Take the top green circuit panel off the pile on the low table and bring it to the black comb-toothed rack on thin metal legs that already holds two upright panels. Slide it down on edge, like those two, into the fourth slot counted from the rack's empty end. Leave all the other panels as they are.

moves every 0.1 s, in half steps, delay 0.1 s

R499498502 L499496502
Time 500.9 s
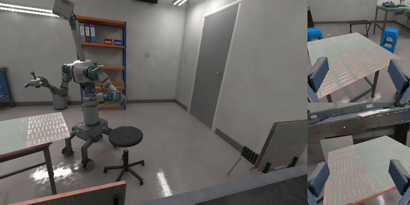C518 R241576547540507409409515461096e233620658 L382575494401506487487503599096e433604575

E509497
E531491
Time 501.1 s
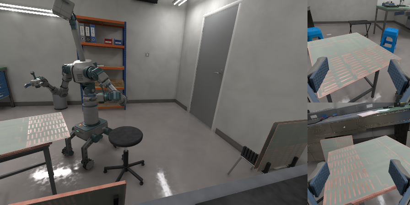C518 R241576546540507409409515461096e233620658 L382575494401506487487503599096e433604575

E562482
E595473
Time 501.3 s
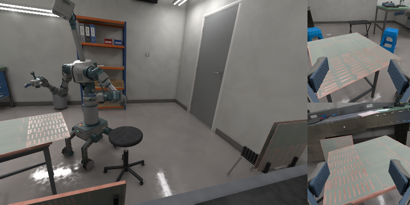C518 R241576546540507409409515461096e233620658 L382575494401506487487502599096e433604575

E622465
E638460
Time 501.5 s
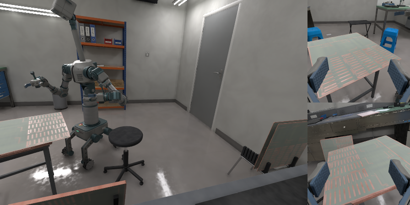C518 R241576546540507409409515461096e233620658 L382575494401506487487503599096e433604575

E642459
E633461
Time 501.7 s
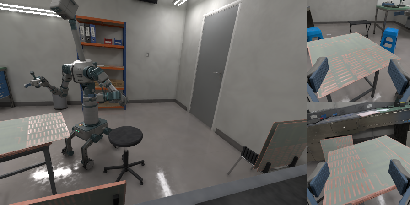C518 R241576546540507409409515461096e233620658 L382575494401506487487502599096e433604575

E613467
E581476
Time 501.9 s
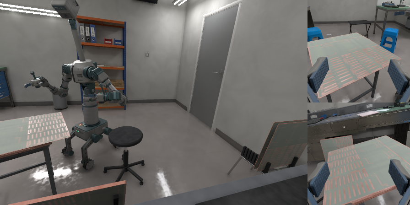C518 R241576546540507409409515461096e233620658 L382575494401506487487503599096e433604575

E547486
hold
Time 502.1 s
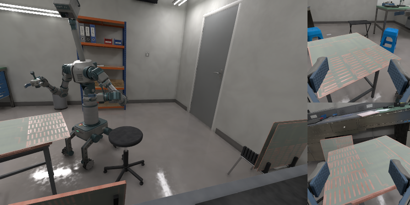C518 R241576546540507409409515461096e233620658 L382575494401506487487503599096e433604575

hold
hold
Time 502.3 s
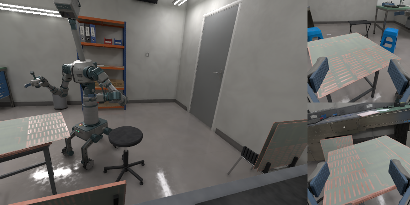C518 R241576546540507409409515461096e233620658 L382575494401506487487503599096e433604575

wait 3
E503501
E522505
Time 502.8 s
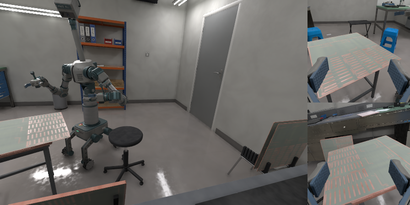C518 R241576546540507409409515461096e233620658 L382575494401506487487503599096e433604575

E552512
E586520
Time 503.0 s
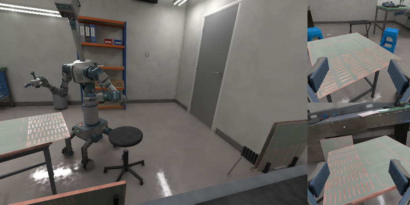C518 R241576546540507409409515461096e233620658 L382575494401506487487503599096e433604575

E614526
E629529
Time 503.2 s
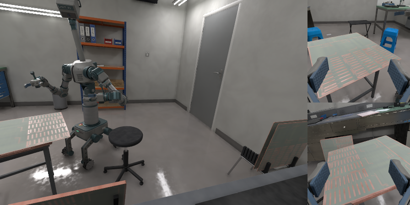C518 R241576546540507409409515461096e233620658 L382575494401506487487503599096e433604575

E629529
E614525
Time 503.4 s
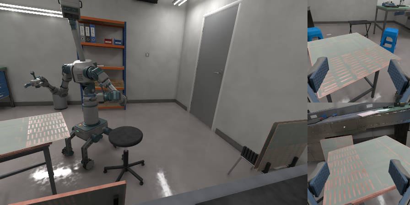C518 R241576546540507409409515461096e233620658 L382575494401506487487502599096e433604575

E585519
hold
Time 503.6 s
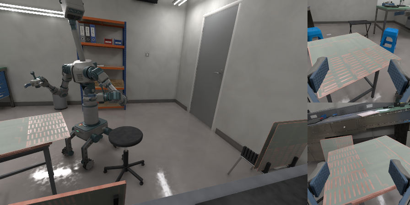C518 R241576546540507409409515461096e233620658 L382575494401506487487503599096e433604575

hold
hold
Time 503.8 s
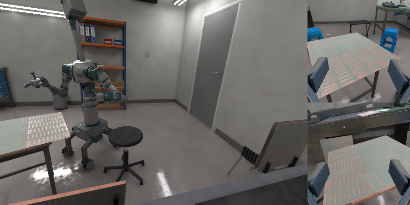C518 R241576546540507409409515461096e233620658 L382575494401506487487503599096e433604575

hold
hold
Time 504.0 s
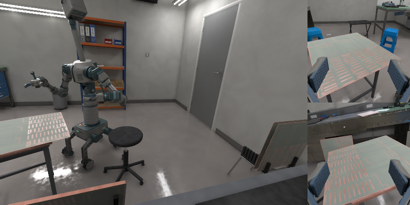C518 R241576546540507409409515461096e233620658 L382575494401506487487502599096e433604575

hold
hold
B499499501
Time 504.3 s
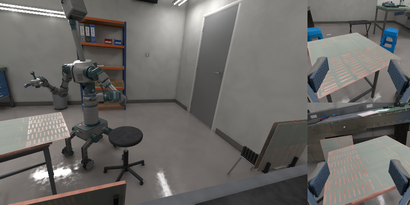C518 R241576546540507409409515461096e233620658 L382575494401506487487503599096e433604575

B495492506
B487481515
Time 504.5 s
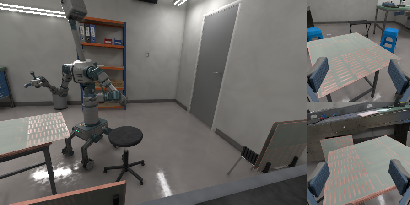C518 R242576546541507409409515461096e233620658 L382576494401506487487502599096e433604575

B479470524
B473460531
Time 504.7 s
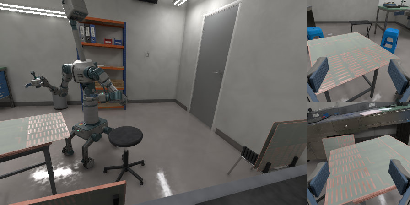C518 R242576548543508410410515458096e230620660 L384576500401506484484502599096e432604581

R492498510 B470453536
B467450539
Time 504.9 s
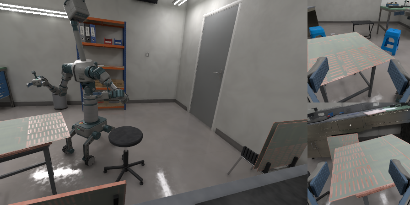C518 R240575555548507412413515454096e224620665 L385576514402506479479502598096e429604595

B467450540
B468453538
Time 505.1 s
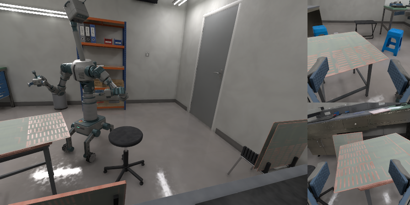C518 R237576562553507415416515449096e216620671 L384575530404507473473503596096e425604613

L504500500 B472459534
B477467528
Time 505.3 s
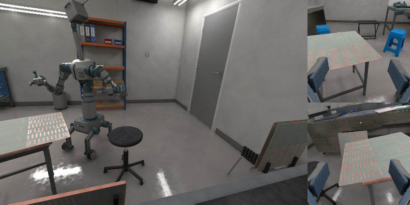C518 R236576569558507419419515444096e207620675 L384575545406507468468503595096e419604630

B483476520
B491487511
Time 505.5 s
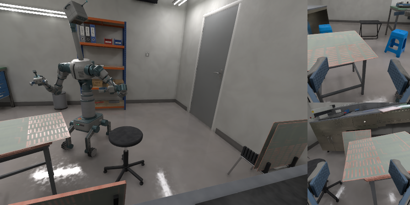C518 R234576572561507421421515441096e201620678 L383575555407507464464503593096e415604643

hold
hold
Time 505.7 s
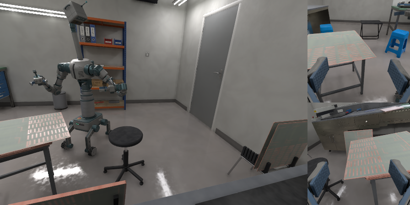C518 R234576574562507422422515440096e198620679 L383575558407507463463503593096e413604648

hold
hold
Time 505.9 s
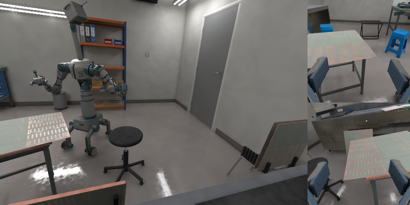C518 R235576573562507422422515440096e199620678 L384576557407506463463502593096e413604648

hold
hold
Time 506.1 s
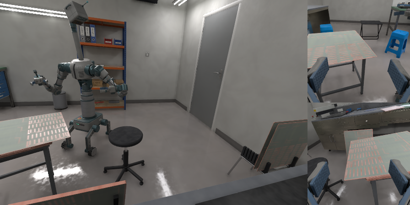C518 R235575573562507422422515440096e199620679 L385575557407506463463502593096e413604648

hold
hold
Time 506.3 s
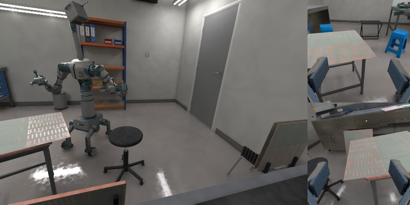C518 R235576573562507422422515440096e199620679 L384575557407506463463502593096e413604648

hold
hold
L496500499504496501500
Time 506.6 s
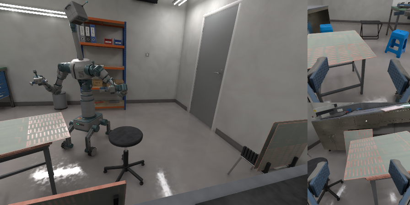C518 R235575573562507422422515440096e198620679 L384575557407506463463503593096e413604648

L490504497510492503500
L488508496516486505500
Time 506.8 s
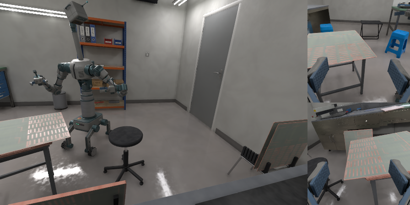C518 R235576573562507422422515440096e198620679 L384576557408507462462501593096e413604648

L485514493521482506500
L480516492523480507500
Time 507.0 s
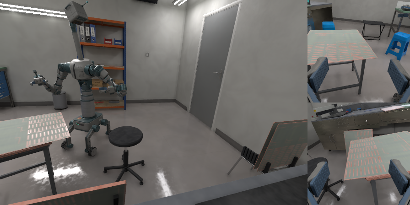C518 R235576573562507422422515440096e198620679 L382577556409507458458495591096e412604650

L480518490527478510500
L480518490527476510500
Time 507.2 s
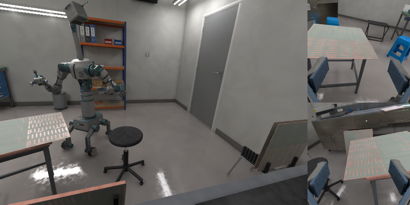C518 R235576573562507422422515440096e199620679 L380579555412509452452486586096e412604653

L478518493525478511500
L478518493524478513500
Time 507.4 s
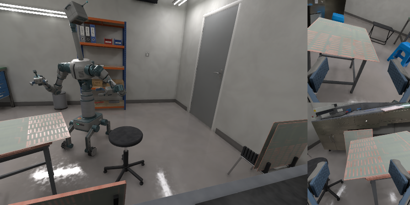C518 R235576573562507422422515440096e199620679 L378582553417511446445475580096e411604657

L478520491524478515500
L475520489524478515500
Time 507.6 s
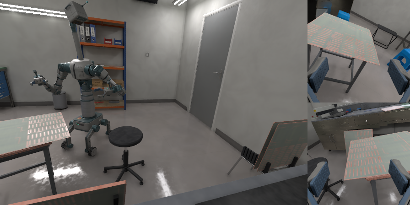C518 R235576573562507422422515440096e199620679 L376584552421512440440465572096e410604660

L475522489524478515500
L476522491523478518500
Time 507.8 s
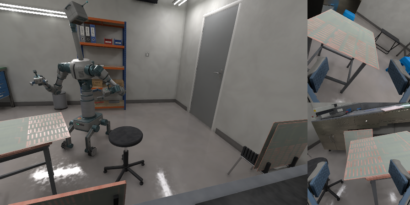C518 R235576573562507422422515440096e199620679 L373587551425513435437454563096e410604662

L476522491521478518500
L473522490519478519500
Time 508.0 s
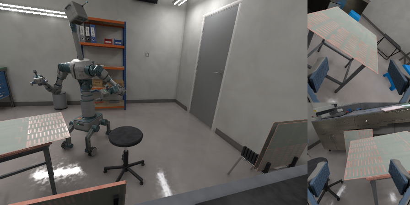C518 R235576573562507422422515440096e199620679 L371590549430515430436445553096e409603665

L473524490518478521500
L473524490516478522500
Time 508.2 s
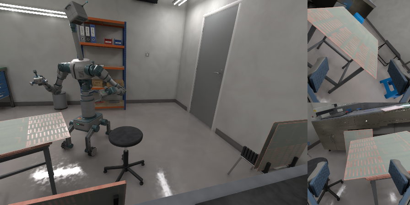C518 R235575573562507422422515440096e199620679 L368592548435515426436436543096e409603666

L471524491516478522500
L471526491515478525500e490508501
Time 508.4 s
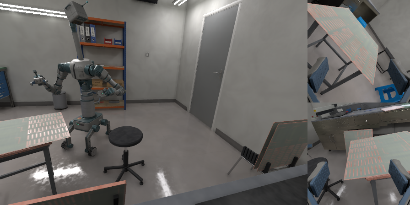C518 R235576573562507422422515440096e199620679 L365595546440514422439428534096e408604667

L471526489513480525500e473524501
L471526489513480525500e443546500
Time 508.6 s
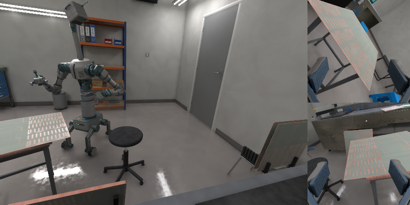C518 R235576573562507422422515440096e199620679 L362599545445514418444421525096e407604668

L468528488511478526500e418560501
L466530486510478528500
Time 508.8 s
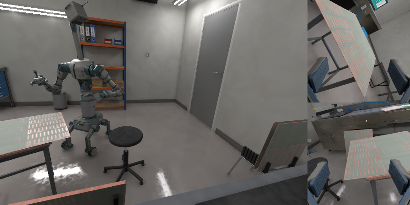C518 R235575573562507422422515440096e199620679 L359602544450512414450415517096e401609668

L466530486508480529500
L463532485505480528500
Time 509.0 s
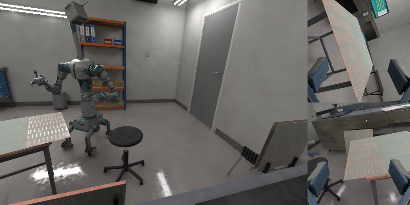C518 R235576573562507422422515440096e199620679 L355606542456510411459410510096e390616668

L463536483505478528500
L457538481503478528500
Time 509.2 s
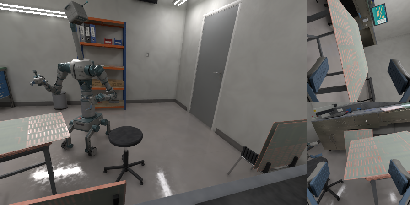C518 R235576573562507422422515440096e198620679 L351609540462508408468405505096e378621669

L454542476501480529500
L447550469501480527500
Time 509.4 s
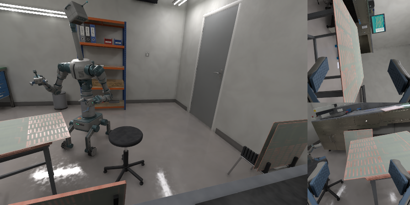C518 R235576573562507422422515440096e198620679 L347614538469505405479402502096e364625669

L443556464500482525500
L444556460500486519500
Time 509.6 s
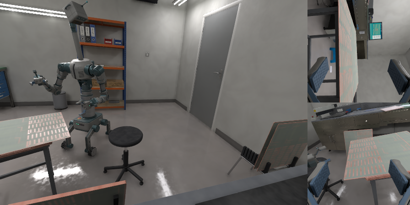C518 R235576573562507422422515440096e199620679 L341620534476502403489401500096e353626667

L451552455500490513500
L466536461
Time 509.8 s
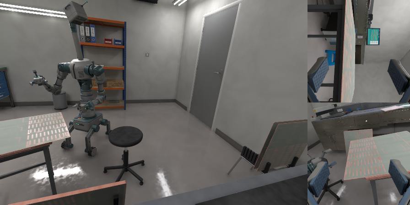C518 R234576573562507422422515440096e198620679 L335626530481500402497400500096e347627663

L480522473
L492510488
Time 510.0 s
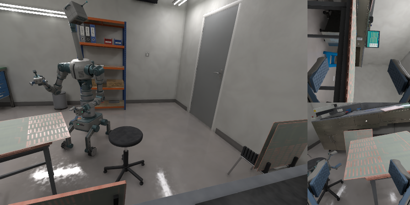C518 R234576573562507422422515440096e199620679 L331631525484500401500400500096e345628659

hold
hold
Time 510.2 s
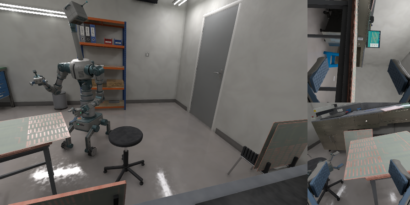C518 R234576573562507422422515440096e199620679 L329632523483500401500400500096e345629657

hold
hold
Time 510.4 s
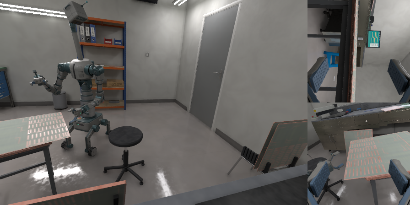C518 R234576573562507422422515440096e199620679 L329632523483500401499400500096e345629657

L503496501
L503494501
hold
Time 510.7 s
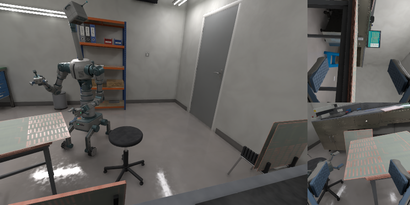C518 R234576573562507422422515440096e199620679 L329632523483500401499400500096e345629657

hold
hold
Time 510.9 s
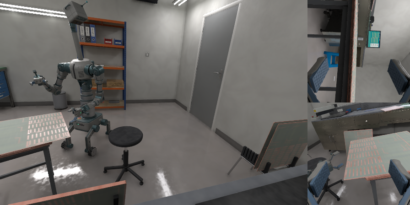C518 R234576573562507422422515440096e199620679 L330632523483500401499400500096e345629657

L500496494494502502500
L497498484489506504500
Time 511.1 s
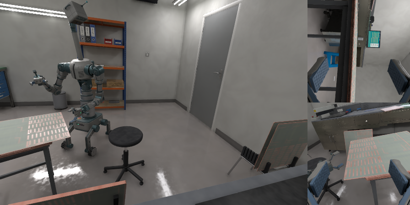C518 R234576573562507422422515440096e199620679 L329632523483500401500400500096e345629657

L495502474482510504500
L495504466480512505500e644488408
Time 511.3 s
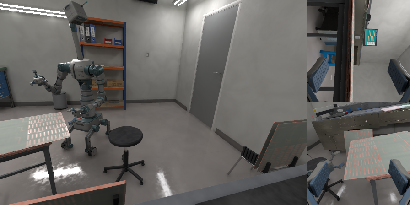C518 R234576573562507422422515440096e199620679 L329632520481494402501400506096e354629654

L496506457484510503500
L493504449490508501460
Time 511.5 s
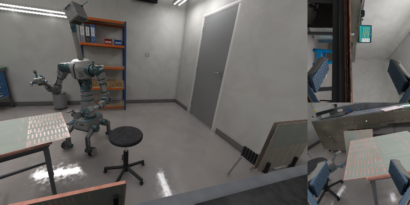C518 R235576573562507422422515440096e199620679 L328633516477487404503401513096e370628644

L494502451502500499460
L493500456514492497460
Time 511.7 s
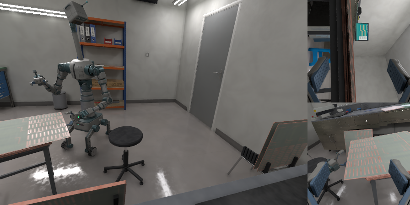C518 R235576573562507422422515440096e199620679 L328634510475484405504401516089e376627635

L492498465520488495460
L495500474521490495473
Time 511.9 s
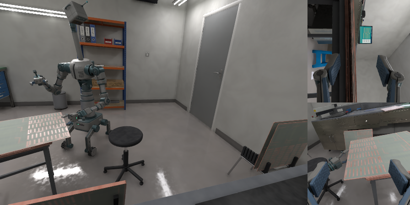C518 R235576573562507422422515440096e198620679 L327634505479490403502401510052e369628633

L496502482516492497500
L497500486508496499500
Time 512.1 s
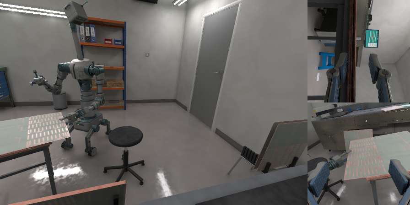C518 R234576573562507422422515440096e198620679 L326634502482497402501400503036e353630635

L499500492
L501498497502498499500
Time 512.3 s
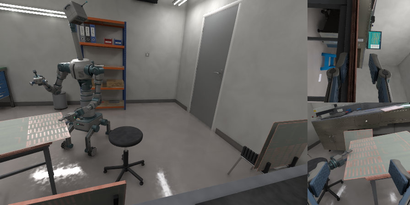C518 R234576573562507422422515440096e198620679 L326634501483499402500400501036e345630635

hold
L501496502500500500464
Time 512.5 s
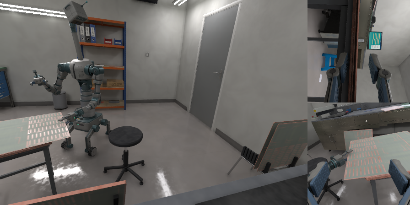C518 R234576573562507422422515440096e198620679 L326634501483500401500400500036e343630634

hold
hold
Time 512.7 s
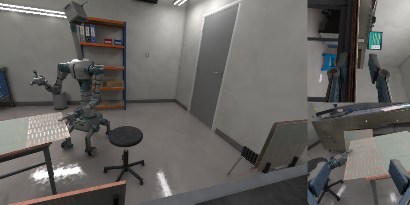C518 R234576573562507422422515440096e199620679 L326634501483500401500400500029e342630635

L500498500
hold
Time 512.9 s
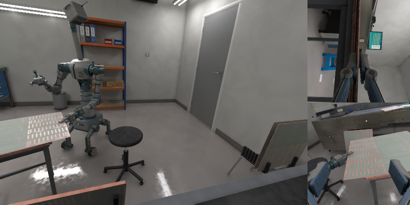C518 R234576573562507422422515440096e199620679 L326635501483500401500400500001e342630635

hold
hold
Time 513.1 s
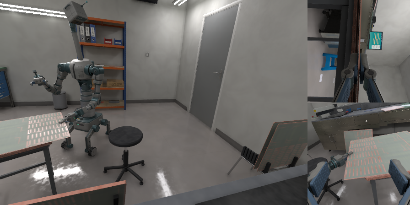C518 R234576573562507422422515440096e199620679 L326635501483500401500400500001e343630634

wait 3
L501492502
hold
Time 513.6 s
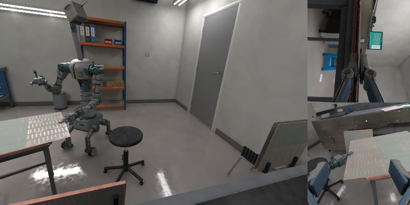C518 R234576573562507422422515440096e198620679 L326635501483500401500400500001e342630634

L500492500
hold
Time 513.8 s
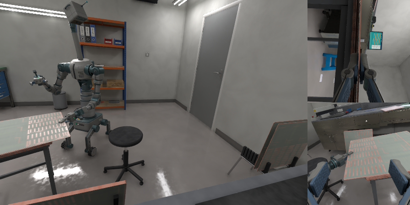C518 R234576573562507422422515440096e198620679 L326635501483501401500400499001e342630635

hold
hold
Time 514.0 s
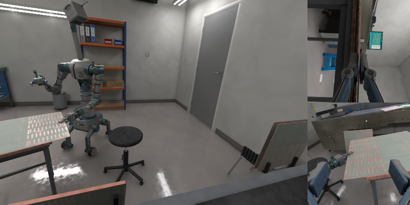C518 R234576573562507422422515440096e198620679 L326634501483501401499400500001e341630634

R501492502e492492501 L501498502
R501484504e479476505 Le527490493
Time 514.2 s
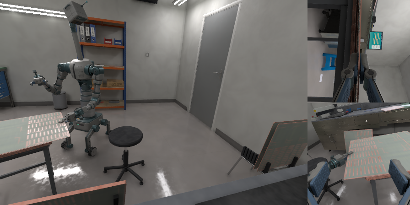C518 R234575573562507422422515440096e198620679 L326634501483500401500400500001e341630634

R501476504e474462509 Le539482491
R503472503e475458508 Le542474488
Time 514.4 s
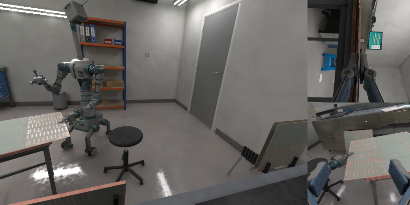C518 R234573573562507422422515440096e196618680 L325635500483500401500400500001e344629634

R503476501e477460508 L501494504e540474488
R501486502e479468507 L501494504e528482490
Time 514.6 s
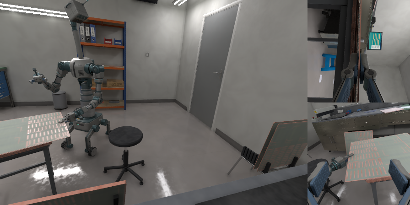C518 R235570573562507422422515440096e193613681 L325634500484500401500400500001e348626633

Re483482506 Le514494493
R501498502
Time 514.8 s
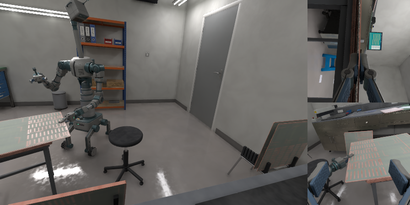C518 R234570573562507422422515440096e191609682 L326634501484500401500400500001e351624633

hold
hold
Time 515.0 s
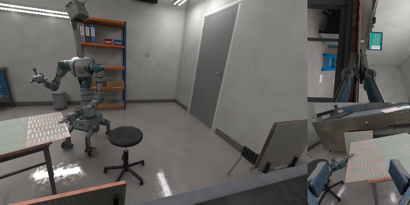C518 R234570573562507422422515440096e190608682 L326635501484501401500400500001e351624633

hold
hold
Le522498490
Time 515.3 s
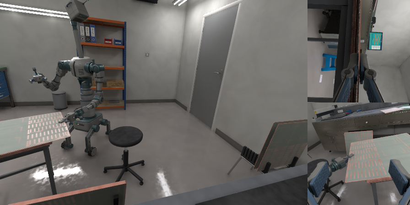C518 R234570573562507422422515440096e190608682 L326635501484501401500400500001e351624633

hold
Le549496481
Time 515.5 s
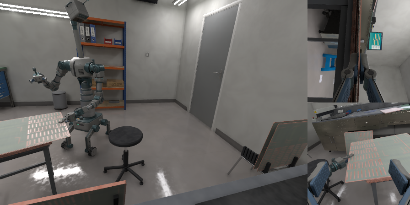C518 R234570573562507422422515440096e190608682 L326634501484500401500400500001e352624632

L500492500498502501500e569492474
Le578486467
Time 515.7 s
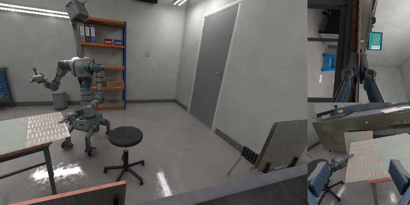C518 R234570573562507422422515440096e190608682 L325634501484500401500400500001e356623631

Le579480460
Le580474456
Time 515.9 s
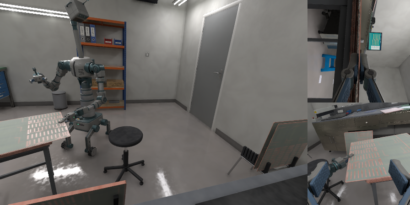C518 R234570573562507422422515440096e190608682 L325634500484500401500400500001e363622628

Le576468451
L501494502e570464446
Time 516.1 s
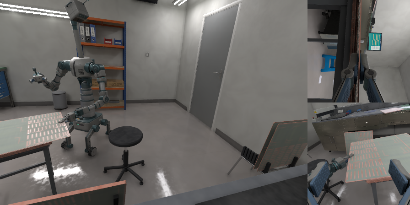C518 R234570573562507422422515440096e190608682 L325634501485500401500400500001e371620624

Le561460443
Le554456441
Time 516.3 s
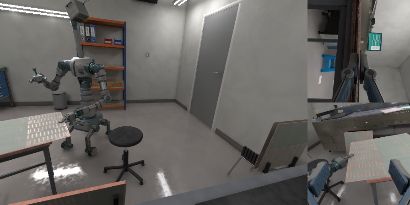C518 R234570573562507422422515440096e190608682 L326634501485500401500400500001e379616619

Le547454440
Le539452440
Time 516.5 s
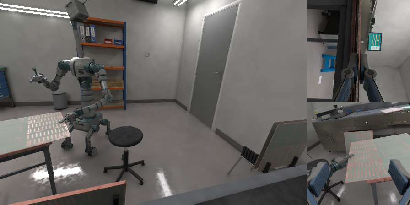C518 R234570573562507422422515440096e190608682 L326634501485500401500400500001e384612613

Le531452441
L498494501e523452444
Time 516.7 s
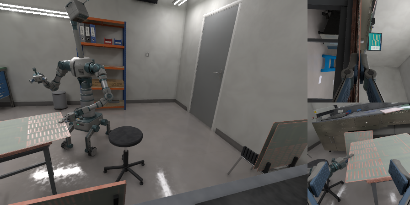C518 R234570573562507422422515440096e190608682 L326635501485500401500400500001e388607606

Le515452444
Le511450446
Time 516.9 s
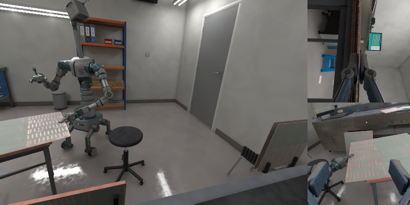C518 R234570573562507422422515440096e190609682 L326635501485500401500400500001e391602600

Le507460458
L499494503
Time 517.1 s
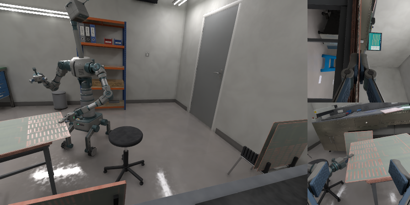C518 R234570573562507422422515440096e190608682 L326634501485500401500400500001e392597595

L499494503
hold
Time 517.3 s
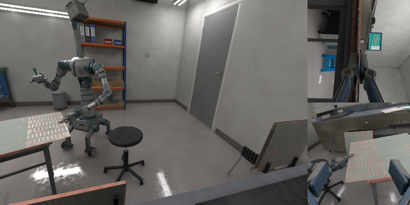C518 R234570573562507422422515440096e190608682 L326634500485500401500400500001e392595592

hold
L499480503501504497500
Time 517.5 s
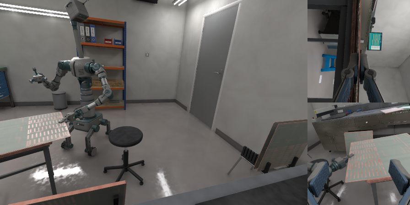C518 R235570573562507422422515440096e190608682 L326634500485500401500400500001e392595592

L499462503504504494500
L497440499508502491500
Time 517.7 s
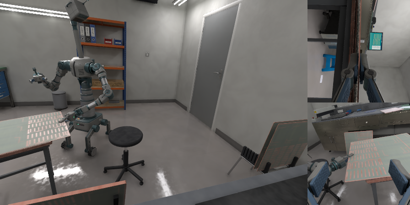C518 R235570573562507422422515440096e190608682 L326632500484502401498400498001e393594592

L495422498511502488500
L491404492511504483500e527446474
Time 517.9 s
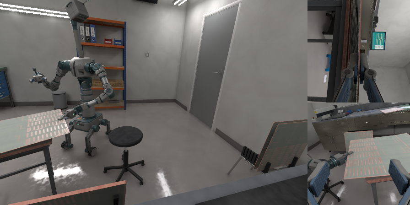C518 R235570573562507422422515440096e190608682 L326626500485507401493400494001e396591591

L486396490513502483500e520440466
L481392487514502480500e509440463
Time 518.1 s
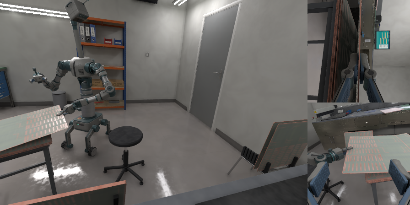C518 R235570573562507422422515440096e190608682 L325616499485513402486402489001e399585589

L478392484516502480500e499444460
L475394481516502480500e487446456
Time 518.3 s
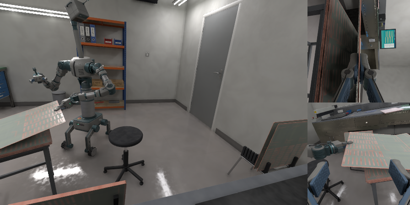C518 R235570573562507422422515440096e190608682 L322605498486521403478404483001e401579585

L469398479514502480500e476448453
L466396476514500480500e462446450
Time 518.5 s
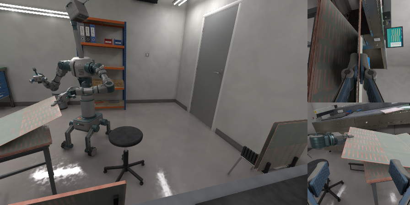C518 R235570573562507422422515440096e190609682 L320594496488528405470408476001e400573580

L463400472516500480500e450446447
L458404470514500480500e440446447
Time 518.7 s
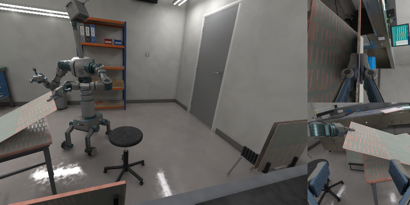C518 R235570573562507422422515440096e190608682 L316583493490535407462412471001e396566575

L455406467515498482500
L452410466514498480500
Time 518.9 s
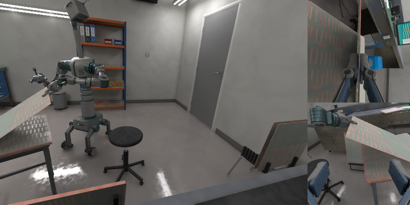C518 R235570573562507422422515440096e190609682 L311574489493542410455418465001e390560569

L449412462514498480500
L447416461514498480500
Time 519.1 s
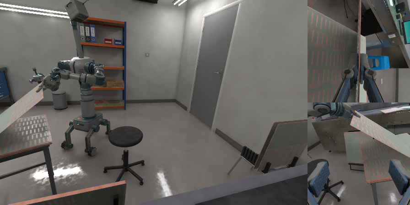C518 R234570573562507421422515440096e190609682 L306565485497549413449424460001e382554564

L443418458513498481500
L444420460513498481500
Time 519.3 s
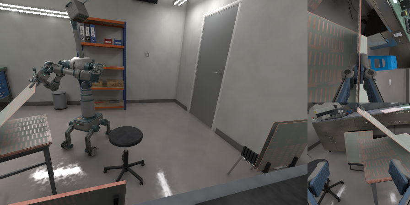C518 R234570573562507421422515440096e190609682 L299556480501555416443432455001e372547560

L452416466514498478500
L478410493517498475500
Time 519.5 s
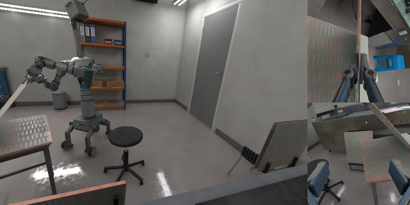C518 R234570573562507421422515440096e190609682 L293548475506560420437440451001e360540557

L506406519517498475500
L527416537515498476500
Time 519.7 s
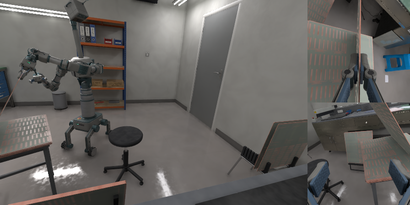C518 R234570573562507422422515440096e190609682 L291539475513566426431453446001e349531557

L534430545513502477500
L538448548513504477500
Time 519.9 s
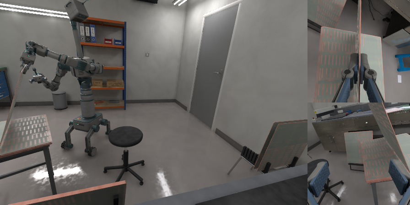C518 R234570573562507422422515440096e190608682 L294531480520570432426465443001e345523559

L541456552513506477500
L549458564512508479500e539474504
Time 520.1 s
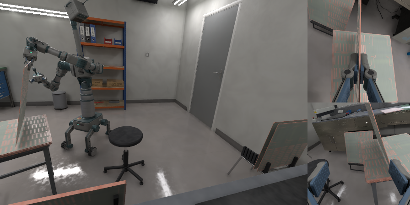C518 R234570573562507422422515440096e190609683 L298526485525573437421477442001e346519559

L558460577511512482500e565460510
L561468587507516485500e586454517
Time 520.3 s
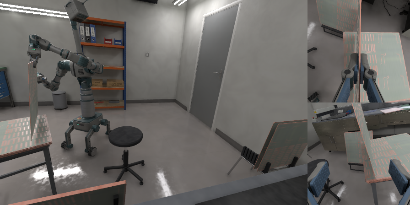C518 R234570573562507422422515440096e190608683 L303522492529574440417488445001e349516560

L562480589504516488500e595458525
R503496501 L560492589500516494500e600458533
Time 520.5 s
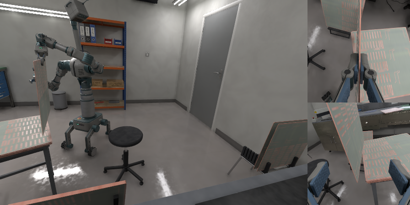C518 R234570573562507422422515440096e190608683 L309520502529574440413494451001e359511562

L558504590499518498500e603460543
L556518591500518500500e602466550
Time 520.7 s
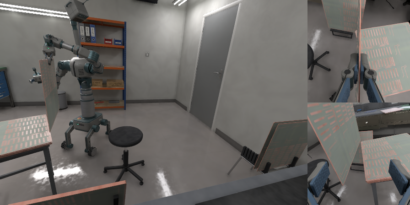C518 R234570573562507422422515440096e190608682 L315520511526574438410496457001e370506566

L553534588501518502500e593480551
L547550581501516502500e583506539
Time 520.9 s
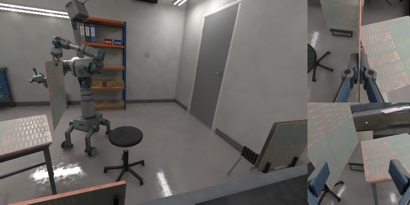C518 R235570573562507422422515440096e190608682 L321522521522574436407496464001e382502571

L542566572503516501500e570530527
L530580557502514499500e556542515
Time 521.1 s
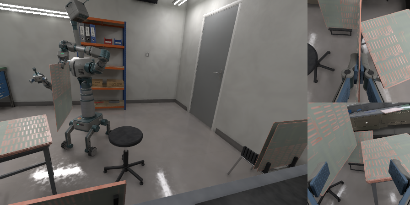C518 R235570573562507422422515440096e190608682 L326529529517573434405496470001e392502576

L521588543503512501500e539546508
L512584528503508501500e526542502
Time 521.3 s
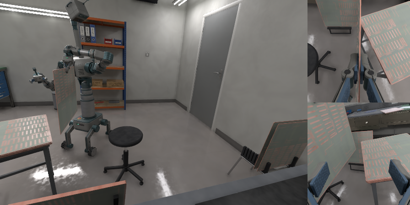C518 R235570573562507422422515440096e190608682 L329538535514573433403496475001e398506578

L504572518
L499550509503502501500
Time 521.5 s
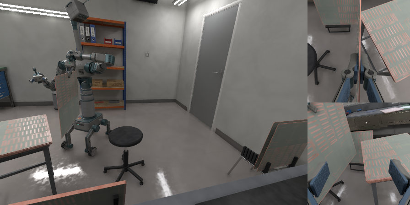C518 R235570573562507422422515440096e190608682 L330548537513573433403496477001e402511579

L498530507
L499510504
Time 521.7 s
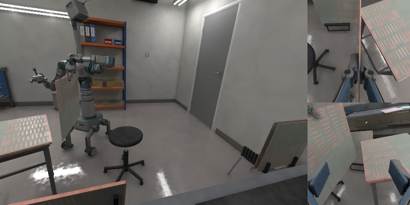C518 R235570573562507422422515440096e190609682 L330553537512574434403496478001e402514578

hold
hold
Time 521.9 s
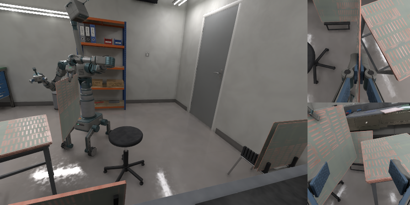C518 R235570573562507422422515440096e190608682 L330554537512574434403496478001e402515578

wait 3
L498494507
hold
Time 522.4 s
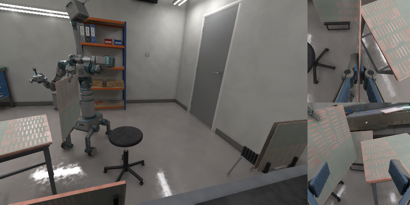C518 R235570573562507422422515440096e190608682 L330554537512574434403496478001e402515578

hold
hold
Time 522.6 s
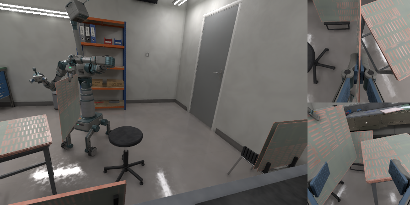C518 R235570573562507422422515440096e190608682 L330555537512574434403496478001e402515578

B499501501
B497506504
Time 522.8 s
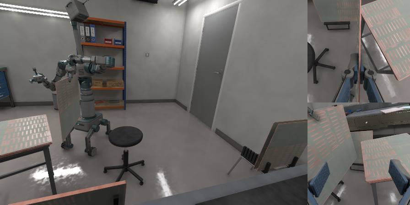C518 R235570573562507422422515440096e190608682 L330555537512574434403496478001e402515578

B493514509
B489522514
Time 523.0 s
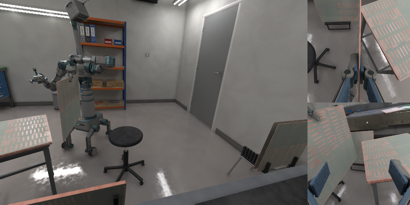C518 R236570573562507422422515439096e191609682 L331554538513574434403496477001e404515578

L513496502500500500500 B485529519
L513496502 B481536523
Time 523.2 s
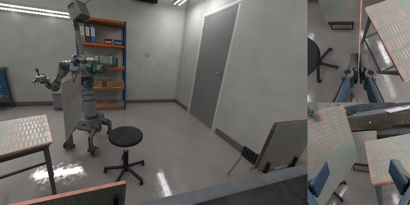C518 R244570573564507424424515437096e196609681 L340554540514574434403496475001e411515582

B478541527
B475546531
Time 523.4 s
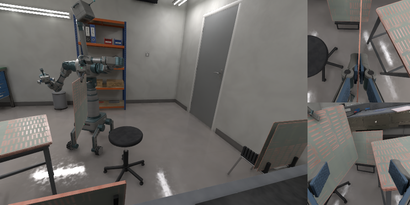C518 R258570573567507426426515434096e204609679 L355555544517574435404497471001e423515588

B473550534
B471554536
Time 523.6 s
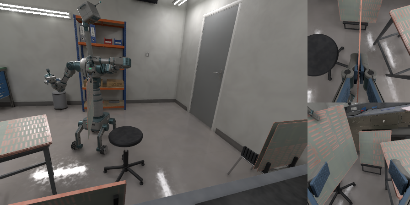C518 R275570573571507430429515431096e215609677 L373555550520574436406497466001e438515596

B469557538
B467559540
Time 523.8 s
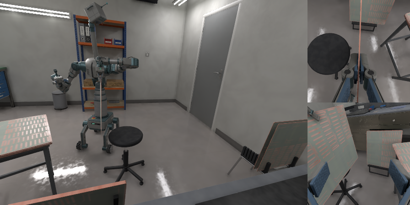C518 R294570575574507434433515427096e228609675 L394555557524574438408497461001e454515607

B466560541
B466561541
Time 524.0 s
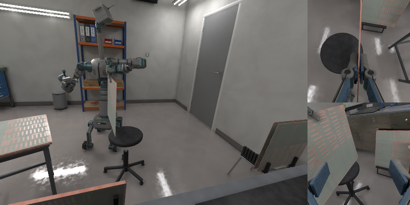C518 R315570579578507438438515423096e242609675 L415555567528574439411497455001e472515620

B466561541
B467560540
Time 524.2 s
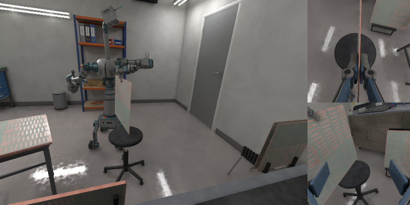C518 R335570584582507443443515419096e257609675 L436555578531574441414497450001e490515634

B468558539
B470555537
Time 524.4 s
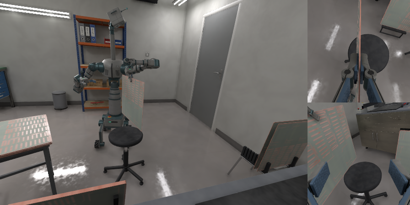C518 R355570590585507449448515416096e271609676 L457555590535574443417497445001e506515650

B472551534
B475547531
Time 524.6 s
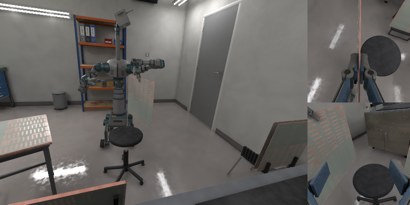C518 R374570597588507453453515413096e285609678 L475555603538574445420496440001e521515665

B478541528
B481535524
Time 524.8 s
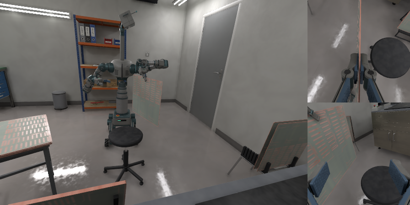C518 R388570603590507457457515411096e296608680 L489555614540574447423497436001e532514678

B484529520
B488523515
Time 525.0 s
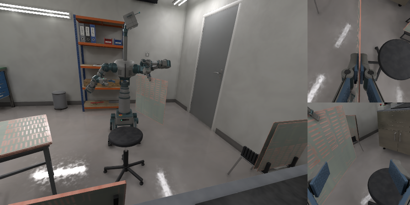C518 R398570608592507461460515410096e304608682 L499555622542574448425497434001e540514689

B492516510
B496508506
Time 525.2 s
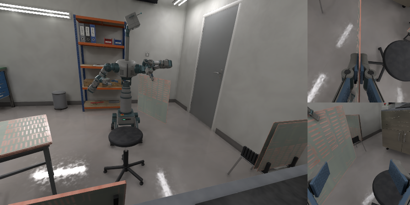C518 R404570611592507462462515409096e310608684 L504555627543574449426497432001e546514696

B500504503
B504506502
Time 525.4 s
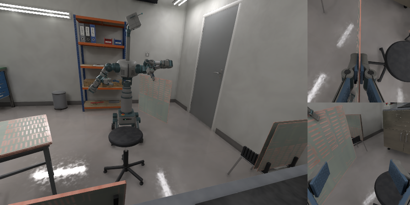C518 R407570612593507463462515409096e312608684 L507555629544574450427497432001e548514699

B508514504
B513522506
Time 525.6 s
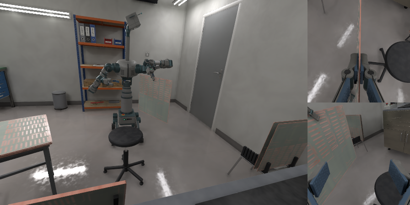C518 R407570611593507463463515408096e313608684 L507554628544574450427497431001e549514699

B517530509
B520536511
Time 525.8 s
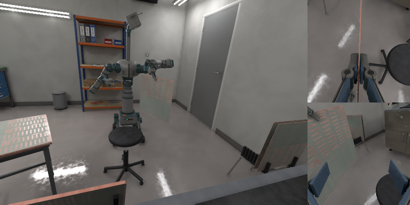C518 R414570609593507465464515408096e319609681 L513554628545574450428497431001e554515700

B523542513
B527546515
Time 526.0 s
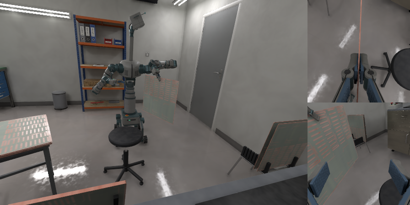C518 R427570607594507466466515407096e329609677 L526555628546574451429497429001e564515701

B529550517
B531553518
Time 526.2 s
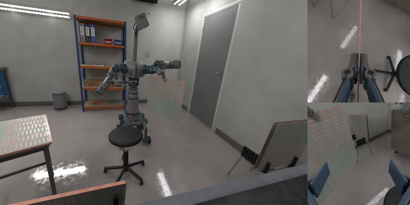C518 R442570605595507469468515406096e341609672 L541555628547574452431497428001e576515702

B532557518
B534559519
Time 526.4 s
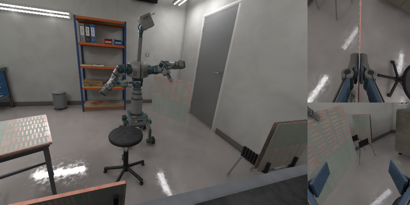C518 R459570602596507471471515406096e356609667 L557555627548574454433497426001e590515703

B534560520
B534560520
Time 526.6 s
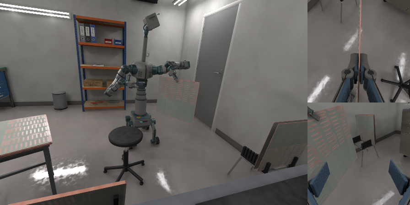C518 R477570600596507474473515405096e372609662 L574555628549574455435497424001e605515704

B534560519
B533558519
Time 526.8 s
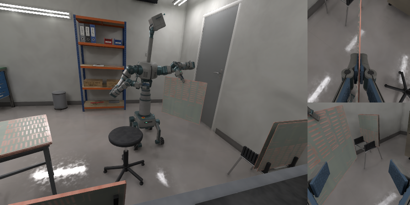C518 R496570598597507477476515404096e389609657 L592555629551574456438497422001e620515706

B531555518
B529551517
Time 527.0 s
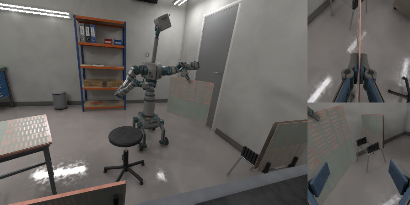C518 R514570597598507480479515403096e405608653 L610555631552574458440497420001e635515708

B527547515
B524542514
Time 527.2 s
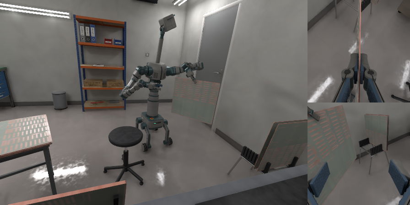C518 R530570597598507482481515403096e420609649 L625555633553574459442497419001e648515710

B520536512
B517530510
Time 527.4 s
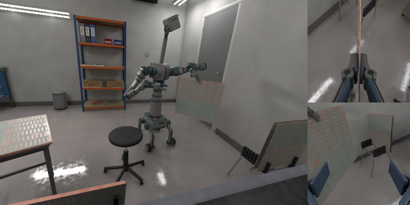C518 R543570596598507484483515403096e432608647 L637555635554575460444497417001e659515713

B513523507
B509515505
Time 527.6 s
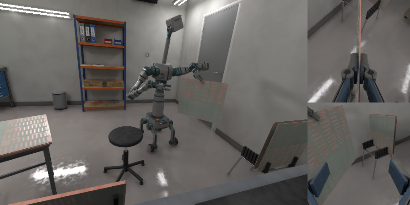C518 R551570597599507486485515402096e441608645 L645555636554574461445497417001e667514714

B505508503
B503502502
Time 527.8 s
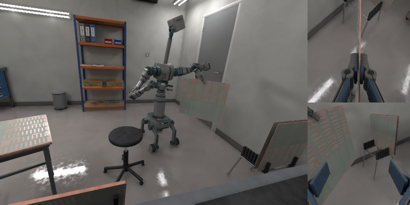C518 R555570597599507486485515402096e446608645 L648555637554574461445497416001e671514715

B506499503
B513498506
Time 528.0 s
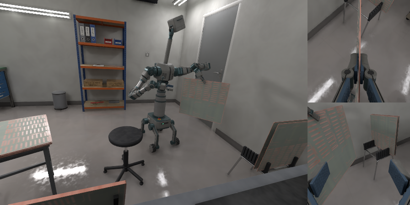C518 R556570596599507486486515402096e447608644 L648555637555574461446497416001e672514715

B520498509
B527497512
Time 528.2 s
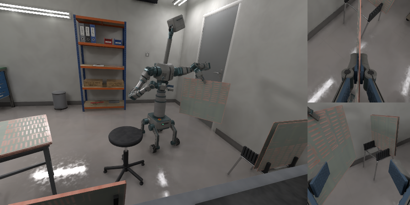C518 R557570593599507488487515402096e448608641 L650554635555574462446497416001e673514714

B534497515
B541496518
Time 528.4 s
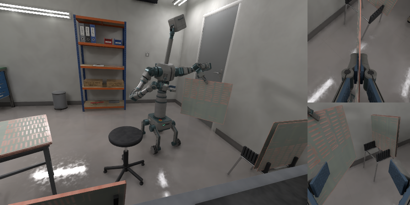C518 R563570588599507490489515402096e452609634 L654555631556574463448497414001e675515712

B546495521
B551494524
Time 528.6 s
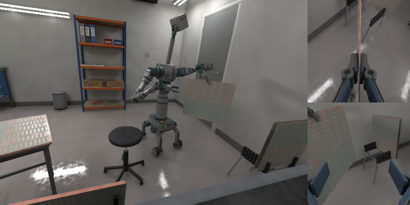C518 R570570580599507493492515401096e458609624 L661555626557574465451497413001e679515708

B556494526
B560494528
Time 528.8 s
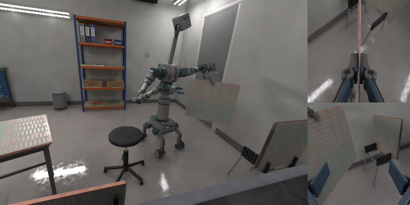C518 R580570571600507496495515401096e465609611 L668555620558574467454497411001e683515703

B563493529
B566493530
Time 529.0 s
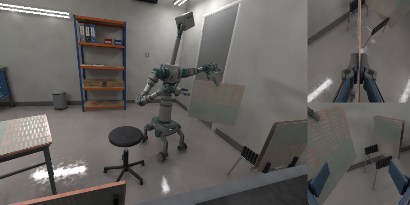C518 R591570560600507501500515401096e475609596 L677555614560574470458497409001e688515697

B569493532
B571494533
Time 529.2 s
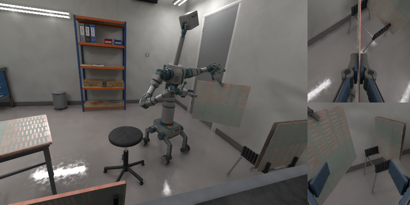C518 R604570550600507505504515401096e486609580 L687554607561574473462497407001e695515691

B571494533
B571493533
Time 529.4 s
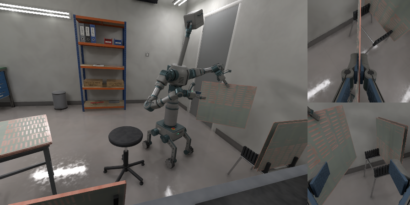C518 R618570539599507511509515402096e499609564 L699555600562574476467497406001e702515685

B571493532
B569493532
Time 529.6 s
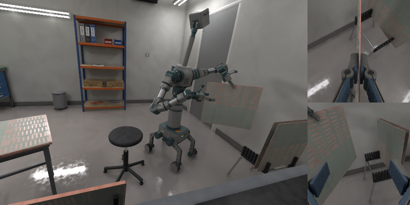C518 R633570529599507516514515402096e513609548 L711555595563574479472497404001e709515679

B567494531
B565494530
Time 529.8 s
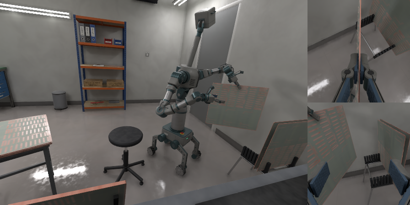C518 R648570520598507520519515403096e527608533 L722555589564574482477497403001e717515674

B562494528
B557494526
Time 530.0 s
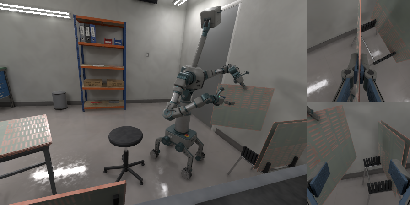C518 R663570513597507525523515404096e541608520 L733555585565574485481497402001e724515669

B552494524
B547495522
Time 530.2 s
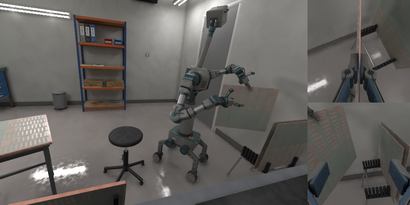C518 R675570507596507528527515405096e554608508 L743555582566574487485497401001e731515665

B542496520
B536496517
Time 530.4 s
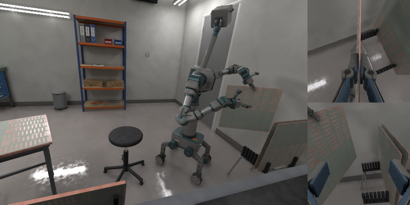C518 R686570502595507532530515406096e565608499 L751555579566574490488497401001e737515662

B530496514
B523497511
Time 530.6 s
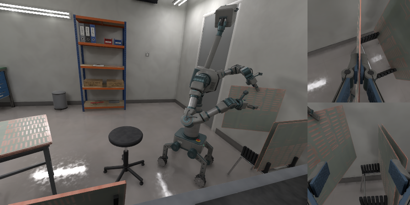C518 R694570499594507534533515407096e574608493 L758555578566574491491497401001e741515660

B516498508
B509499504
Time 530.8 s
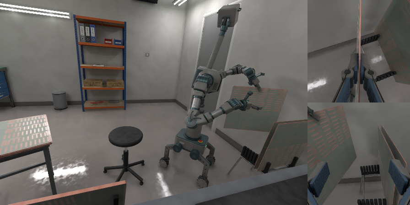C518 R699570497593507535534515407096e580608488 L761555577566574492492497400001e744515659

hold
hold
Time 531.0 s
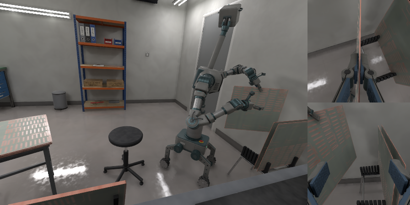C518 R701570496593507536534515407096e583608486 L763555577566574493493497400001e745515658

L500494490500496500500
L510498476500492500500
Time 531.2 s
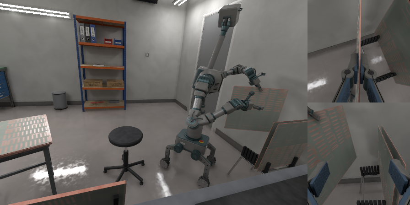C518 R700570497593507536534515407096e583608486 L762554577566574493493497400001e745515658

L518502457499486498500
L523504444499482496500
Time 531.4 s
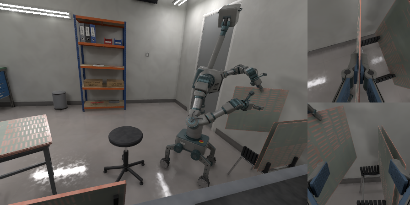C518 R700570497593507536534515407096e583608487 L764555573566575496497497400001e746514654

L527506428499478498500
L532510418499476498500
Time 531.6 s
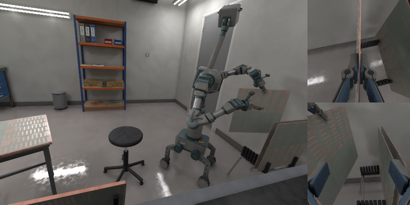C518 R700570497593507536534515407096e583609487 L768557566567574501506497400001e748513645

L534512414499478498500
L535514412500482497500e500508394
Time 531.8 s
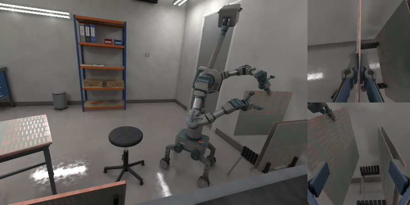C518 R700570497593507536534515407096e583609486 L772559557567574508516497401001e750514634

L535516415499486498500e494512400
L534518418499488498500e489516404
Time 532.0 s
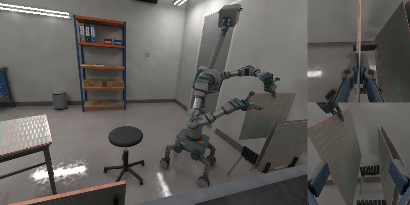C518 R700570497593507536534515407096e583609486 L776561547566574513523497403001e750515622

L530520429499492498500e486518416
L525522440
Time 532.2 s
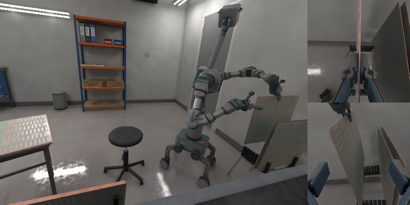C518 R700570497593507536534515407096e583609486 L780564538565574516527497404001e749516611

L518520457
L512520472
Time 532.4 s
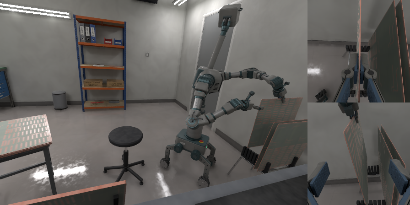C518 R700570496593507536534515407096e583608486 L783568532565574517528497404001e747518604

L505516484
L502514493499500498500
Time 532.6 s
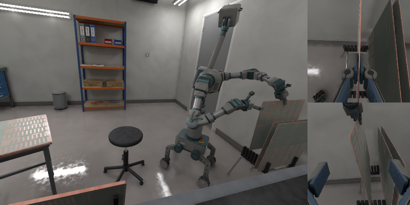C518 R700570496593507536534515407096e582608487 L784571529565574516528497404001e747521600

hold
hold
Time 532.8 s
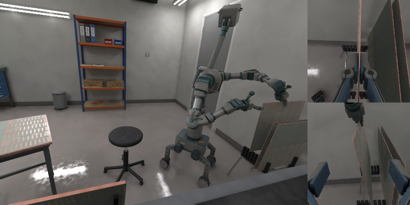C518 R700570496593507536534515407096e582608487 L785573528566574517528497404001e747522599

hold
hold
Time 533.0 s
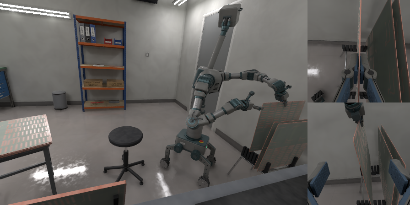C518 R700570496593507536534515407096e582608487 L785573528565574516528497404001e747522599

hold
L499494506
hold
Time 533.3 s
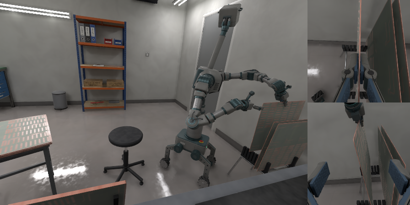C518 R700570496593507536534515407096e582608487 L785573528565574516528497404001e747522599

hold
hold
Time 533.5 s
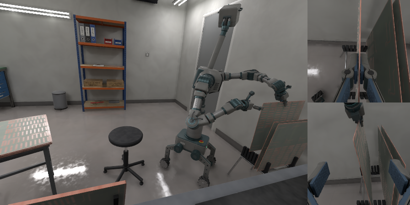C518 R700570496593507536534515407096e582608487 L785573529565574516528497404001e747522599

L498496501
L498500501
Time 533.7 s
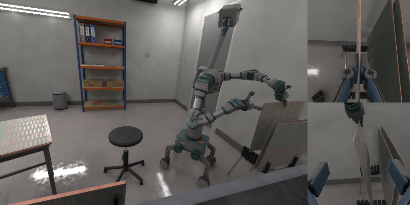C518 R700570496593507536534515407096e582608487 L785573529565574516528497404001e747522599

L498502504
L497502502
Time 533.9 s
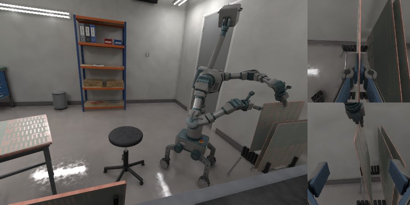C518 R700570496593507536534515407096e582608487 L785574529565574516528497404001e747523599

L498502501
L498502501
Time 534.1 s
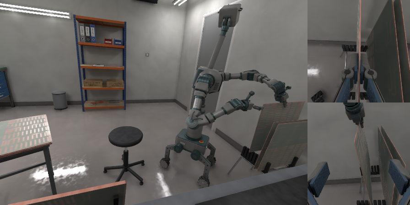C518 R700570496593507536534515407096e582608487 L785575529565574516528497404001e747523599

L498502504
L498504504
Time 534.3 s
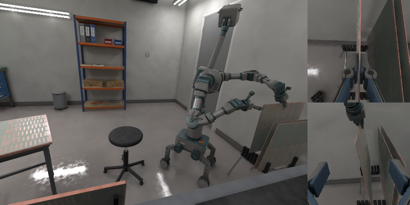C518 R700570496593507536534515407096e582608487 L785576528565574516528497404001e747524599

L497506502
L497506502
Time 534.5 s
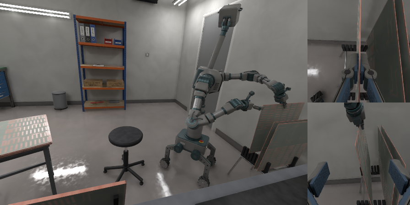C518 R700570496593507536534515407096e582608487 L785577529566574516528497404001e747525599

L496506505
L496506505
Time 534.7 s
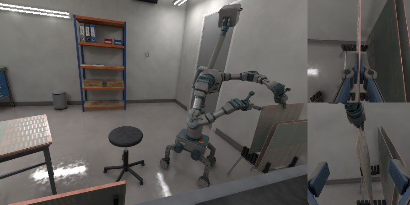C518 R700570496593507536534515407096e582608487 L785579528566574516528496404001e747525599

L498508504
L497506502
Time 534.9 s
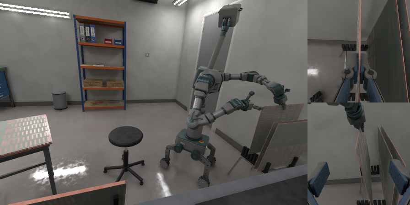C518 R700570496593507536534515407096e582608487 L785580529566574516528497404001e747526599

L497500502
hold
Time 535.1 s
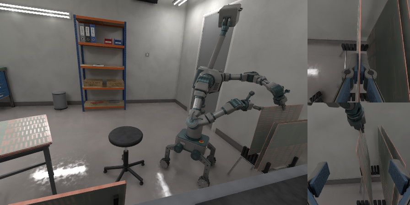C518 R700570496593507536534515407096e582608487 L785582529566574516528497404001e747527599

hold
L498512501500500500500
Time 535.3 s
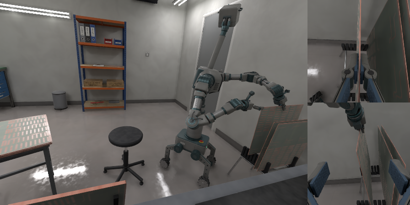C518 R700570496593507536534515407096e582608487 L785582529565574516528497404001e747527599

L499532498501500502500
L499548496504500502500
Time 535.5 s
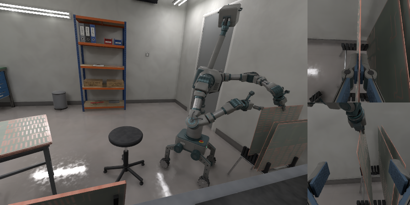C518 R700570496593507536534515407096e582608487 L785584529565574517528497404001e747528598

L499550496504500502500e493530480
L498550497502502503500e494530482
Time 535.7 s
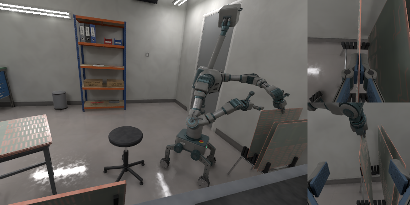C518 R700570496593507536534515407096e582608487 L786591528564574518528499404001e747531597

L497542500e495526484
L497530502
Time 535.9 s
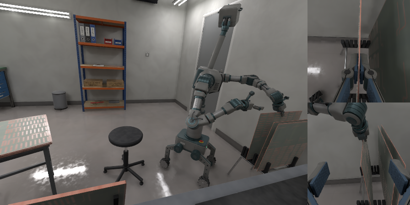C518 R700570496593507536534515407096e582608487 L786597527563575518528499404001e747535595

L497516502
L497510502
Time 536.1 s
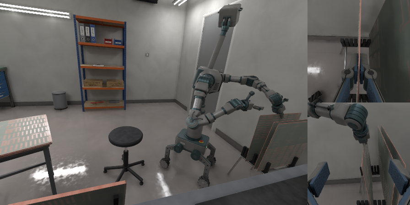C518 R700570496593507536534515407096e582608487 L786600527564575518528499404001e746537594

L497508502
L497500502503500500500
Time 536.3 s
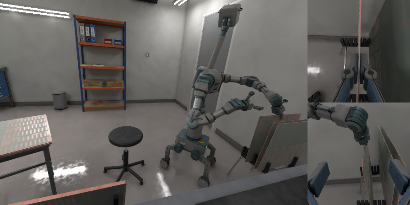C518 R700570496593507536534515407096e582608487 L786602527564575518528499404001e746538594

hold
hold
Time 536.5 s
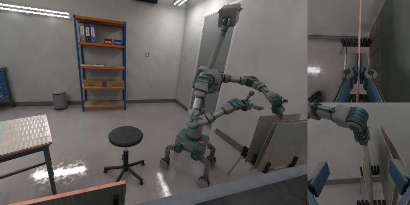C518 R700570497593507536534515407096e582608487 L786602527563575519528500404001e746538594

hold
L498498504500502500540
L498496504500502500540
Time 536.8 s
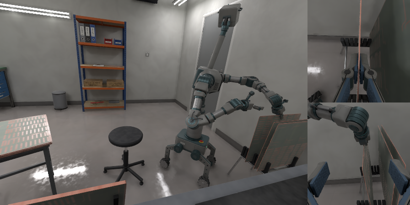C518 R700570496593507536534515407096e582608487 L786602527563575519528500404001e746538593

L500494503501500502540
L498492501500500500540
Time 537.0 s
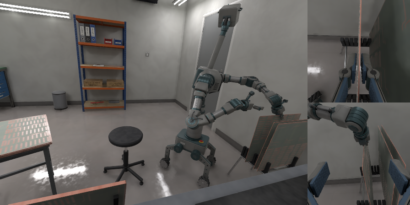C518 R700570496593507536534515407096e582608487 L785602527563575518528500404015e746538594

L490482500
L482466499500500500500
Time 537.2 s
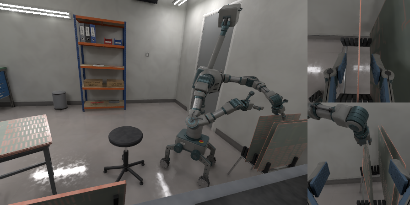C518 R700570496593507536534515407096e582608487 L785601527563575518528500404042e746538594

L474444494
L464428491
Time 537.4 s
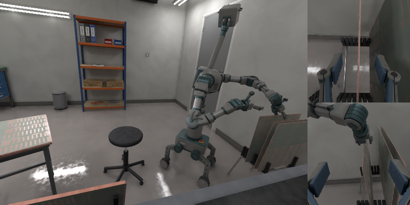C518 R700570496593507536534515407096e582608487 L784598527563575518528500404055e746536594

L460416492
L460412492500500500540e490452490
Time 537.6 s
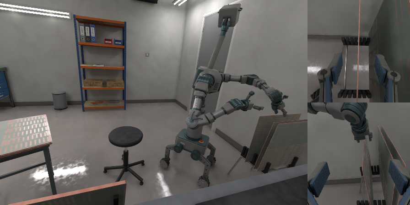C518 R700570496593507536534515407096e582608487 L780591525563575518528500404055e746532593

L464414491e488454487
L467420492e487462485
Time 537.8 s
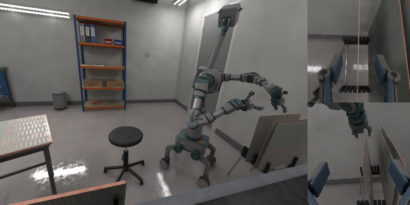C518 R700570496593507536534515407096e583609487 L775581524563575518527500404056e745527593

L475438496e489472488
L484458499e492484489
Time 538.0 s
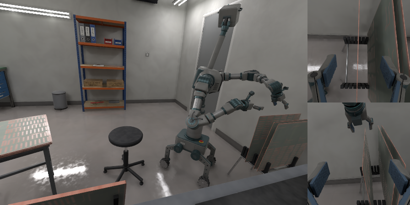C518 R700570496593507536534515407096e583609486 L772573523563575518527500404083e744522592

L493480500e495494494
hold
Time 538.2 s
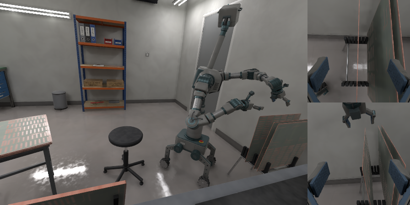C518 R700570496593507536534515407096e583609487 L770568522563575518527500404095e743520592

hold
hold
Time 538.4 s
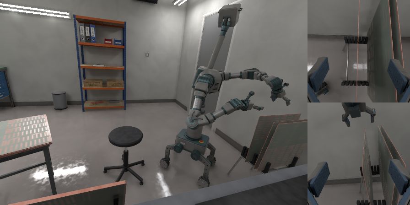C518 R700570496593507536534515407096e583609486 L769568522563575518528500404095e743519592

hold
hold
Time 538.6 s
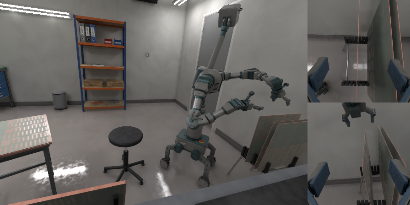C518 R700570496593507536534515407096e583609486 L770568522563575518528500404095e743519592

hold
L500498503
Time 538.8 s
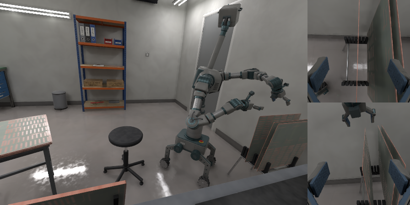C518 R700570496593507536534515407096e583609486 L770568522563575518528500404095e743519592

hold
hold
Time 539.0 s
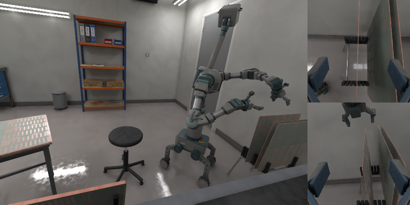C518 R700570496593507536534515407096e583609486 L770568522563575518528500404095e743520592

done
